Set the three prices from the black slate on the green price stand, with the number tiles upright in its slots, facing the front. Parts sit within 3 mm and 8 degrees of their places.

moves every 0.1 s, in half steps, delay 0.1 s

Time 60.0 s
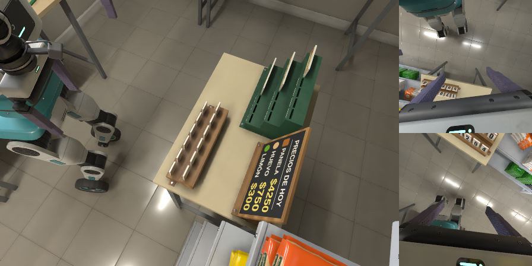C565 R414630328500600500495500400128e383576261 L443608409500600500504500600128e396554466

hold
B504500503
B515500512
B530501523
B544501533
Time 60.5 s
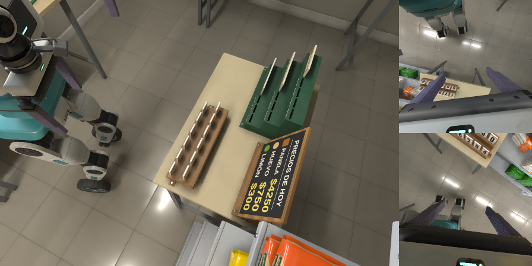C565 R419630330500600500498500400128e388576261 L446607411500600500502500600128e398554467

R507502503 L507504503 B553502540
B557502544
B557502544
B553502541
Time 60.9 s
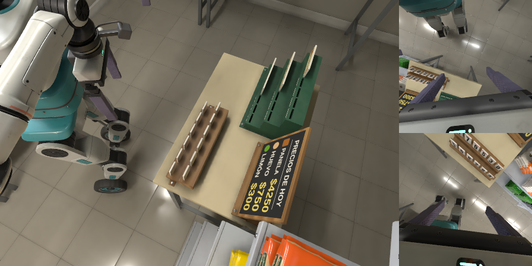C565 R449630341500600500510500401128e423576268 L466608425500600500489500599128e409554474

B545502535
B534501526
B519500515
R495498497 B506500503
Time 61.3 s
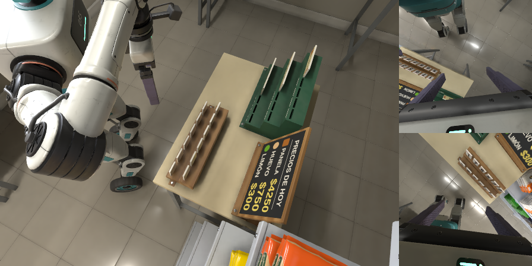C565 R471631352499600500520500402128e455576279 L479608438500600500480500598128e419555481

B502500491
B506500480
B511500469
L506502499 B516500458
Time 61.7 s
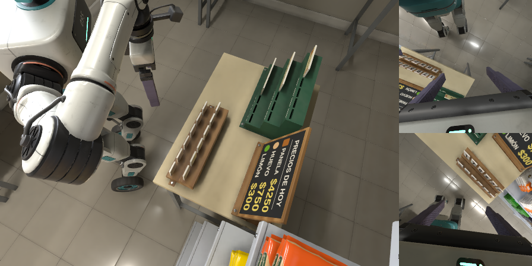C565 R471630349500600500516500401128e456576278 L483608434500600500484500599128e424554481

R500502498 B520499449
B523499441
R502500498 L502500498 B526498434
B527498429
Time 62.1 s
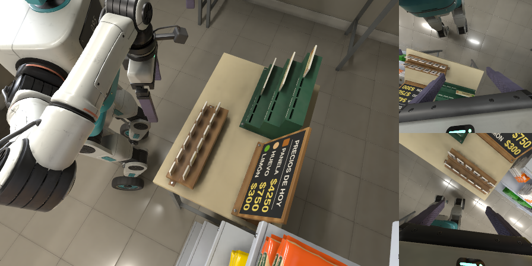C565 R474631336500600500499500400128e447576269 L499608418500600500500500600128e446554475

L502500498 B528498426
B529498424
B529498424
B528498426
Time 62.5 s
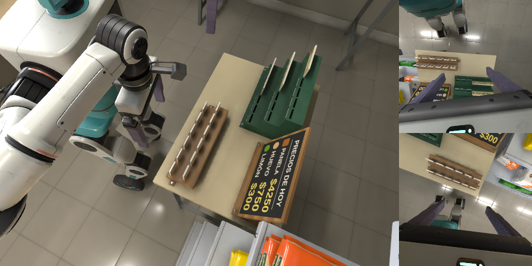C565 R473630317500600500476500403128e432576258 L517608391500600500523500597128e478554458

B526498429
B524498435
B522499442
B519499450
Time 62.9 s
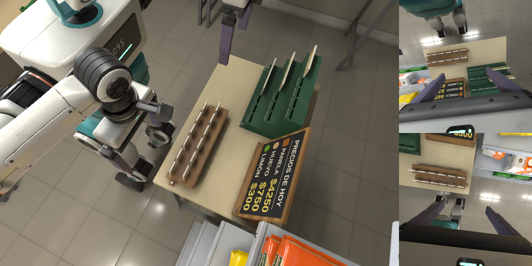C565 R469630301500600500456500410128e415576252 L527608364500600500543500590128e504554437

B515500459
L498500502 B511500469
B507500480
R500500502
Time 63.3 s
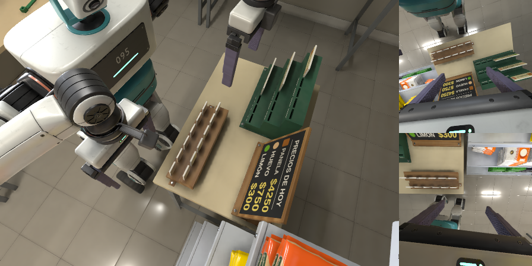C565 R465630292500600500446500416128e405576250 L530608348500600500554500584128e517554422

L500500502
R500500502
hold
hold
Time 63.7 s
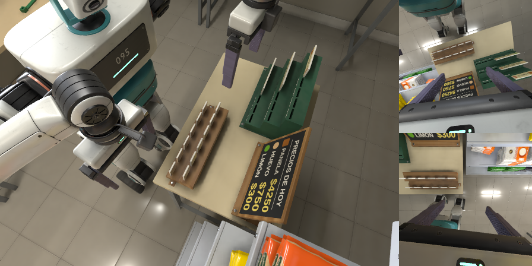C565 R464630292500600500446500416128e404576250 L530608348500600500554500584128e518554421

hold
hold
hold
Le514512499
Le528526498
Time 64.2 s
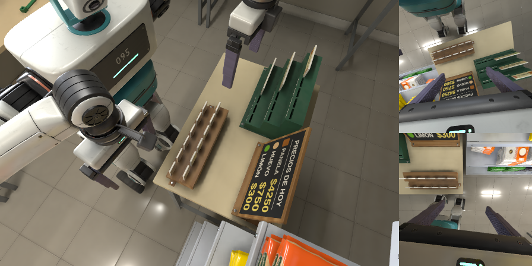C565 R465631292500600500446500416128e404576250 L530608348500600500554500584128e518554421

Le532534497
Le531534493
Le531534491
Le528534490
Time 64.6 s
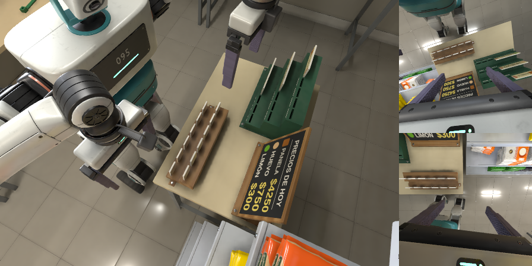C565 R465631292500600500446500416128e404576250 L530608348500600500554500584128e525561420

Re507512494
Re516526488 Le507510496
Re521534485
Re524536487
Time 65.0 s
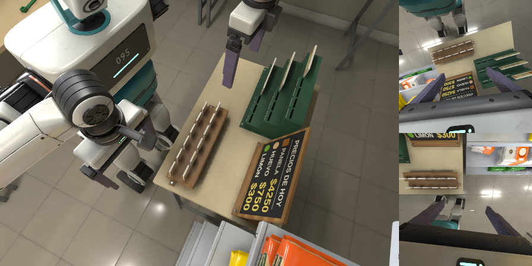C565 R465630292500600500446500416128e406579248 L530608348500600500554500584128e529566418

Re524536489
Re524536489
R491502496e508530490 L492508493500492500460
R474508491e482522492 L480522484500480500460
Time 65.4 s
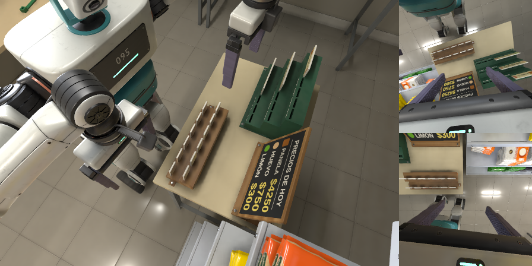C565 R464630292500600500446500416128e411587245 L530608347500600500553500585128e529566418

R456512485 L463540469500464500460
R440516478 L448556458500448500500
R431518474 L440566450500440500460
R429518472 L439570446500438500460e486488456
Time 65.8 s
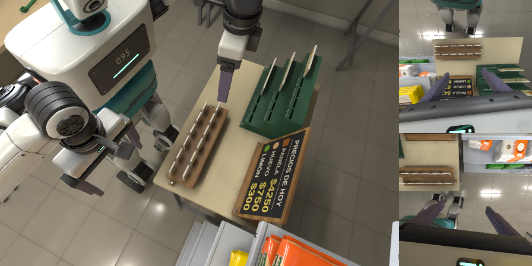C565 R454634288500600500446500416128e402592243 L521618340500600501524499597090e528566414

R429518474 L437570446498436500460e483488450
R429520474 L435570446498436500473e480490447
R431520474 L437570446498436502500e477494440
R431518474 L439570446498436502500e472496436
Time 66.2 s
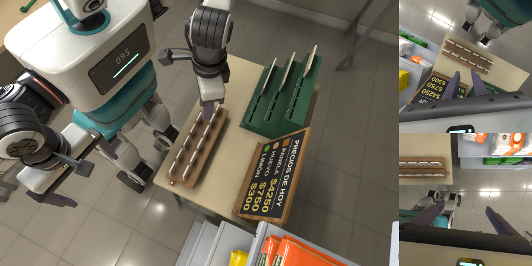C565 R438638282501600500446500416128e383599244 L507634328501600501476499597034e524563402

R442514480 L450558458498448500500
R467508489 L470532476498468500500
R482504494 L485516487498484500500
R489502496 L490514490498488500500
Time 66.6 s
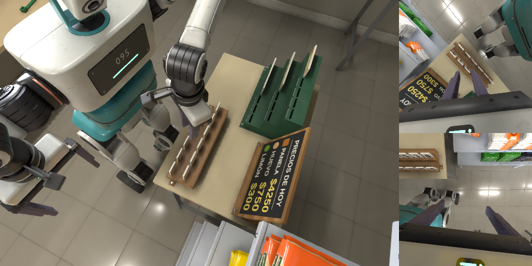C565 R427640279500600500446500416128e368606248 L498645320500600500446500584034e519563391

R489504494 L490514490500488500500
R487504495 L488514490500488500500
R487504495 L487514488500488500500
R489504496 L490512490500488500500
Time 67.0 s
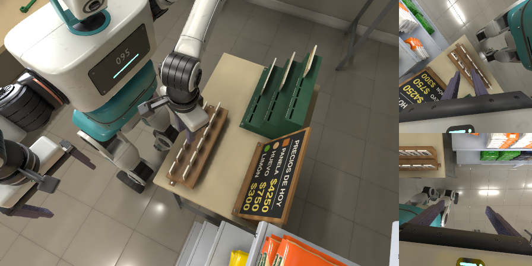C565 R425641277500600500446500416128e364608250 L495648318500600500438500578034e517563388

R489504496502500500500 L490512490500488500500
R487504497500500500500 L488514490498488500500
R484502493e480504512 L483522487498484500500
R477504491e459492527 L470548476500464500500e493498487
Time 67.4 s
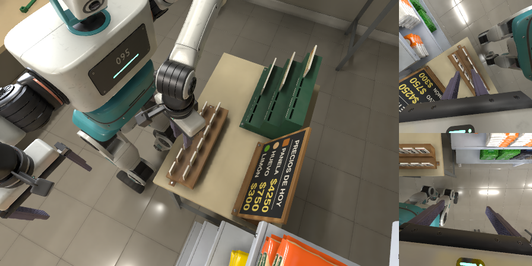C565 R422642277500600500446500416128e360610252 L492651316500600500431500572034e516563385

R473508489e450490535 L459576462500448500500e462516439
R477506491e461490529 L459594464502454500500e459528431
L467598472500466500500e470536439
L480602482498482500500e496552452
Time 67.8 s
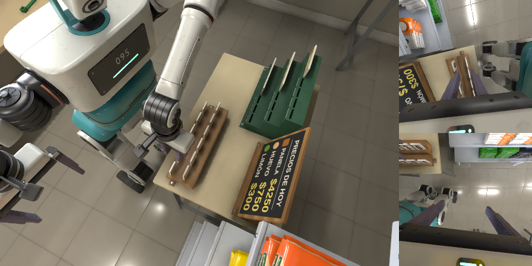C565 R417643275500600500446500416128e353609257 L484668309500600501411500546034e509567373

L490602490e520572461
L495590495e531578475
L498572498e530568485
L500548500e521548493
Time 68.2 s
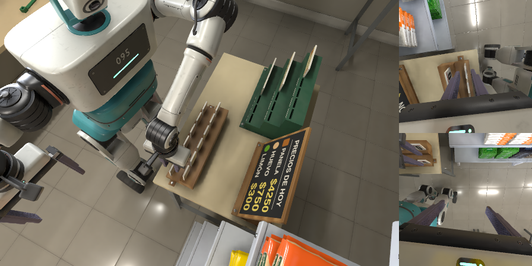C565 R418643275500600500446500416128e352609258 L482690307500600500409500541034e511581364

L502526500e512528497
L500512500
L500502500
hold
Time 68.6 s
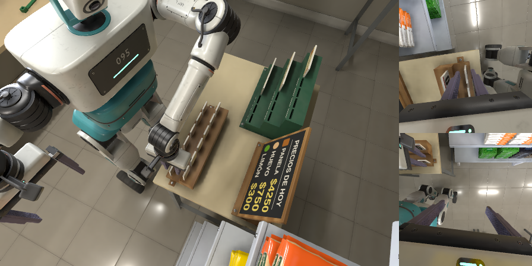C565 R418643275500600500446500416128e353609258 L482695307500600500409500541034e514589363

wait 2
L498502502
L497504505500500500466
L498504502
hold
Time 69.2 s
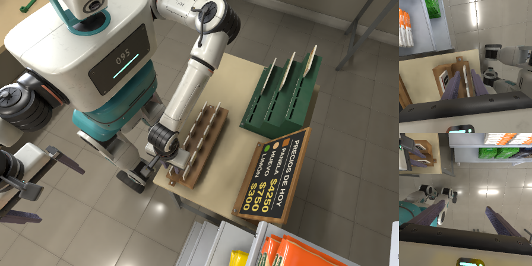C565 R418643275500600500446500416128e353609257 L482695307500600500409500542034e514589363

hold
hold
hold
hold
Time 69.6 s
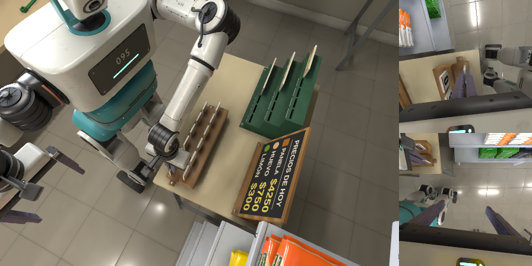C565 R418643275500600500446500416128e353609257 L482696307500600500409500542005e514589363

hold
L500494500
L500472500
L500444500
L503416503
L508400507
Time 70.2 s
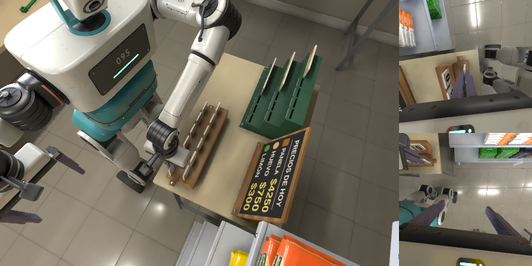C565 R418643275500600500446500416128e353609257 L482689307500600500409500541005e515585365

L521398514
L536406523
L557428535
L574450547e536474570
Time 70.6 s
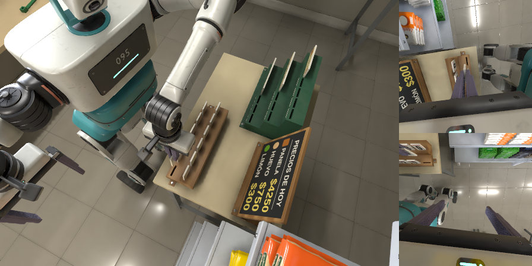C565 R418643275500600500446500416128e353609258 L486667310500600499409500541005e518575374

L583468554e538484574
L590482556e539496575
L590488558e537504576
L590488558e531504575
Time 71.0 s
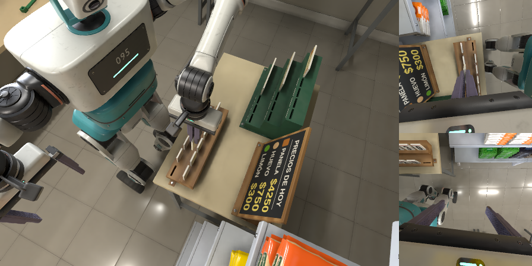C565 R418643275500600500446500416128e352609258 L504659322500600499409500541005e526572391

L590488558
L590486556
L592486556
L592486558
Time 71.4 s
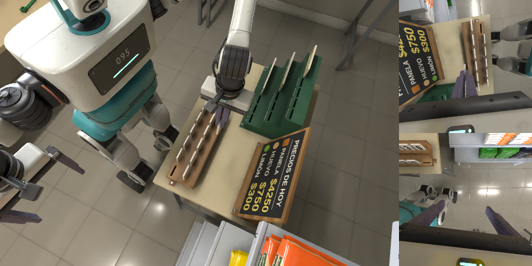C565 R418643275500600500446500416128e352609258 L524656334500600499409500542005e533574408

L590488558e508510558
L590488556e505510552
L590486556e506512546
L590488558e505514542
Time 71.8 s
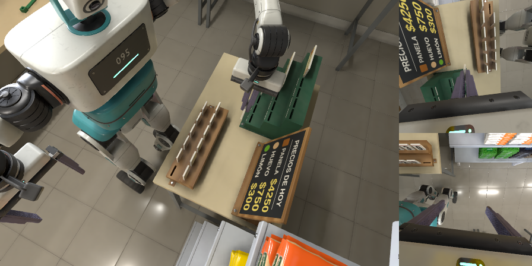C565 R418643275500600500446500416128e352609258 L545653347499600500409500541005e535577422

L590488556e503514534
L590486556e502514528
L590486556e502512520
L590488556
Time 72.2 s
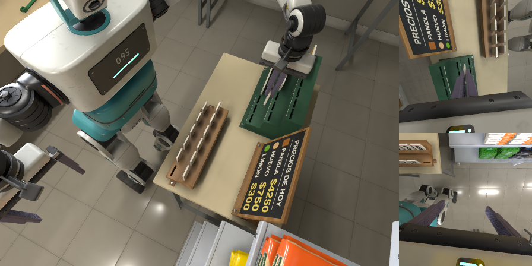C565 R418643275500600500446500416128e352609258 L565650360499600500409500541005e536580430

L590488556
L590488556
L592492558
L588502555
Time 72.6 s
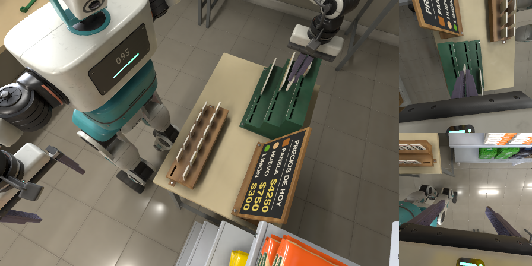C565 R418643275500600500446500416128e352609258 L585648373499600500409499541005e538584431

L568522541
L544538525
L521538512
L507526503
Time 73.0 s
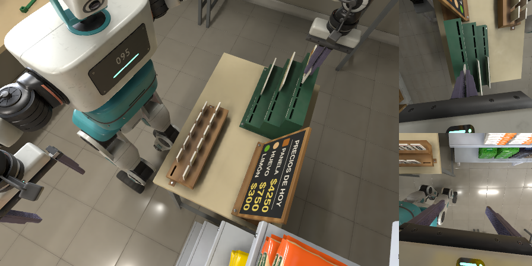C565 R418643275500600500446500416128e352609258 L600652382499600500409499541005e540589427

L500514500
hold
hold
hold
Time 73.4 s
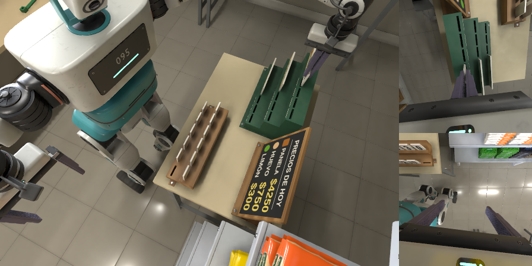C565 R418643275500600500446500416128e352609258 L600656383500600500409500541005e541590428

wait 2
L498504500
L496510501
L498512500
L500510500
L500510498
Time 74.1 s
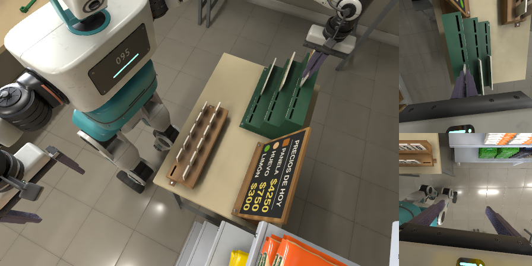C565 R418643275500600500446500416128e352609258 L600657383500600500409500541005e541591429

L500512498
L500512500
L500512500e498498500
L500510500500500500517
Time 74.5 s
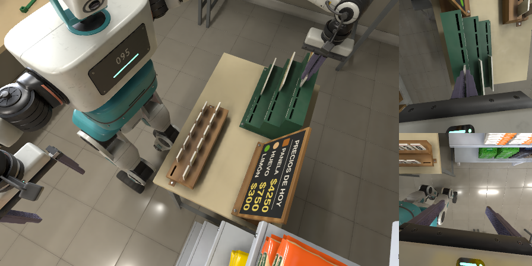C565 R418643275500600500446500416128e352609258 L600660383500600500409500541005e541592429

hold
hold
hold
hold
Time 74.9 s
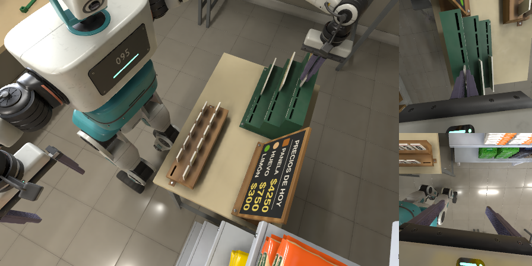C565 R418643275500600500446500416128e353609257 L600661383500600500409500541017e541591429

hold
hold
hold
L500472500
L498442498
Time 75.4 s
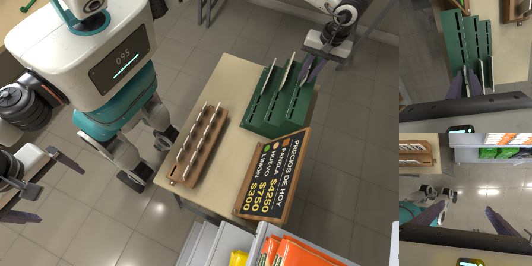C565 R418643275500600500446500416128e353609257 L600660383500600500409500541022e541591429

L477424489
L455426479
L430460468
L412498460
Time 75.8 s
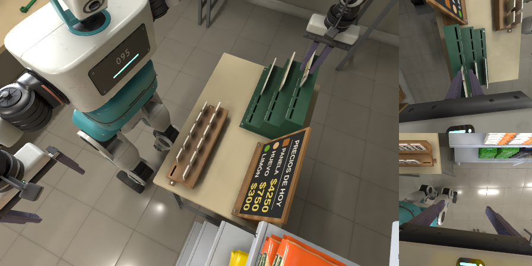C565 R418643275500600500446500416128e353609257 L593645379501600500409500541022e538585429

L404522455e490488529
L404530455e492490518
L404534455e496494509
L404534455e498496500
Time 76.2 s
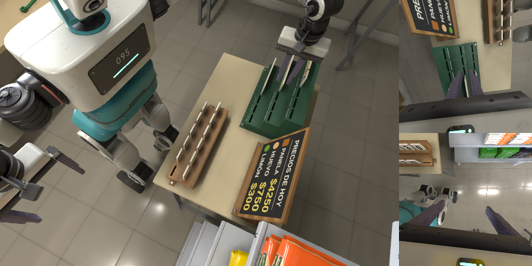C565 R418643275500600500446500416128e352609258 L572650370501600501409501541022e536582435

L404534455e500496492
L404534455e501494484
L404532455e501492475
L404532455e501490467
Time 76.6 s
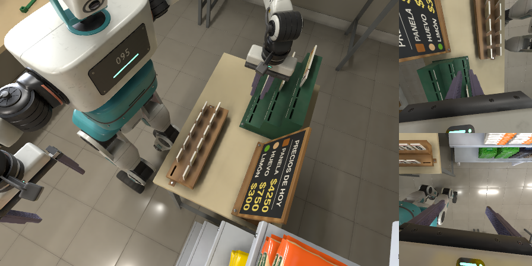C565 R418643275500600500446500416128e352609258 L551657360501600501409501541022e536580433

L406532455e501490459
L406532455e502492451
L404532455e500492443
L407532457e496490435
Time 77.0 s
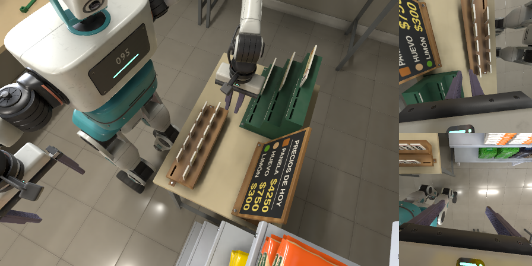C565 R418643275500600500446500416128e353609257 L530664350501600501409500541022e536578424

L407532457
L406532455
L406534455
L411542458
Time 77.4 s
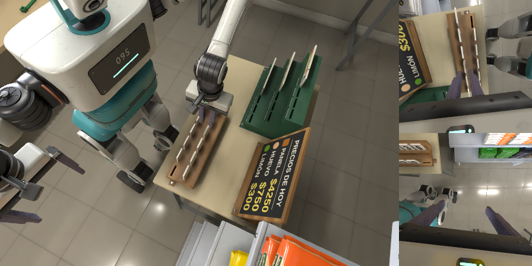C565 R418643275500600500446500416128e352608258 L509672340501600501409500541022e534576407

L423560465
L441574472e484528426
L468578484e491530447
L491572496e499532467
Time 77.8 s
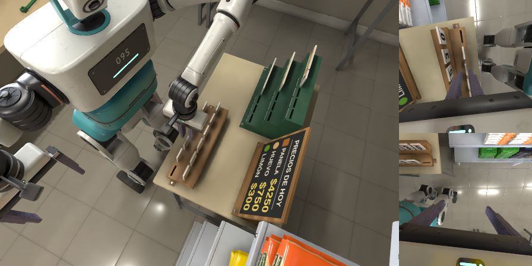C565 R418643275500600500446500416128e352609258 L494686333501600501409500542022e530580388

L500552500e502526483
L502530500
L502514500
L500504500
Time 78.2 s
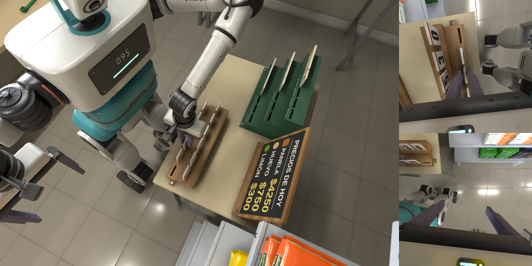C565 R418643275500600500446500416128e353609258 L493696333500600500409500541022e530586383

hold
hold
L500500500500500500478
hold
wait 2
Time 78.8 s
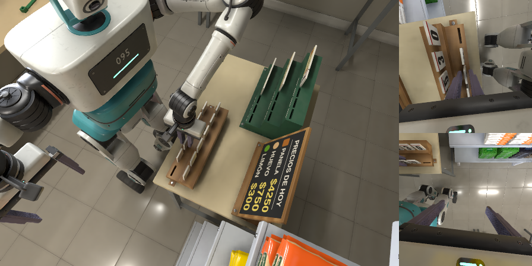C565 R418643275500600500446500416128e353609258 L493696333500600500409500541011e530586383

hold
hold
L500484500
L500456500
L502428502
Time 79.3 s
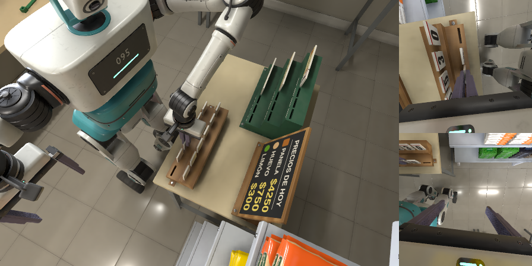C565 R418643275500600500446500416128e353609258 L493695333500600500409500541005e530585383

L509406504
L522400508
L538406514e503460563
L560422524
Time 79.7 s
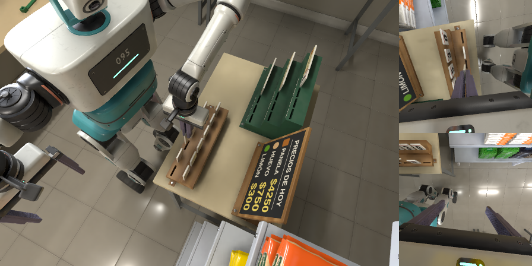C565 R418643275500600500446500416128e352609258 L496676334500600500409501541005e530577393

L581444532
L594464535
L600478538
L600482538
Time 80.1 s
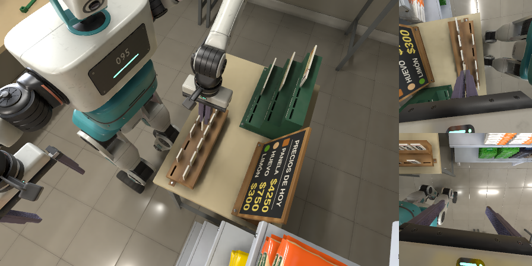C565 R418643275500600500446500416128e352609258 L512662340500600500409500541005e533574409

L600484538e508512556
L601484540e505510550
L600484538e505512544
L600484538e504514536
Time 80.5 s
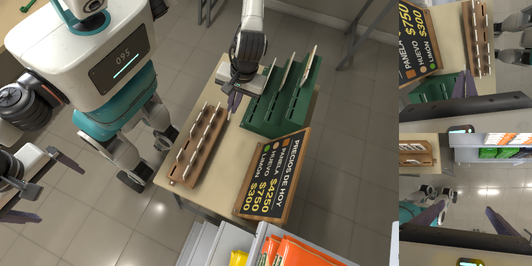C565 R418643275500600500446500416128e352609258 L535658349499600500409499541005e536578423

L600484538e502514528
L600482538e503512522
L600482538e503512516
L600484538e505512505
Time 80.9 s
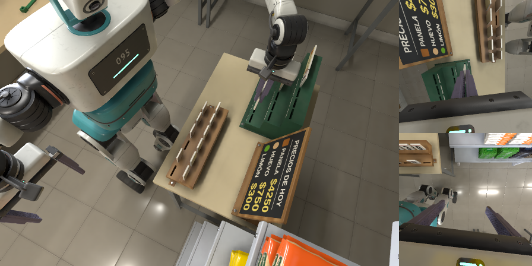C565 R418643275500600500446500416128e352609258 L557654357499600500409499541005e537581429

L600484538e503510497
L600484538e505510487
L602486537e506512478
L591498533
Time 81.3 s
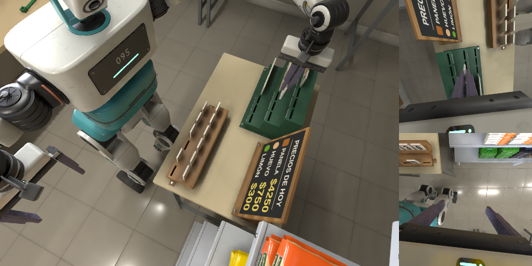C565 R418643275500600500446500416128e352609258 L579651366499600500409499541005e538584428

L569518526
L544526515
L519526504
L504518499500500498500
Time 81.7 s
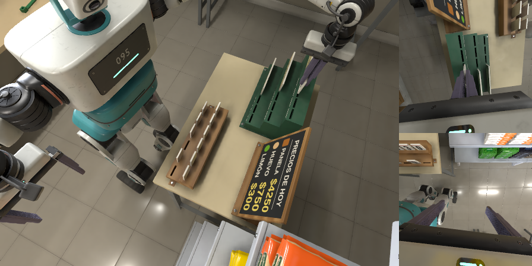C565 R418643275500600500446500416128e352609258 L595653372499600500409499541005e540588423

hold
hold
L500500498
hold
hold
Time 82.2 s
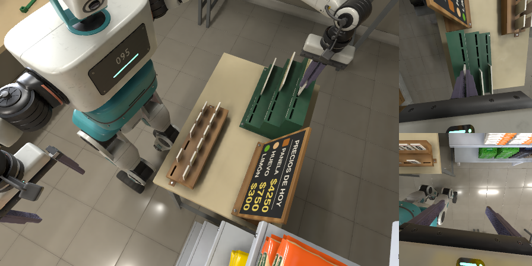C565 R418643275500600500446500416128e352609258 L595656372500600500409500541005e541589423

hold
L500502498
L497504497
L497508497
L500510500
L500510502
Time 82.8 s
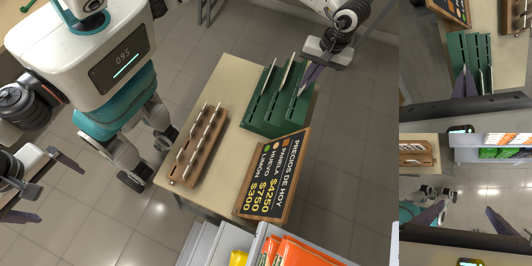C565 R418643275500600500446500416128e352609258 L595657371500600500409500541005e541589423

L500514502
L500518502
L500502502
hold
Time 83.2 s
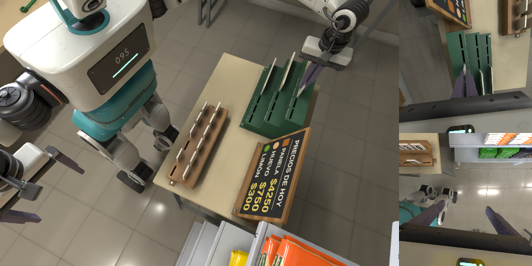C565 R417643275500600500446500416128e352608258 L595657371500600499409501541005e541590424

L502500500
hold
hold
hold
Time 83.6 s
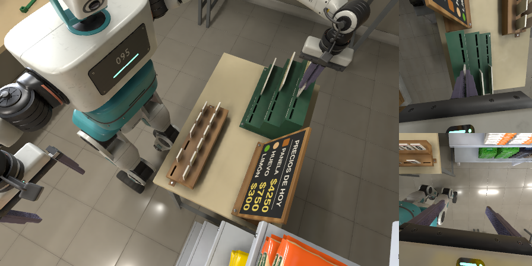C565 R418643275500600500446500416128e352609258 L595657371500600500409500541005e541590423

L500494502
L500490502
L500492502
hold
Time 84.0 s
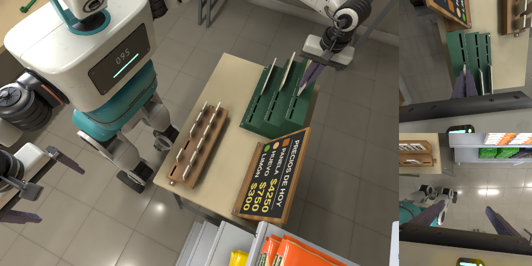C565 R418643275500600500446500416128e352609258 L595656372500600500409500541005e541589423

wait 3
L500502500
L500506498
L500508498
L500510500
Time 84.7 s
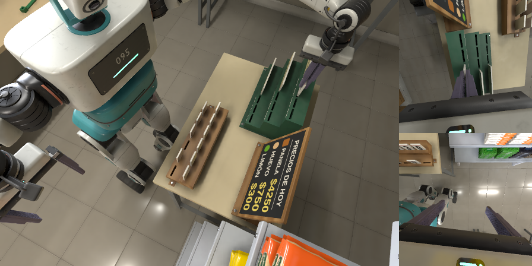C565 R418643275500600500446500416128e352609258 L595657371500600500409500541005e541589423

L500512500
L500512500
L500510500
L500510500
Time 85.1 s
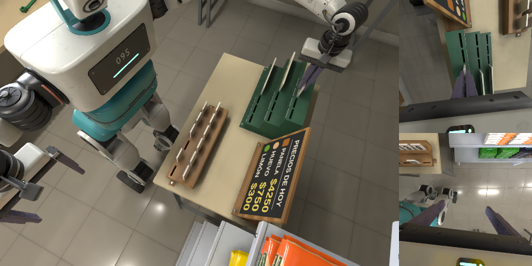C565 R418643275500600500446500416128e352609258 L595659371500600500409500541005e541590424

L500512500500500500517
L500508500
hold
hold
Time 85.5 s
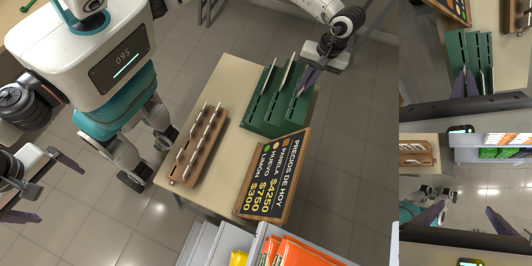C565 R418643275500600500446500416128e352609258 L595661371500600500409500541019e541591424

hold
L500500500
hold
hold
L500472500
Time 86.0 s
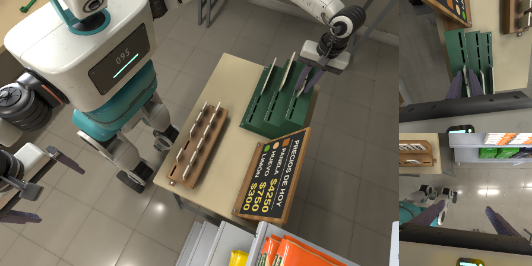C565 R418643275500600500446500416128e352609258 L595661371500600500409500541022e541591424

L498442500
L489418494
L475412489
L450438476
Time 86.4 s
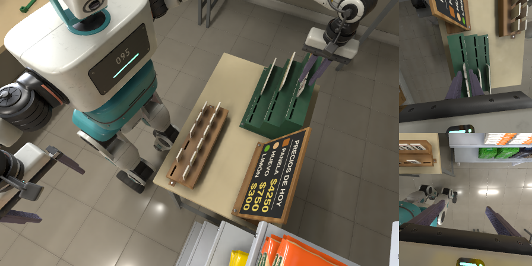C565 R418643275500600500446500416128e352609258 L593647371500600500409500541022e540587423

L424474461e487470515
L413508457
L411528456
L411538456
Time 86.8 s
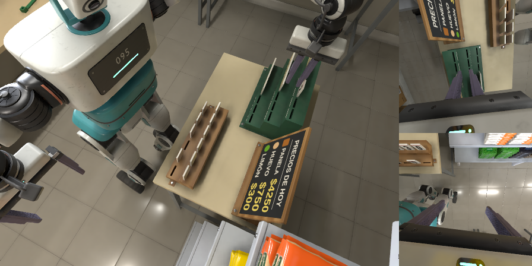C565 R418643275500600500446500416128e352608258 L577643363501600500409501541022e537581426

L411538456
L411538456
L413540455e498492480
L413540455
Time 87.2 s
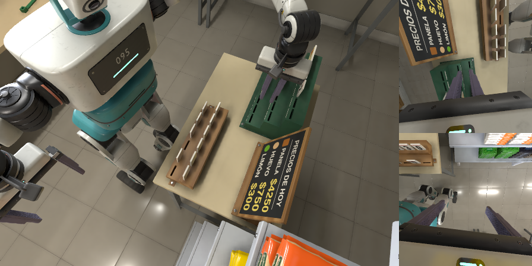C565 R418643275500600500446500416128e352608258 L557652353501600500409501541022e537581426

L411538456
L411538456
L413538455
L413538455
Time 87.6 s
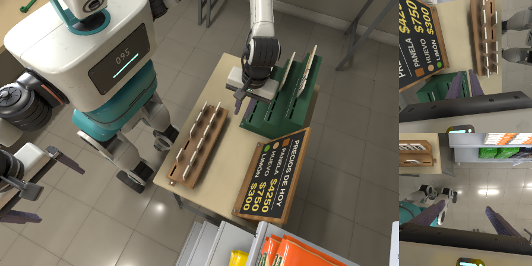C565 R418643275500600500446500416128e352608258 L537661343501600500409501541022e537579418

L413538455e491496441
L413538455e488496435
L413542457e485502430
L420550460
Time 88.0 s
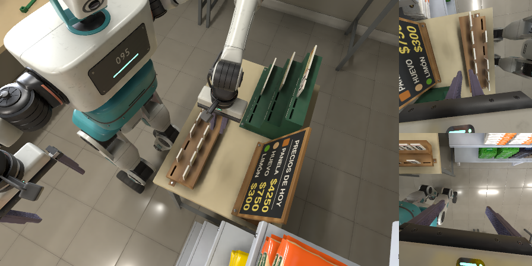C565 R418643275500600500446500416128e352608258 L518669333501600500409500541022e535579404

L431560466
L459566480
L488564492
L500548498
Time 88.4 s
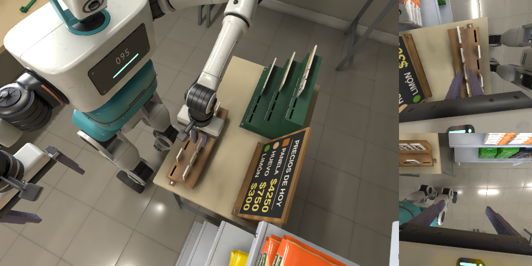C565 R418643275500600500446500416128e352609258 L506683327501600500409500541022e532583390

L500530500
L500512500
hold
L502500502
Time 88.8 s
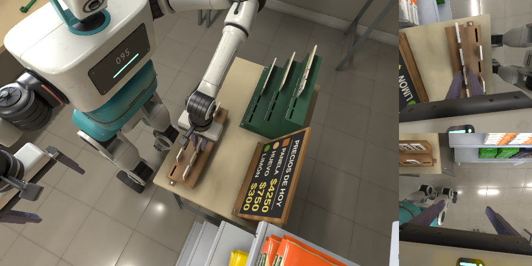C565 R418643275500600500446500416128e352609258 L506689327500600500409500541022e533587388

hold
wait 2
L500500500500500500478
hold
hold
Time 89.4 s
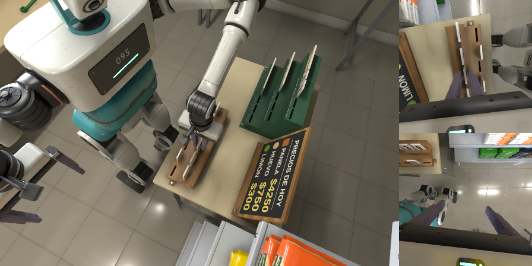C565 R418643275500600500446500416128e352609258 L506689327500600500409500541022e533587388

hold
hold
hold
L500484500
L500458500
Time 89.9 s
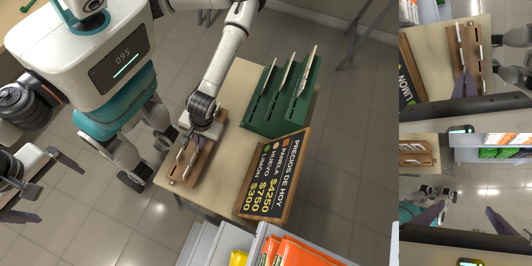C565 R418643275500600500446500416128e352609258 L506689327500600500409500541005e533587388

L502430500
L504410501e491456526
L513400505e491454535
L527402511e495462542
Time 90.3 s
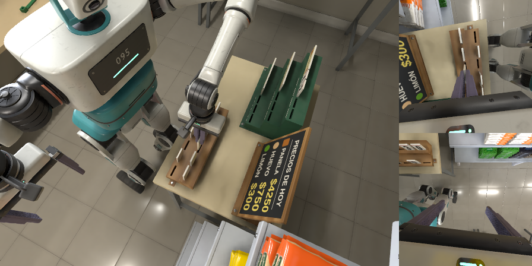C565 R418643275500600500446500416128e352608258 L506674327500600499409501541005e532580393

L549416520e502474549
L572436529e510488555
L585458535e514502554
L594478537e513510552
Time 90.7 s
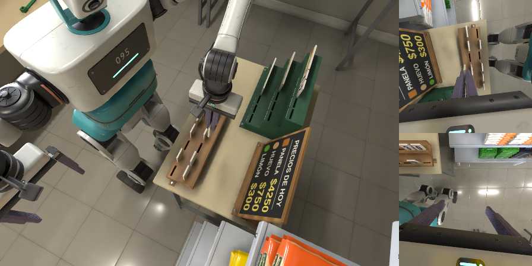C565 R418643275500600500446500416128e352608258 L517656331500600500409500541005e533574404

L598488538e512512546
L598490538
L599490540
L598488538
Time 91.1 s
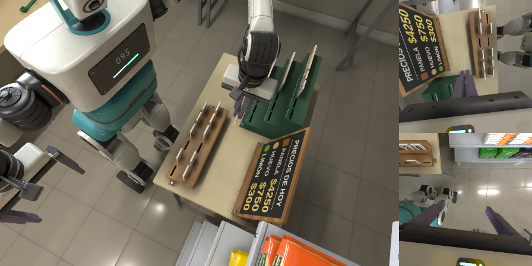C565 R418643275500600500446500416128e352608258 L538652340500600500409500541005e536577415

L598488538
L598490538
L596490539
L598490538
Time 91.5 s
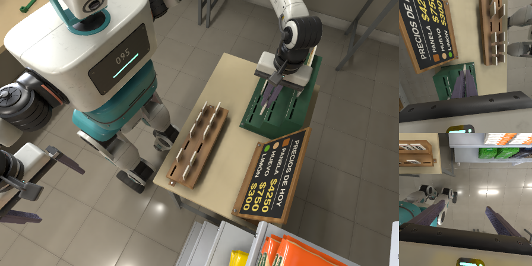C565 R418643275500600500446500416128e352608258 L560649348499600500409500541005e538581420

L598492538e503508493
L598498538
L582514531
L558536522
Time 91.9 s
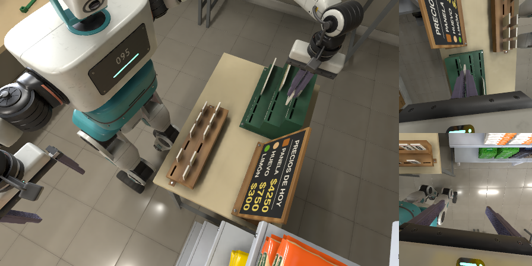C565 R418643275500600500446500416128e352609258 L582648357499600500409499541005e539584419

L533540511
L513532503
L502518500
L498508498
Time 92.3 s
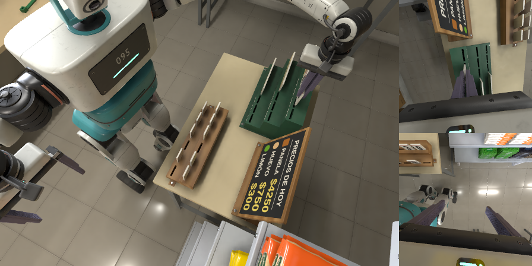C565 R418643275500600500446500416128e352609258 L590655360500600500409500541005e541589417

hold
hold
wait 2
L500502500
L500504498
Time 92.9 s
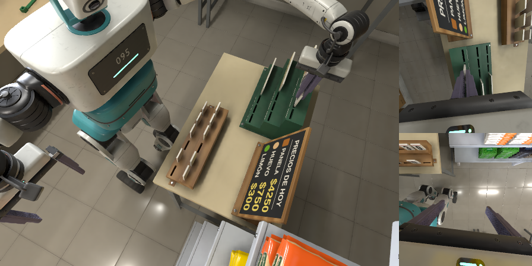C565 R418643275500600500446500416128e352609258 L590656360500600500409500541005e541589417

L500508498
L500510498
L500510500
L500510500
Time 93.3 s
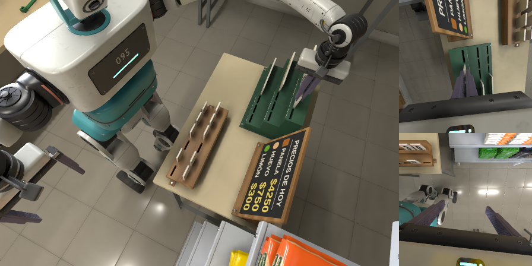C565 R418643275500600500446500416128e352609258 L590658360500600500409500541005e541590417

L500512500
L500512500
L500512500500500500517
hold
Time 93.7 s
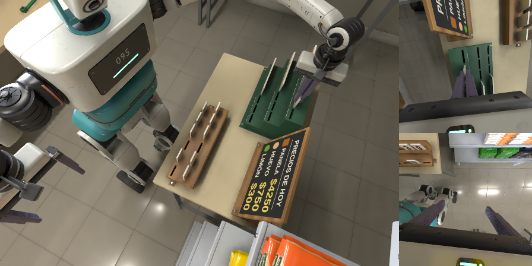C565 R418643275500600500446500416128e352609258 L590660360500600500409500541005e541591417

hold
L500500500
hold
hold
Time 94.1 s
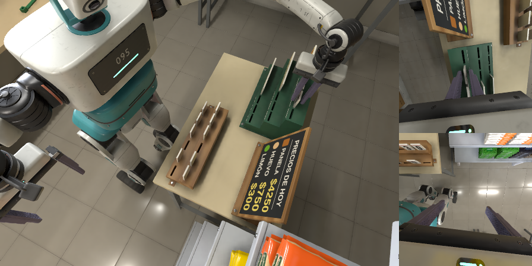C565 R418643275500600500446500416128e352609258 L590661360500600500409500541022e541591417

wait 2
L500472500
L498442500
L489418494
L477410487
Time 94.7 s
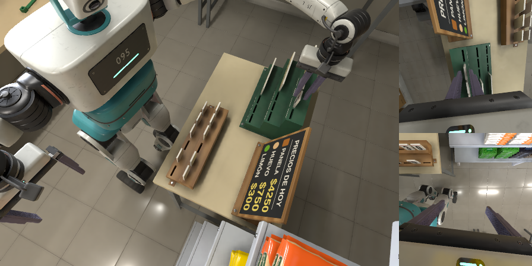C565 R418643275500600500446500416128e352608258 L589653360500600500409500541022e541589417

L450432470e484460493
L427468456e485466499
L415502449
L412522445
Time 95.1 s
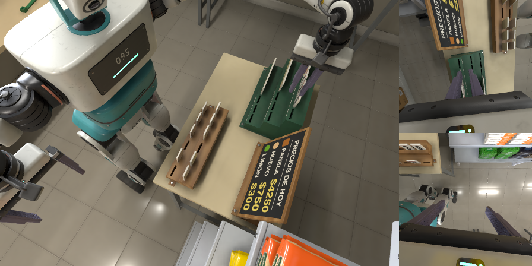C565 R418643275500600500446500416128e352609258 L577641352501600500409501541022e537581416

L412532445
L415534447
L415534447
L413532447
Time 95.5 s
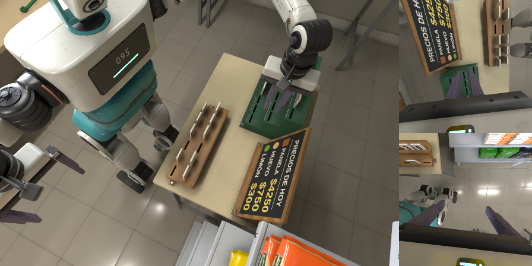C565 R418643275500600500446500416128e352609258 L558648340501600500409501541022e537580413

L413532447e492494463
L413532447e488492455
L415532447e487496452
L413532447
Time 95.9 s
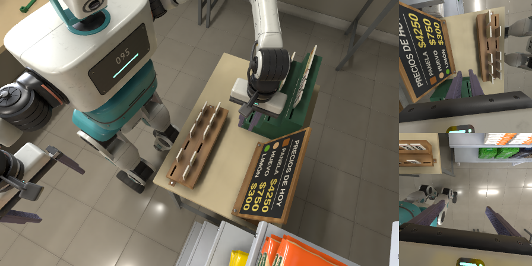C565 R418643275500600500446500416128e352608258 L538655329501600501409501541022e535579404

L413532447
L413532447
L415534447
L415534447
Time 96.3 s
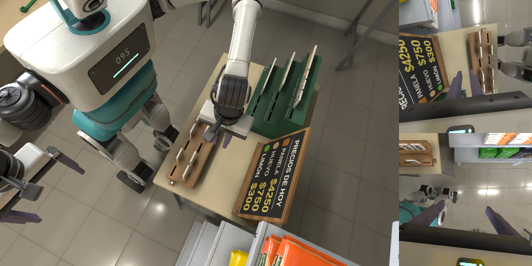C565 R418643275500600500446500416128e352608258 L519662317501600500409500541022e531579391

L415534447e465508434
L418538450e461512435
L427552454e464524438
L441566462
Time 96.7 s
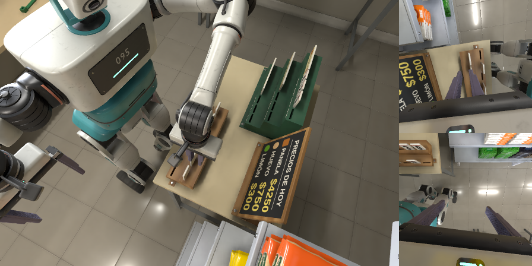C565 R418643275500600500446500416128e352608258 L500671305501600501409500541022e523582376

L467572479
L490568494
L500550500
L502530502
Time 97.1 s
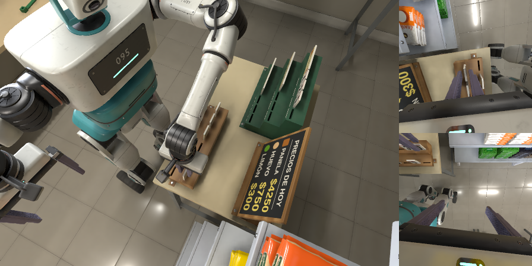C565 R418643275500600500446500416128e352609258 L494686302500600500409500541022e519590367

L500512500
hold
hold
L500500500500500500478
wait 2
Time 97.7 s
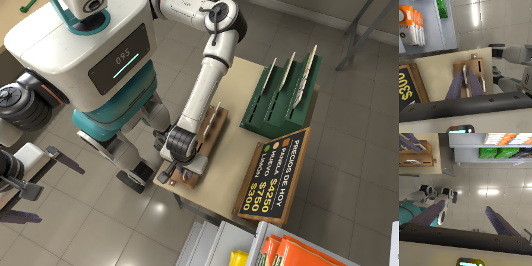C565 R418643275500600500446500416128e352609258 L494688301500600500409500541022e519592366

hold
hold
hold
L500496500
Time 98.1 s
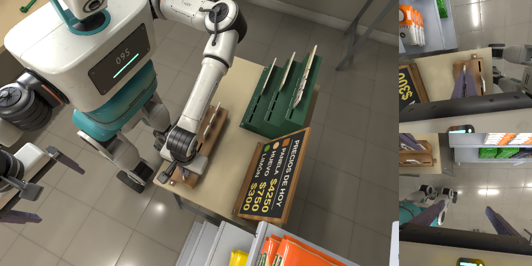C565 R418643275500600500446500416128e352609258 L494688301500600500409500541005e519592366

L500472500
L502444502
L505418503
L511404506
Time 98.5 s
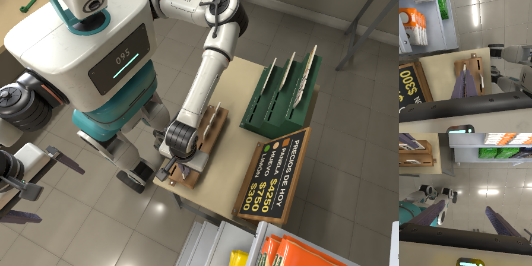C565 R418643275500600500446500416128e352609258 L495680302500600500409501541005e520589368

L526404515
L542412524e514458544
L563432534e521468551
L580454540e529482557
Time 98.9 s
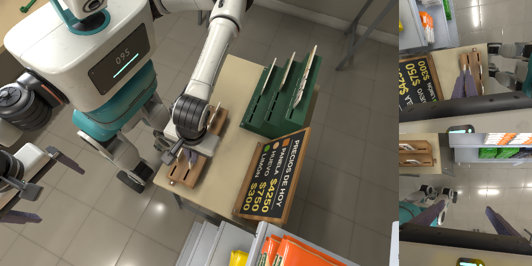C565 R418643275500600500446500416128e352608258 L502659305500600499409501541005e521579375

L590472546
L592480548
L593486550
L593486550
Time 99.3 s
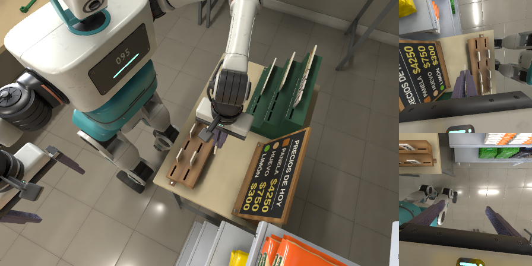C565 R418643275500600500446500416128e352609258 L521653316500600500409500541005e529577389

L592486548
L592486548
L594486547e513504542
L592486548e510504537
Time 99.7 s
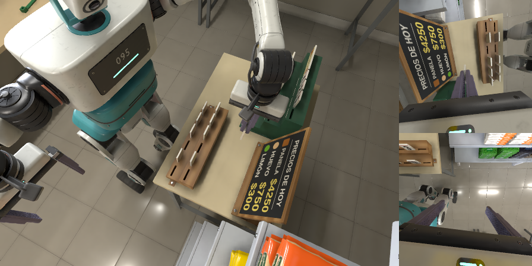C565 R418643275500600500446500416128e352609258 L542650327500600500409500541005e534579400

L592484548e511508532
L592484548e510510527
L593486550e508510519
L593488550e506512511
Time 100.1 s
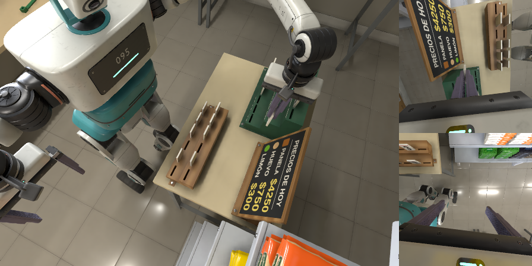C565 R418643275500600500446500416128e352608258 L563647337500600500409500541005e537581407

L592498548e507516505
L587512545e508520498
L562534532
L534548517
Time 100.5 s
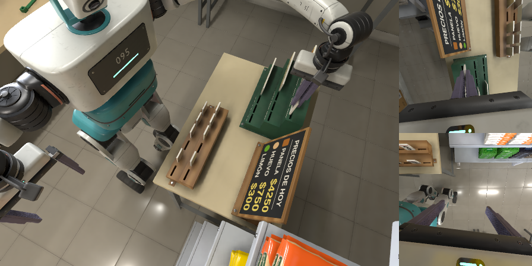C565 R418643275500600500446500416128e352608258 L582648348499600500409499541005e538585409

L516542507
L504528499
L498514498
hold
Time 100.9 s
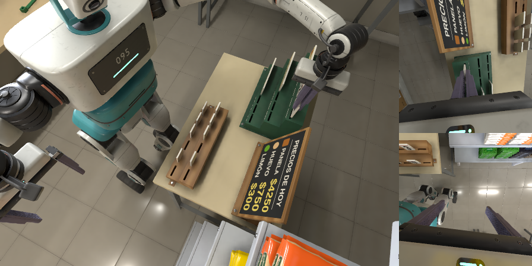C565 R418643275500600500446500416128e352608258 L585656349500600500409500541005e540589409

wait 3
L500500498
L500504498
L500508498
L500510498
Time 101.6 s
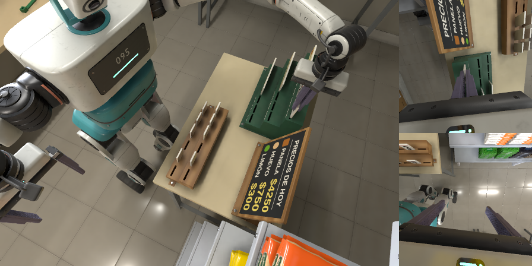C565 R418643275500600500446500416128e352608258 L585656349500600500409500541005e540589409

L500512500
L500512500
L500510500
L500510500
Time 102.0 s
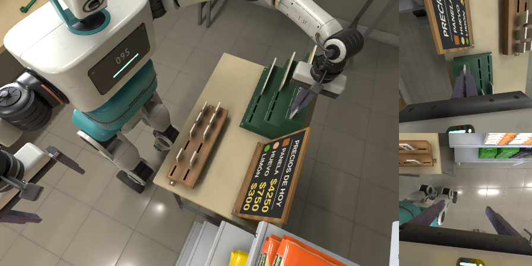C565 R418643275500600500446500416128e352608258 L585659348500600500409500541005e540590409

L500510500500500500517
L500508500
hold
hold
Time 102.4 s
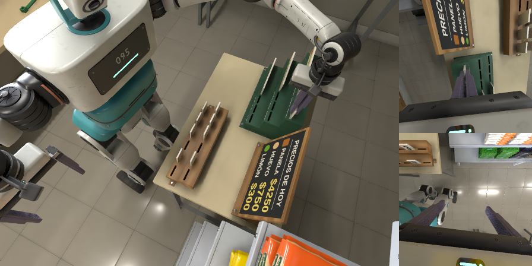C565 R418643275500600500446500416128e352608258 L585661348500600500409500541008e541591409

hold
hold
hold
L500470500
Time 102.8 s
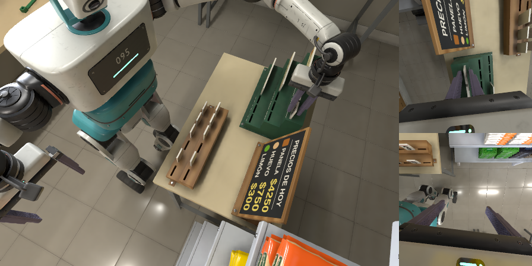C565 R418643275500600500446500416128e352608258 L585661348500600500409500541022e541591409

L496440501
L480420500
L460422503
L431460505
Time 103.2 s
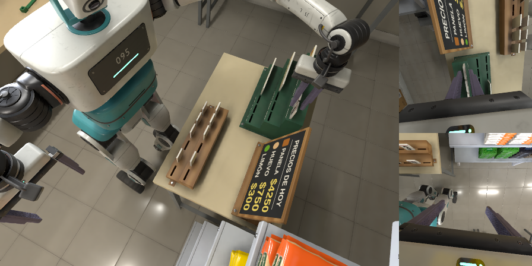C565 R418643275500600500446500416128e352608258 L583650349500600500409500541022e539587410

L407506506e493478555
L399534507e495488552
L399546505e499500543
L401552505e501504533
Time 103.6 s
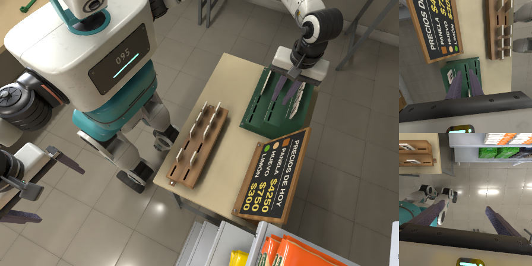C565 R418643275500600500446500416128e352609258 L565648350501600500409501541022e538581420

L401552505e499500523
L401550505
L403548505
L403552507
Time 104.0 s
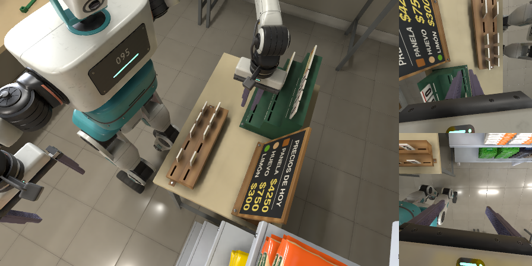C565 R418643275500600500446500416128e352609258 L543659351501600500409501541022e538581425

L407556506
L417566506
L431576505e508514472
L460578503e508520472
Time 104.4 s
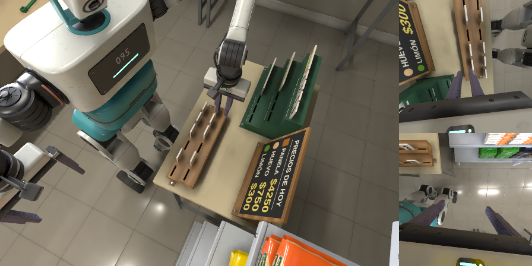C565 R418643275500600500446500416128e352609258 L523672352501600500409501541022e539583422

L486572501e509526477
L498552500e510526488
L502528500e505514493
L502512500e502506498
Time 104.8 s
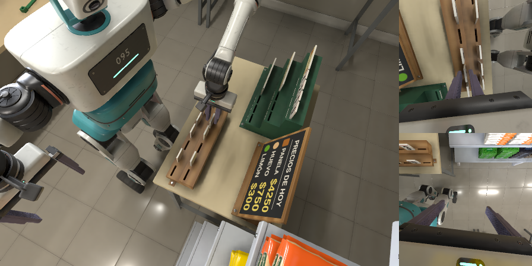C565 R418643275500600500446500416128e352608258 L517687353500600500409500541022e540588417

hold
L500500500
hold
hold
L500500500500500500478
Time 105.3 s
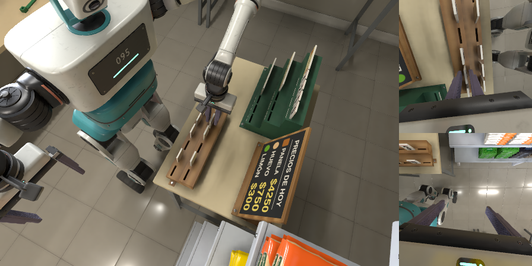C565 R418643275500600500446500416128e352609258 L517689353500600500409500541022e541589416

hold
hold
hold
hold
hold
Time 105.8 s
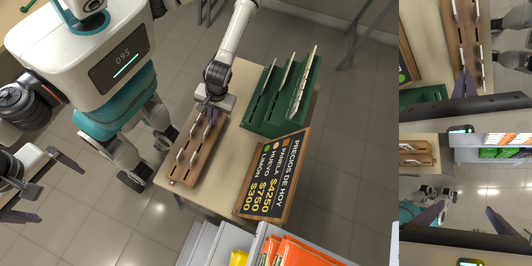C565 R418643275500600500446500416128e352609258 L517689353500600500409500541005e541589416

L500484500
L500458500
L502432500
L504410501
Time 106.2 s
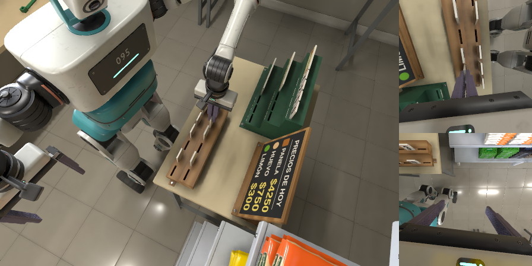C565 R418643275500600500446500416128e352609258 L518682352500600500409500541005e540587418

L516402507
L532406514e485470542
L554426521e488482548
L578456530e494500546
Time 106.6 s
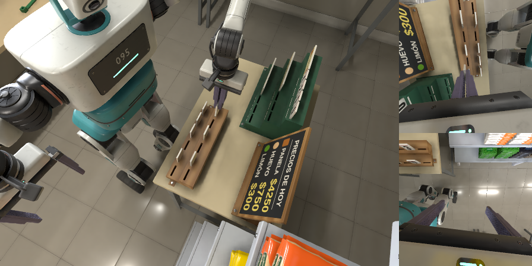C565 R418643275500600500446500416128e352609258 L523662354500600500409500541005e537580426

L592484537e498514547
L598502538e501522541
L598510538e503526534
L598512538e502522528
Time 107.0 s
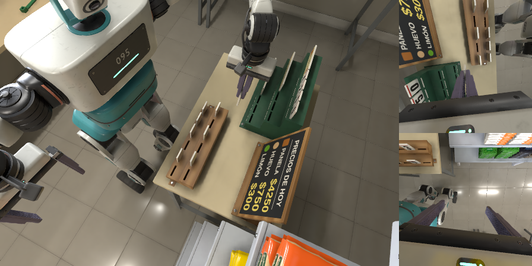C565 R418643275500600500446500416128e352609258 L543658362499600500409500541005e536582436

L598512538e502520520
L598512538e503518514
L598514538e504518507
L596518539500500498500e506518499
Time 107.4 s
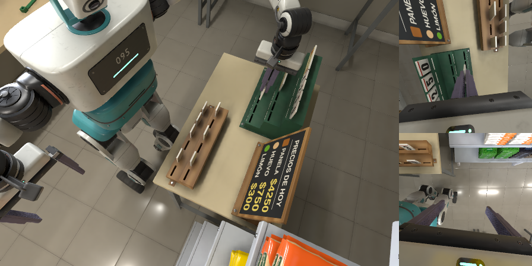C565 R418643275500600500446500416128e352608258 L565661371499600500409499541005e537587441

L583526533
L560534522
L536536513
L515530505
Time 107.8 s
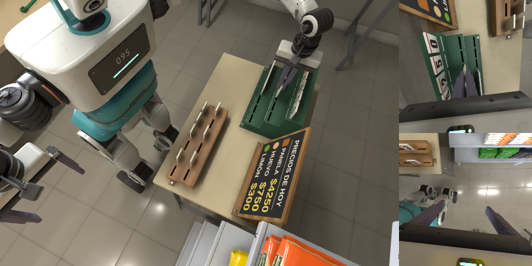C565 R418643275500600500446500416128e352609258 L581668378499600500409500541005e539592440

L502518500
hold
hold
L500500500
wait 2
L500502498
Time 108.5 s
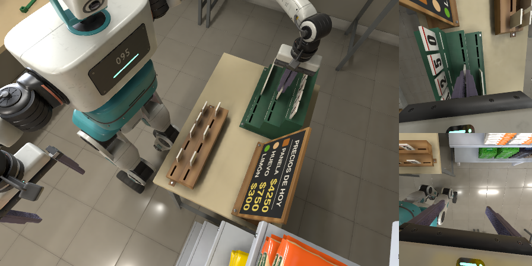C565 R418643275500600500446500416128e352609258 L582671378500600500409500541005e539594439

L498504498
L498508498
L500510500
L500512500
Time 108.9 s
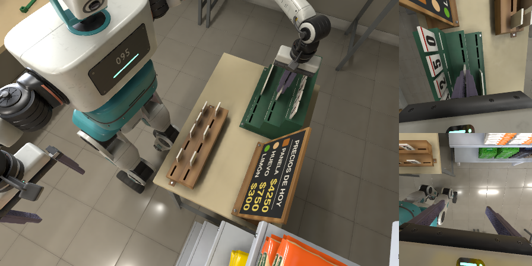C565 R418643275500600500446500416128e352609258 L581672378500600500409500541005e539594439

L500512500
L500510500
L500510500
L500512500500500500517
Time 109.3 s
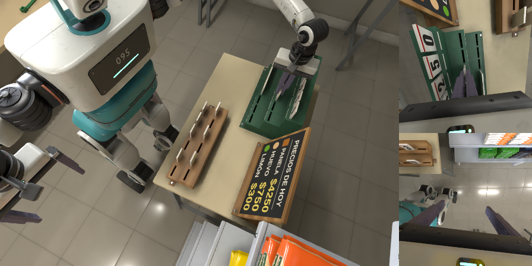C565 R418643275500600500446500416128e352609258 L581675378500600500409500541005e540595439

L500508500
hold
hold
hold
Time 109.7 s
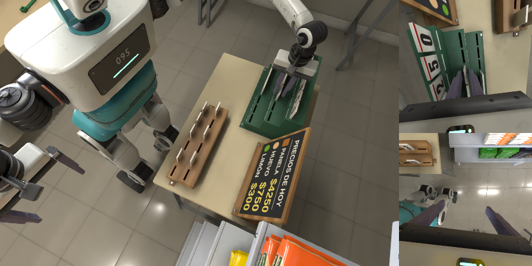C565 R418643275500600500446500416128e352609258 L581676378500600500409500541022e540596439

hold
L500472500
L496442499
L477424497
L450426496e484464520
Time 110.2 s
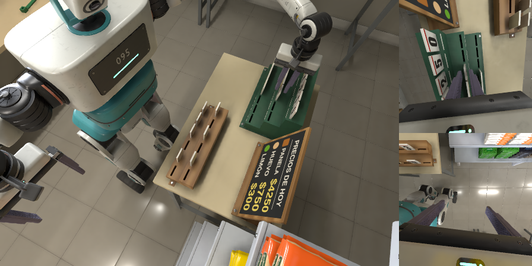C565 R418643275500600500446500416128e352609258 L580668377500600500409500541022e539593440

L423458494
L404498490
L395522490
L395530490
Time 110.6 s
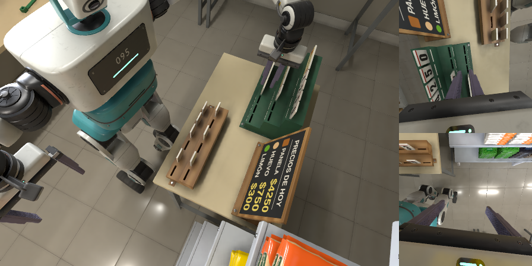C565 R418643275500600500446500416128e352608258 L563661376501600500409501541022e536589445

L395532490
L395532490e498496500
L394532490e501494494
L395532490e505494485
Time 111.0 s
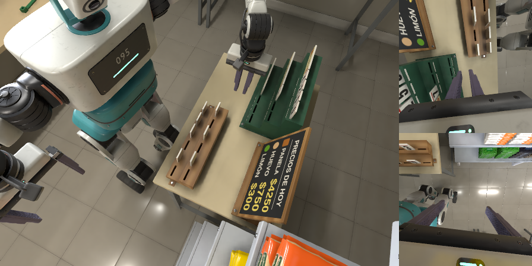C565 R418643275500600500446500416128e352608258 L539668374501600500409501541022e535589448

L398536491e507492474
L402542491e512496461
L416558491
L433576494
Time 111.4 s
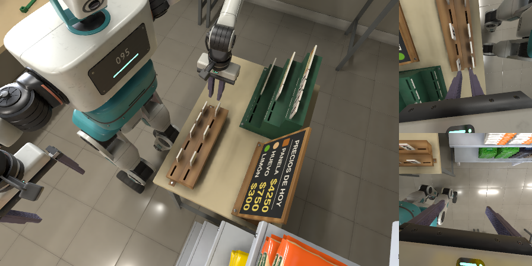C565 R418643275500600500446500416128e352608258 L517677371501600500409501541022e537587442

L463580498
L487572499
L500552500e509522484
L502530500
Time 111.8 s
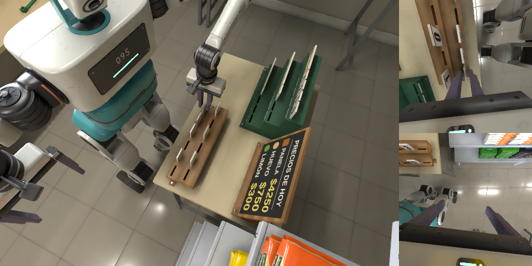C565 R418643275500600500446500416128e352608258 L510693371500600500409500541022e541594432

L500512498
L500504500
hold
hold
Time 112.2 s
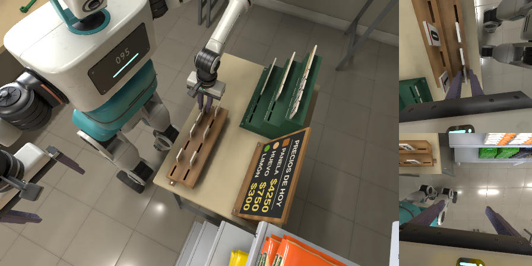C565 R418643275500600500446500416128e352608258 L511696371500600500409500541022e542595431

hold
L500498500500500500478
hold
hold
hold
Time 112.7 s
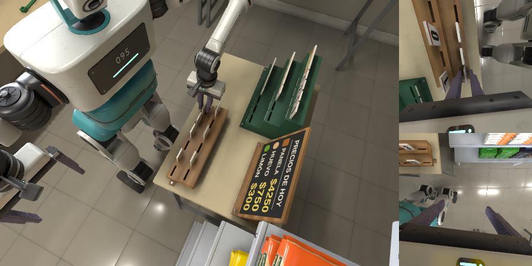C565 R418643275500600500446500416128e352608258 L511696371500600500409500541022e541595431

hold
hold
L500486500
L500460500
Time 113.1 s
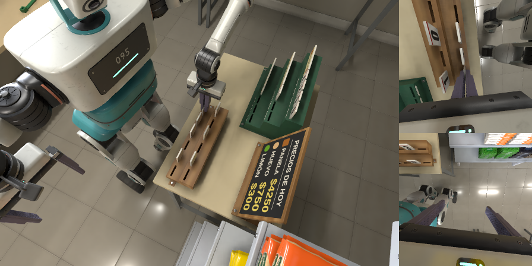C565 R418643275500600500446500416128e352608258 L511696371500600500409500541005e541595431

L504434499
L512412499
L526406498
L544410497e479470533
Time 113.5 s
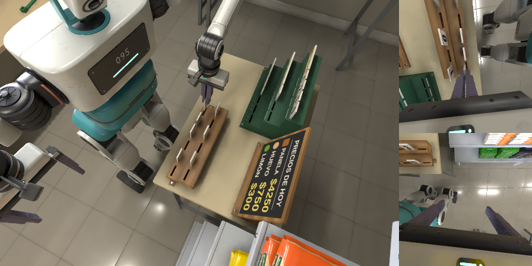C565 R418643275500600500446500416128e352608258 L513679371500600499409501541005e539589437

L565426496e482478529
L585448494e490492521
L597466493e498502509
L601476493e502506500
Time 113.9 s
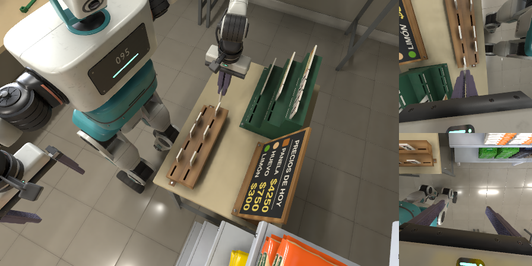C565 R418643275500600500446500416128e352608258 L528665370500600500409500541005e535585444

L603482492e504504491
L603482494e505502485
L603482494e508502478
L605484492e510502471
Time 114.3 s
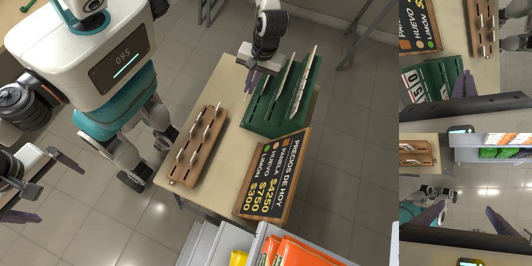C565 R418643275500600500446500416128e352609258 L551660368499600500409499541005e536586442

L603494492e513506464
L599514493e514512460
L578536493
L546554496
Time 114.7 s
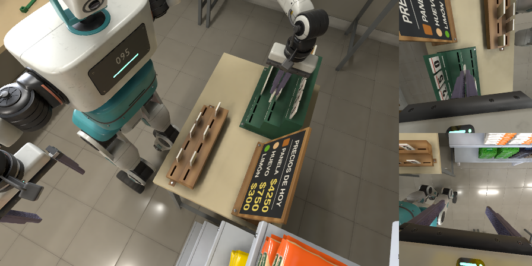C565 R418643275500600500446500416128e352608258 L572661367499600500409499541005e539588435

L518554498
L506538499
L500520500
hold
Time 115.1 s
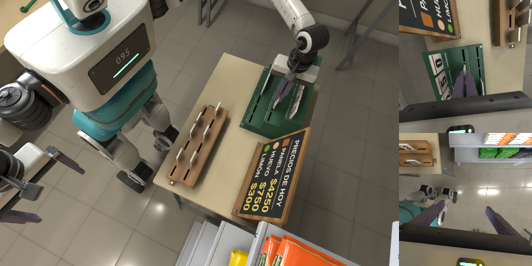C565 R418643275500600500446500416128e352608258 L577670366500600500409500541005e541592432

hold
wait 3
L500502498
L499506496
L499508496
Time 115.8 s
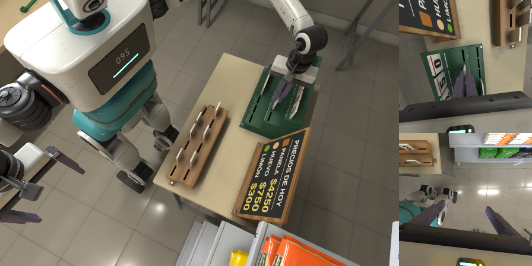C565 R418643275500600500446500416128e352608258 L576671366500600500409500541005e541593432

L500510498
L500510500
L500512500
L500512500
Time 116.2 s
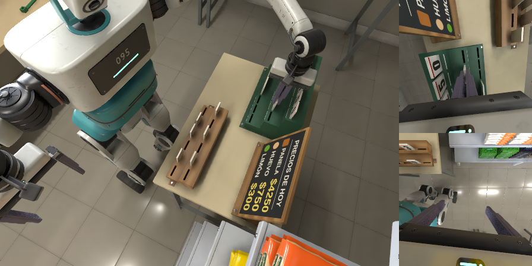C565 R418643275500600500446500416128e352608258 L576673366500600500409500541005e541593431

L500510500
L500510500500500500517
L500508500
hold
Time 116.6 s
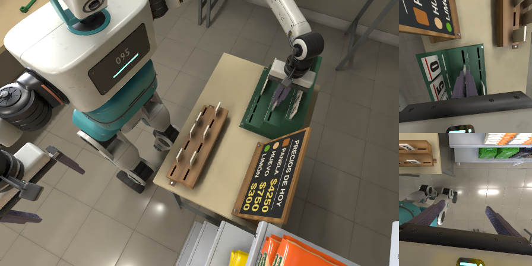C565 R418643275500600500446500416128e352608258 L576676366500600500409500541008e541594431

hold
hold
hold
L500470500
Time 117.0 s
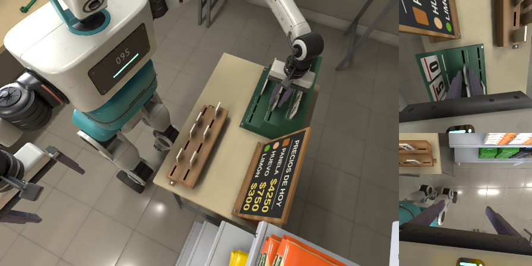C565 R418643275500600500446500416128e352608258 L576676366500600500409500541022e541595431

L498440500
L489416496
L473410489e487456499
L444434477
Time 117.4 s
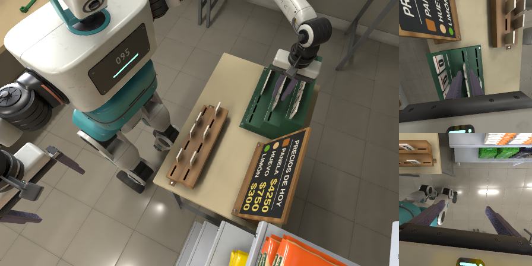C565 R418643275500600500446500416128e352608258 L575662365500600499409501541022e540591432

L417470467
L404502461
L403522460
L403532460
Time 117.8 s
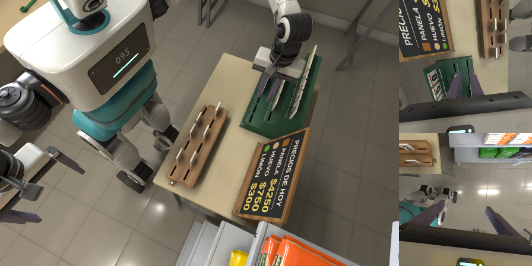C565 R418643275500600500446500416128e352608258 L556657358501600500409501541022e538584431

L403532460e499490467
L402532462e497488460
L402532462e500492453
L404534461e498492445
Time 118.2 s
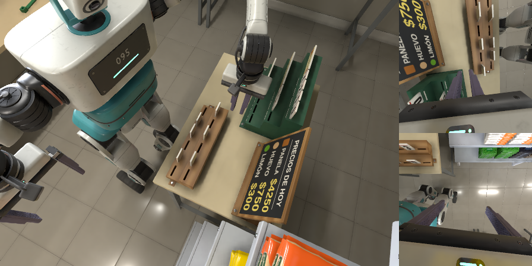C565 R418643275500600500446500416128e353609258 L535664349501600500409501541022e538582424

L408538461
L415550465
L428564471
L459572482
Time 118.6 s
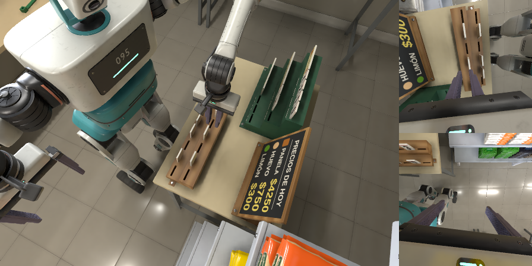C565 R418643275500600500446500416128e352608258 L515674341501600500409501541022e537582410

L487570495
L500552500
L502530500
L500512500
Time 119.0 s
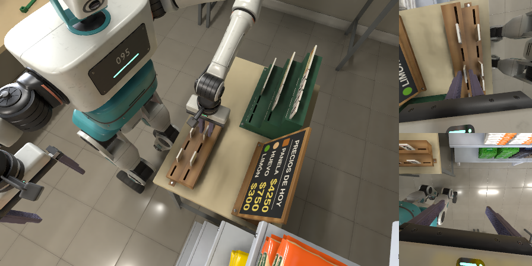C565 R418643275500600500446500416128e352608258 L512687340500600500409500541022e538588402

L500504500
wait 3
L500500500500500500478
hold
hold
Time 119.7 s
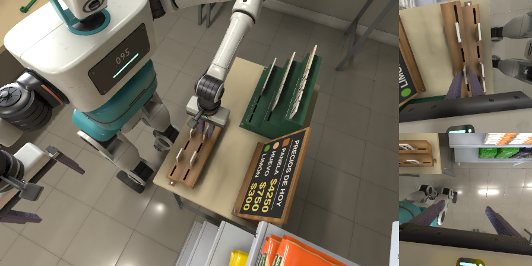C565 R418643275500600500446500416128e352608258 L512688340500600500409500541022e539589402

hold
hold
hold
L500484500
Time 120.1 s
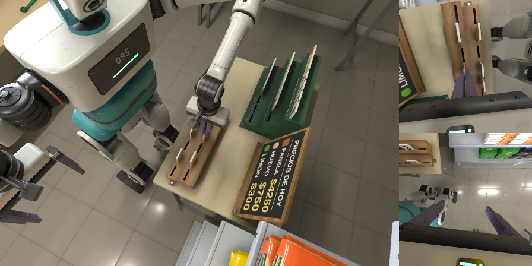C565 R418643275500600500446500416128e352608258 L512688340500600500409500541005e539589402

L500458500
L504432501e490462519
L513412503
L530408508
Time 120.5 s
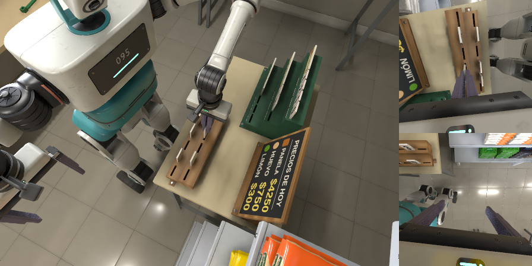C565 R418643275500600500446500416128e352608258 L512677340501600499409501541005e538584405

L552418515
L574442519
L591472521
L600494526
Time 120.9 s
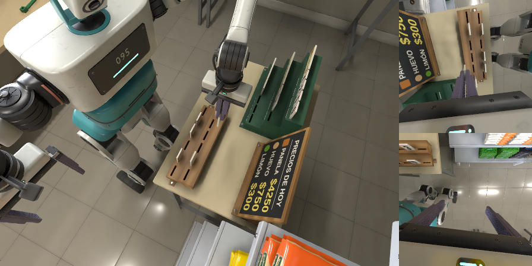C565 R418643275500600500446500416128e352608258 L525662343500600499409500541005e537580415

L602502527e507516531
L602504527e505514523
L602504525e506516517
L602508525
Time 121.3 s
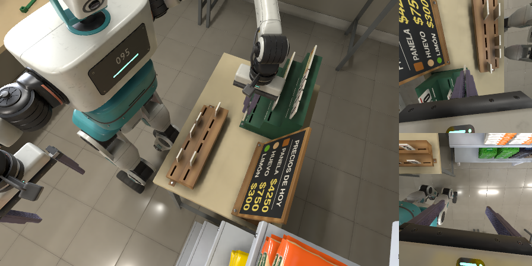C565 R418643275500600500446500416128e352608258 L548662349499600500409500541005e539584423

L602512525
L589520522
L563530515
L537534508
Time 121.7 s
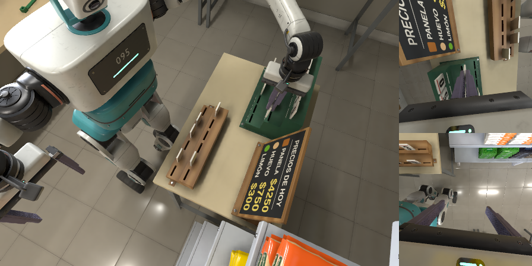C565 R418643275500600500446500416128e352608258 L568666354499600500409499541005e540589424

L515528503
L502518500
hold
hold
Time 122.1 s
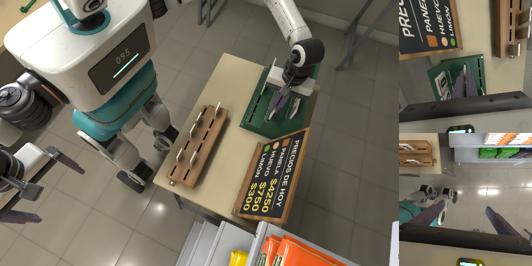C565 R418643275500600500446500416128e352608258 L571671355500600500409500541005e541592423

L500500500
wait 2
L498502498
L498504498
L500508498
L500510498
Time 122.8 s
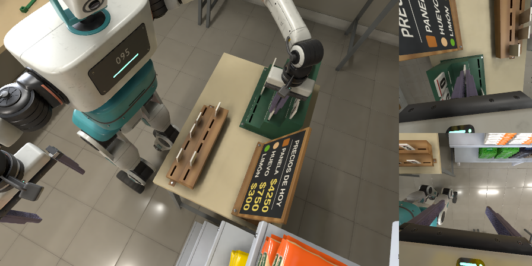C565 R418643275500600500446500416128e352608258 L571671355500600500409500541005e542592423

L500512500
L500510500
L500510500
L500510500
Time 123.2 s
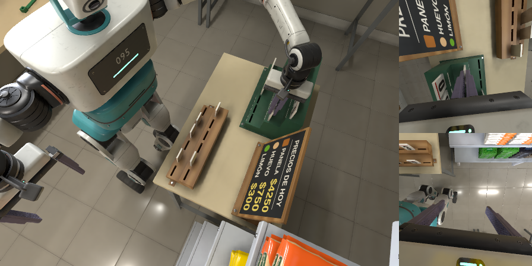C565 R418643275500600500446500416128e352608258 L571674355500600500409500541005e542593423

L500512500500500500517
L500508500
hold
L500500500
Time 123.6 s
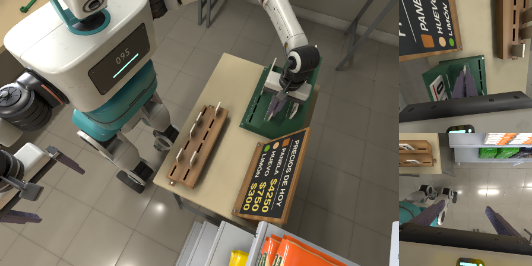C565 R418643275500600500446500416128e352608258 L571676355500600500409500541005e542594423

hold
hold
hold
hold
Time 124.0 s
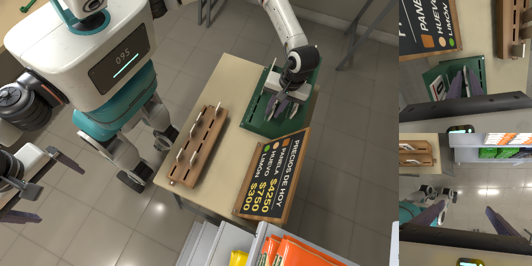C565 R418643275500600500446500416128e352608258 L571676355500600500409500541022e542594423

hold
L500496500
L500472500
L498442498
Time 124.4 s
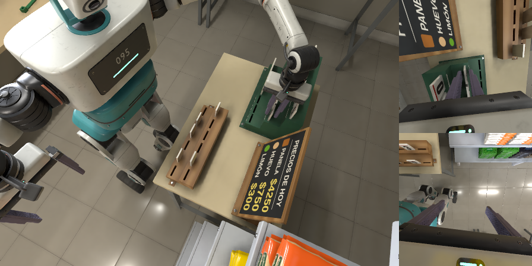C565 R418643275500600500446500416128e352608258 L571676355500600500409500541022e542594423

L486420493e488460501
L470414484e486454493
L444438467
L420474454
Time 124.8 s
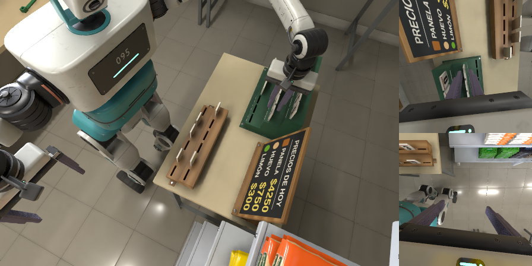C565 R418643275500600500446500416128e352608258 L568660353500600500409500541022e540587423

L409502448
L407514448
L407520447e492488455
L407522447e491488449
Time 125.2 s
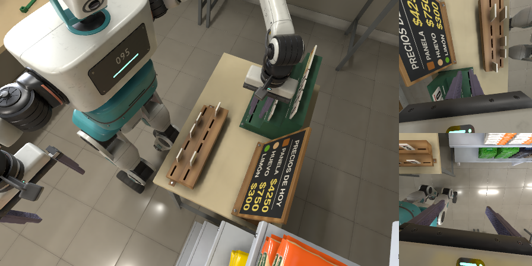C565 R418643275500600500446500416128e352608258 L549658342501600500409501541022e538583416

L409522448e490492445
L409522448e487496441
L407520447e482496436
L407520447
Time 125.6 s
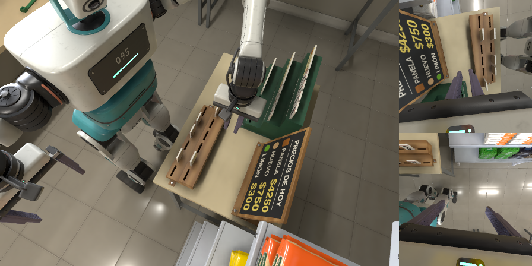C565 R418643275500600500446500416128e352608258 L528663330501600500409501541022e536581403

L409524448
L414532451
L427552456
L443570465
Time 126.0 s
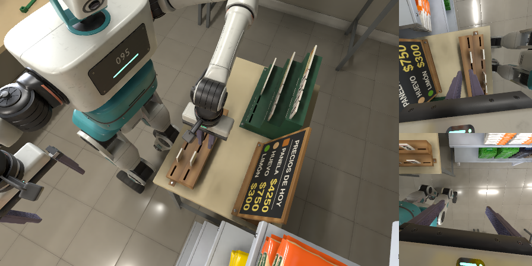C565 R418643275500600500446500416128e352609258 L508668319501600500409501541022e530581388

L468576482
L489570494
L500552500e502520491
L502530500
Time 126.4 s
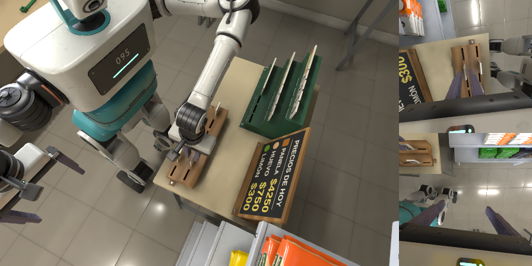C565 R418643275500600500446500416128e352609258 L500684314500600500409500541022e528589378

L500512500
hold
hold
hold
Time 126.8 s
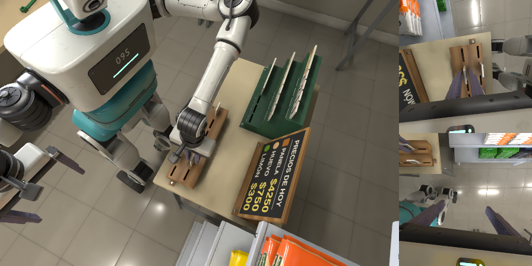C565 R418643275500600500446500416128e352608258 L500688314500600500409500541022e528590377

hold
L500500500500500500478
hold
hold
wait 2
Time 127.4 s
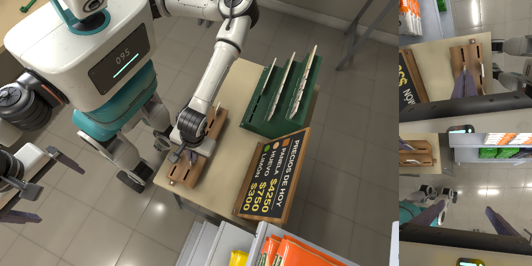C565 R418643275500600500446500416128e352608258 L500688314500600500409500541005e528590377

hold
L500486500
L502460500
L505432505
L511412512
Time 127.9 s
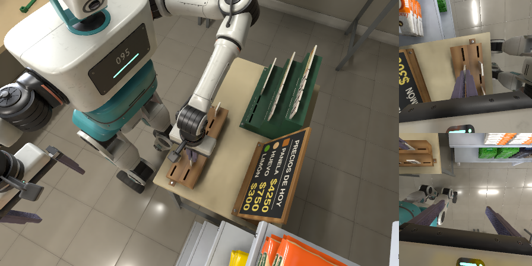C565 R418643275500600500446500416128e352608258 L500684314500600500409500541005e528588378

L527414529
L547434549
L563464564
L569490571e528494582
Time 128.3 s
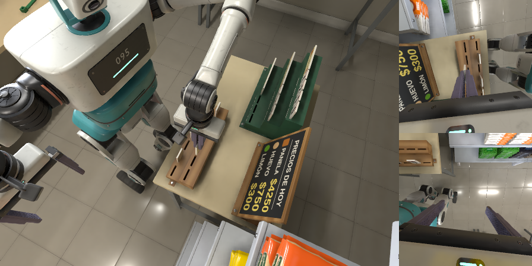C565 R418643275500600500446500416128e352608258 L506667320500600499409501541005e531580389

L571508575e524502581
L573514574e522510581
L573514574
L571512575
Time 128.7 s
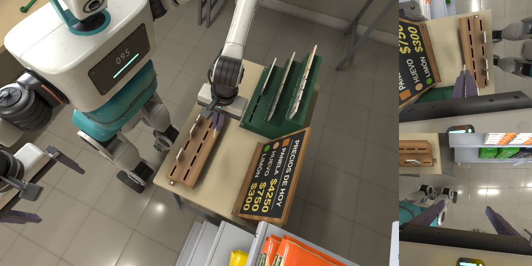C565 R418643275500600500446500416128e352609258 L522667337500600499409500541005e537581409

L572514577
L573514574
L573514574e499518572
L571514575e494516567
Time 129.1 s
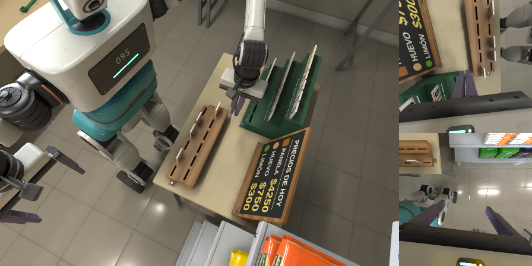C565 R418643275500600500446500416128e352609258 L538670353500600499409500541005e539586427

L573514574e493522563
L573514574e490522559
L571518573e491522551
L571524571e491524545
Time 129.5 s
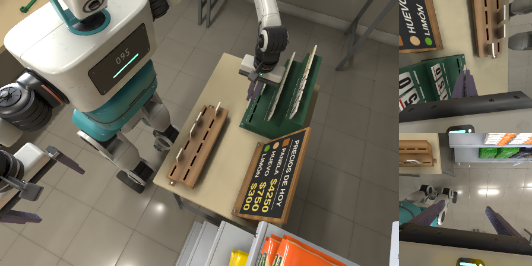C565 R418643275500600500446500416128e352609258 L554673370500600499409500541005e537590442

L560534561e495526532
L539548541e498524519
L521546520e501516506
L508532507
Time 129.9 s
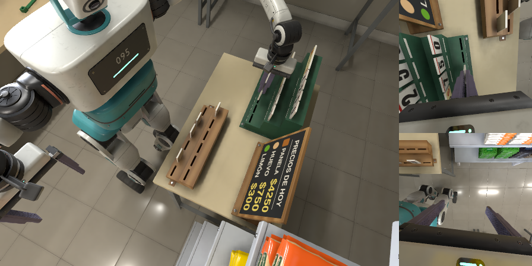C565 R418643275500600500446500416128e352608258 L567681383499600500409500541005e536596449

L500518500
hold
hold
hold
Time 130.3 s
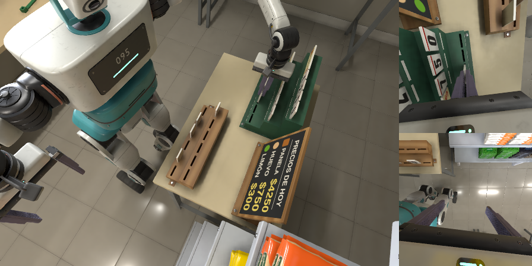C565 R418643275500600500446500416128e352608258 L568686384500600500409500541005e537597449

hold
L500500500
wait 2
L500502500
L500506498
L500508498
L500510498
L500512500
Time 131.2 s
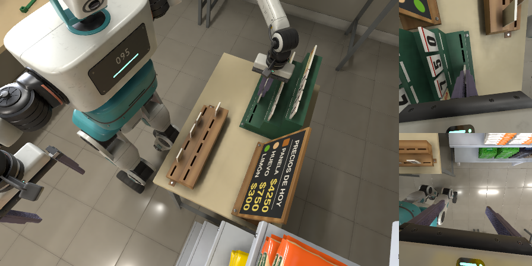C565 R418643275500600500446500416128e352608258 L568687384500600500409500541005e537598449

L500512500
L500510500
L500510500e501514504
L500510500500500500517e502518502
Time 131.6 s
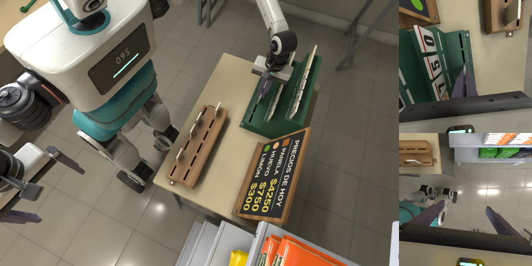C565 R418643275500600500446500416128e352608258 L568689383500600500409500541005e537599448

L500508500
hold
hold
hold
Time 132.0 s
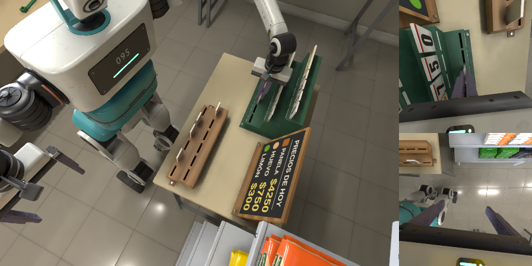C565 R418643275500600500446500416128e352608258 L568691383500600500409500541005e538601449

hold
hold
hold
L500472500
L498442500
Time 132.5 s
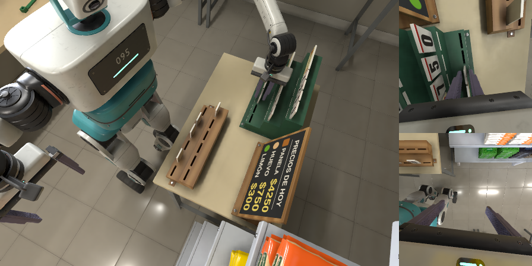C565 R418643275500600500446500416128e352608258 L568691383500600500409500541022e538601449

L487420495
L471412488
L442432478
L418462469
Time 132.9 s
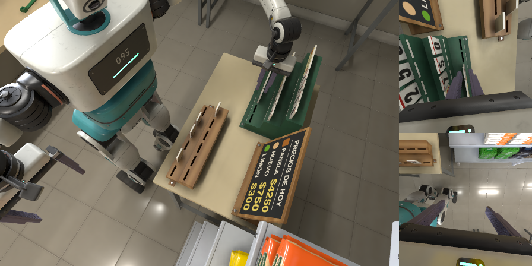C565 R418643275500600500446500416128e352608258 L564675382500600500409500541022e536596451

L406486461e501478485
L401502460e505478474
L399510460
L401510460
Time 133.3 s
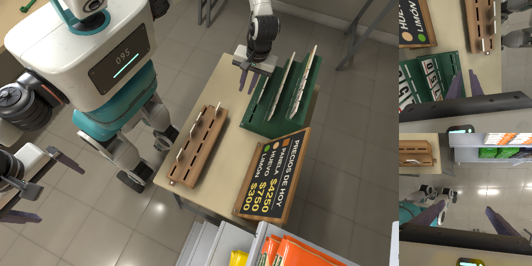C565 R418643275500600500446500416128e352609258 L545670374501600500409501541022e536592448

L401512460
L401512460
L401518460e511480428
L406530461e509484420
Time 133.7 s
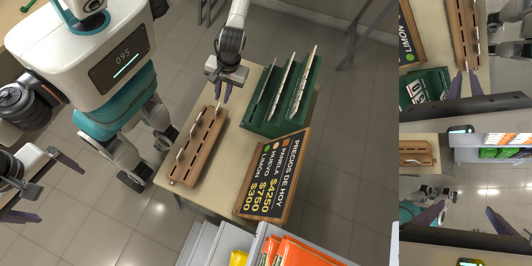C565 R418643275500600500446500416128e352609258 L523672365501600500409501541022e538588437

L424554469
L446576477
L473580487
L493570495
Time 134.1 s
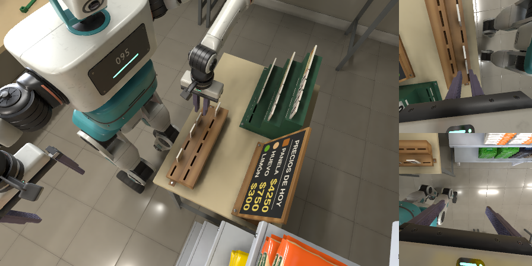C565 R418643275500600500446500416128e352609258 L506684359501600500409501541022e541589419

L500550500
L500530502
L500512500
hold
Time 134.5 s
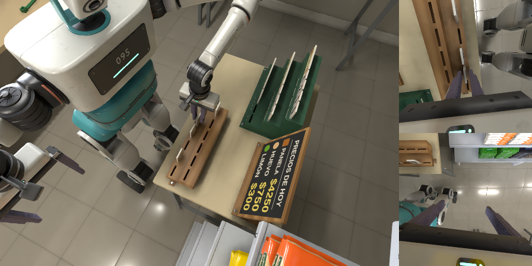C565 R418643275500600500446500416128e352609258 L505695358500600500409500541022e542596415

hold
L500500500500500500478
hold
hold
hold
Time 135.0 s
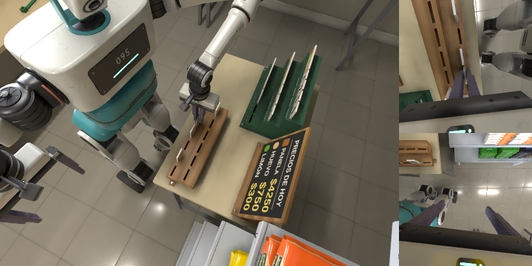C565 R418643275500600500446500416128e352609258 L505696358500600500409500541005e542596415

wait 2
L500494500
L500472500e495478507
L502444500e491462516
L504416501e488454529
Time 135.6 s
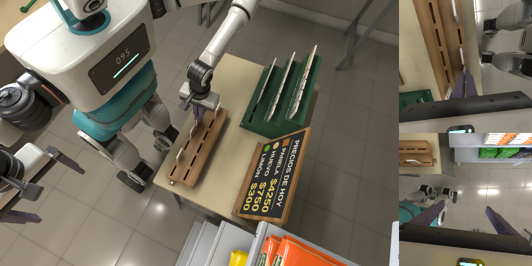C565 R418643275500600500446500416128e352609258 L505693358500600500409500541005e542594415

L511400504e484450538
L530404508
L552420513
L578456520
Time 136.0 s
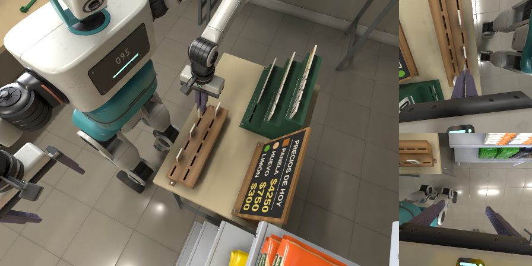C565 R418643275500600500446500416128e352608258 L508673359500600499409501541005e539584424

L597492524
L604516525
L604524525
L604526525e499520531
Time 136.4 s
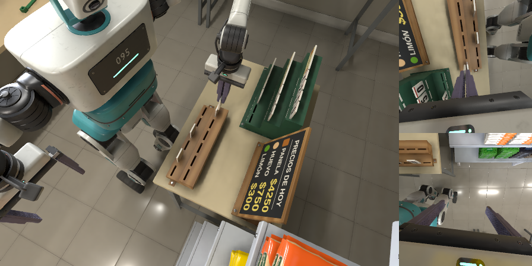C565 R418643275500600500446500416128e352608258 L528669364499600500409499541005e538588437

L604528527
L604530525
L597536522
L576542518
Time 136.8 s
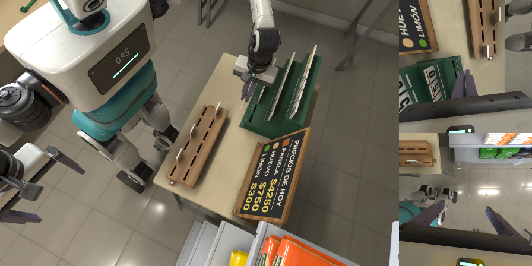C565 R418643275500600500446500416128e352608258 L550675369499600500409499541005e538594442

L552546513
L526538505
L508526498
L500512500
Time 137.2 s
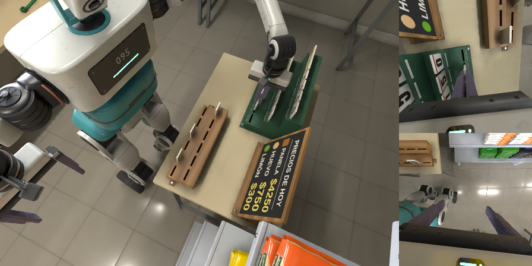C565 R418643275500600500446500416128e352608258 L563684373499600500409499541005e540598442

hold
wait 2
L500500498
hold
hold
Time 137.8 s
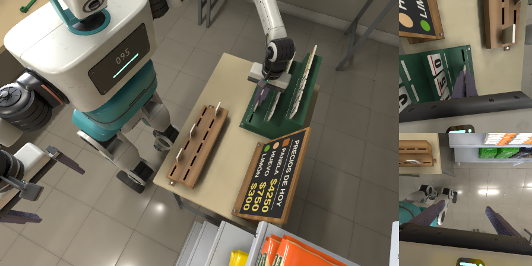C565 R418643275500600500446500416128e352608258 L563686372500600500409500541005e540599441

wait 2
L500504498
L499508496
L500510498
L500512500
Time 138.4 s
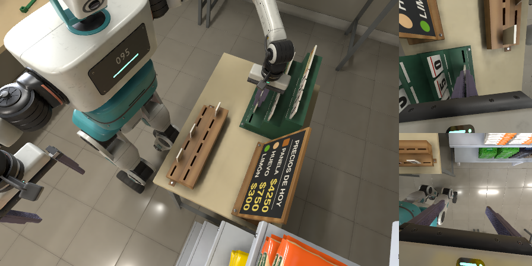C565 R418643275500600500446500416128e352608258 L562687372500600500409500541005e540599441

L500512502
L500512500
L500512500
L500510500500500500517
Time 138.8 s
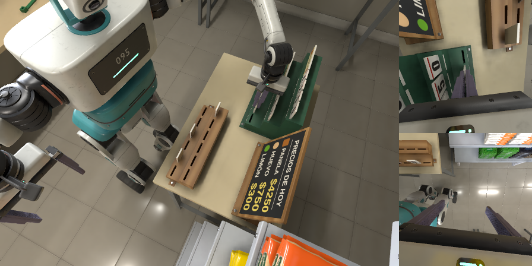C565 R418643275500600500446500416128e352608258 L562690372500600500409500541005e540600441

L500506500
hold
hold
hold
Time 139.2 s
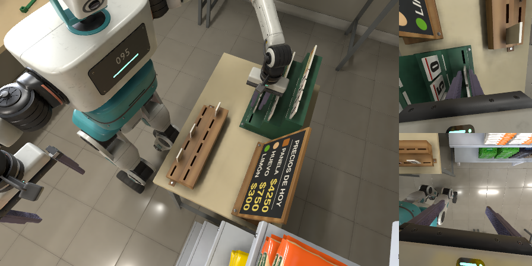C565 R418643275500600500446500416128e352608258 L563691372500600500409500541022e540601440

hold
L500474500e497484503
L498444498e493470506
L490420492
L476412485
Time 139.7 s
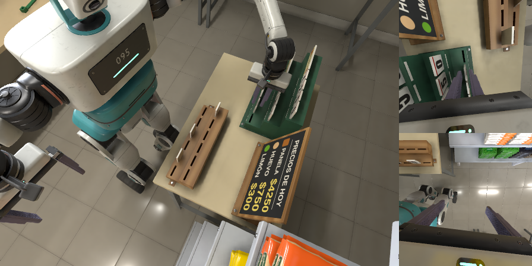C565 R418643275500600500446500416128e352608258 L562683372500600500409500541022e540598441

L450432468
L428460450
L417486440
L416502441e505478448
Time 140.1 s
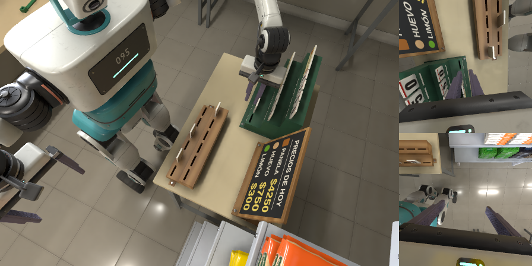C565 R418643275500600500446500416128e352608258 L550670363500600500409500541022e539591438

L414510441
L414510441
L413510439
L413510439
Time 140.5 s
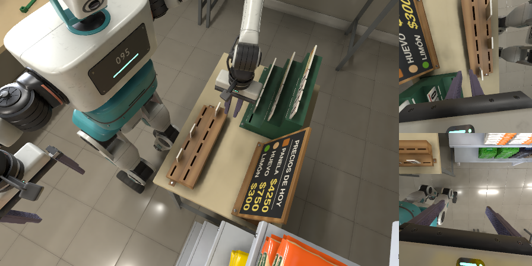C565 R418643275500600500446500416128e352608258 L531671350501600501409500541022e540588424

L413510439e490488418
L414510441
L414510441
L414512441
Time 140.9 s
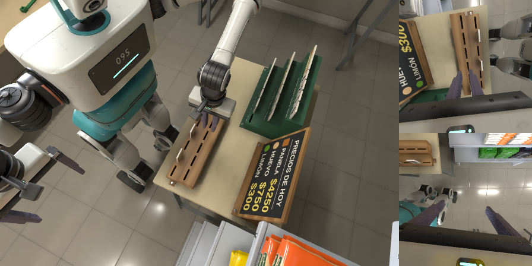C565 R418643275500600500446500416128e353609257 L511674337501600501409500541022e538585406

L416514441
L418522442
L430544450e466518419
L447566462e474528436
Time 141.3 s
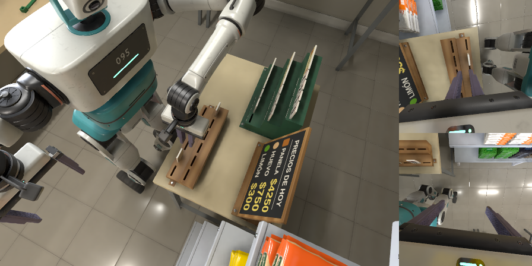C565 R418643275500600500446500416128e353609257 L493678324500600501409500541022e532586386

L473574479
L492568493
L500548500
L500528502
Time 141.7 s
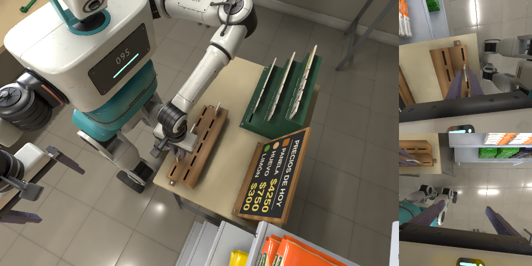C565 R418643275500600500446500416128e352608258 L487693320500600500409500541022e528594375

L500512500
hold
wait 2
L502500500500500500478
hold
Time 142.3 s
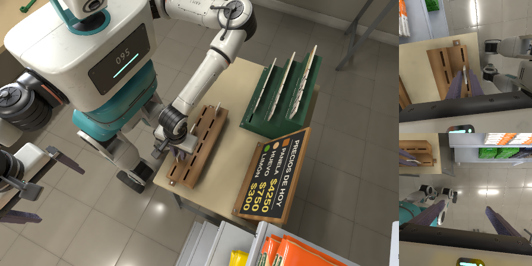C565 R418643275500600500446500416128e352608258 L487696320500600500409500541022e528596374

hold
hold
hold
hold
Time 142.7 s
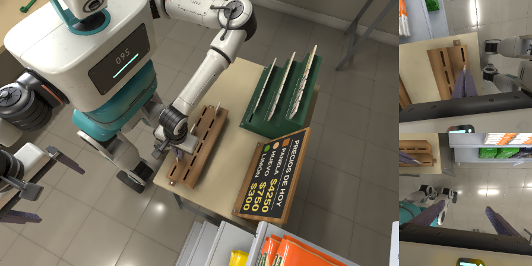C565 R418643275500600500446500416128e352608258 L488696320500600500409500541005e528596374

L500484500
L500456502
L508430507
L521414514
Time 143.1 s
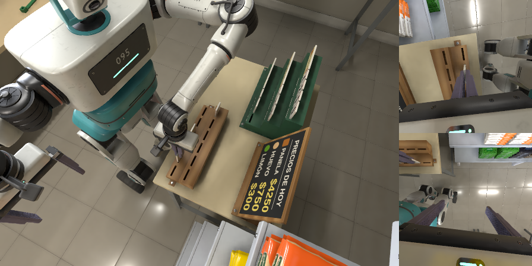C565 R418643275500600500446500416128e352608258 L488689320500600500409500541005e528594376

L544420525
L568444541
L584472549e532486581
L591494554e530498582
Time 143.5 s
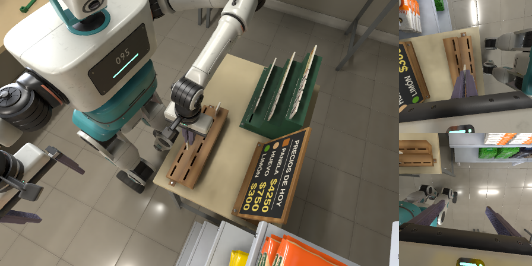C565 R418643275500600500446500416128e352608258 L499674327500600499409500541005e533586388

L594504555e528508582
L594508555e523514579
L593508553e518516576
L593508553e512514573
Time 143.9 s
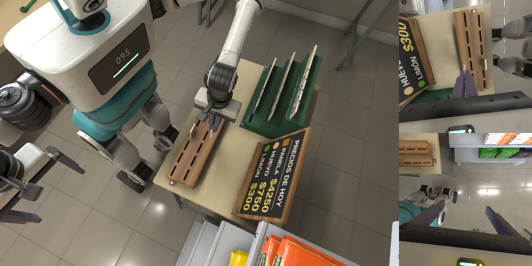C565 R418643275500600500446500416128e352608258 L520675339499600500409500541005e539587407

L594508555e507512570
L591506554
L591508554
L593512553
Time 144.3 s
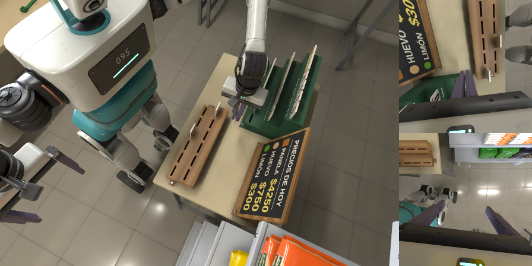C565 R418643275500600500446500416128e352609258 L541677351499600500409500541005e541591423

L582520548
L561532536
L537536521
L516530507
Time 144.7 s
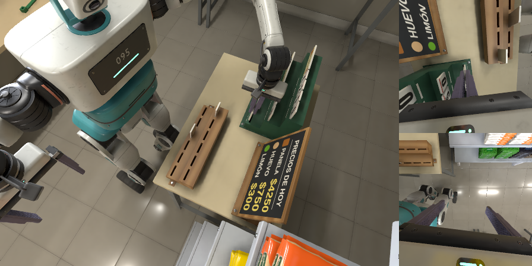C565 R418643275500600500446500416128e352609258 L557682361499600500409499541005e541596431

L502518500
hold
L498502500
hold
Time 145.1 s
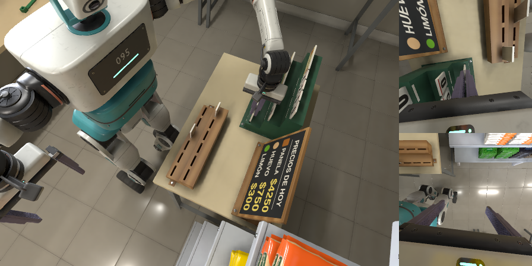C565 R418643275500600500446500416128e352609258 L558686361500600500409500541005e542598431

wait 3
L500504498
L500508498
L500510500
L500512500
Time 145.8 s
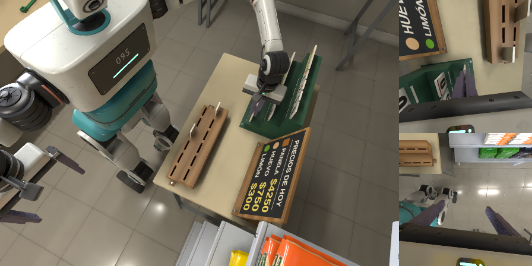C565 R418643275500600500446500416128e352609258 L557687361500600500409500541005e542598431

L500512500
L500510500e500496498
L500510500
L500510498500500500517
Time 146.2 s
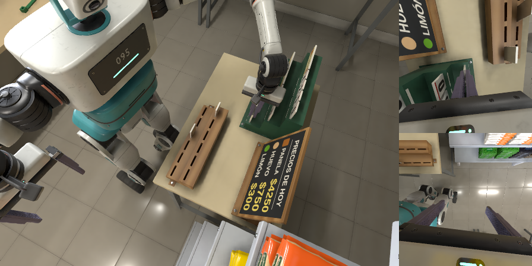C565 R418643275500600500446500416128e352609258 L557689361500600500409500541005e542599431

L500508500
hold
hold
hold
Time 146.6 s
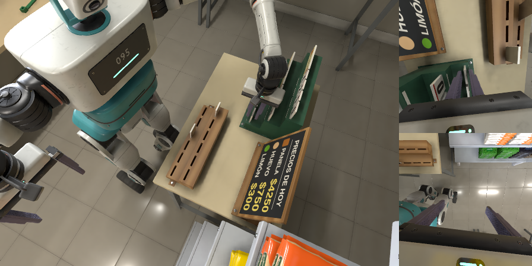C565 R418643275500600500446500416128e352609258 L557691361500600500409500541022e542599430

hold
L500480500500500500518
L500456500
L500432502
L497416507
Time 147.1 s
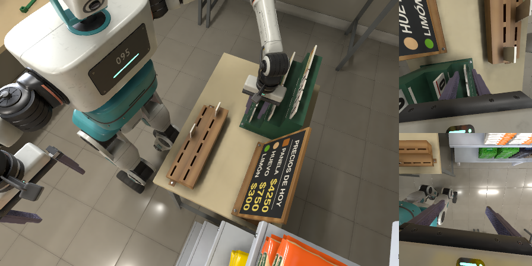C565 R418643275500600500446500416128e352609258 L557686361500600500409500541040e542597431

L491412523
L483416543
L477430562e474478569
L471444574e469486576
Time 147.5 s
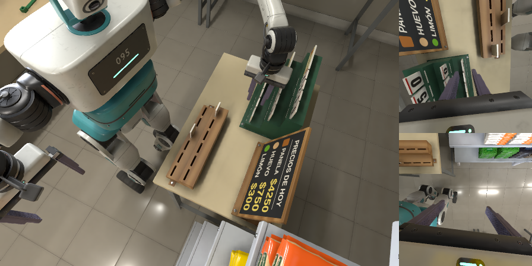C565 R418643275500600500446500416128e352609258 L555667366500600500409500541040e539591439

L471454576
L472460571
L479470556
L486480538
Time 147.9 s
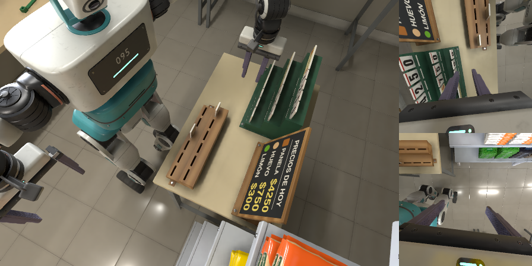C565 R418643275500600500446500416128e352608258 L549656382500600500409501541040e532590456

L494490520
hold
L500500500
hold
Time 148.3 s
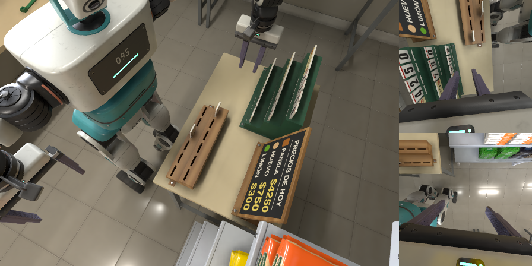C565 R418643275500600500446500416128e352608258 L547653387500600500409500541040e529592460

hold
hold
hold
hold
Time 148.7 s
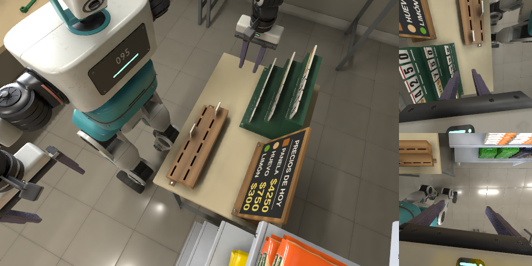C565 R418643275500600500446500416128e352608258 L547653387500600500409500541040e529592460

hold
hold
hold
hold
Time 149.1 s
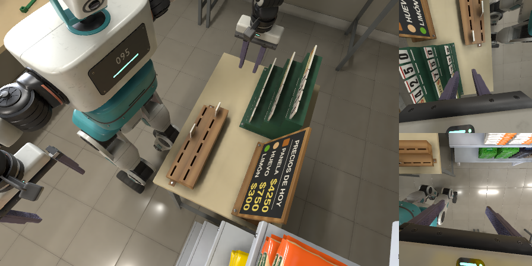C565 R418643275500600500446500416128e352608258 L547653387500600500409500541040e529592460

done
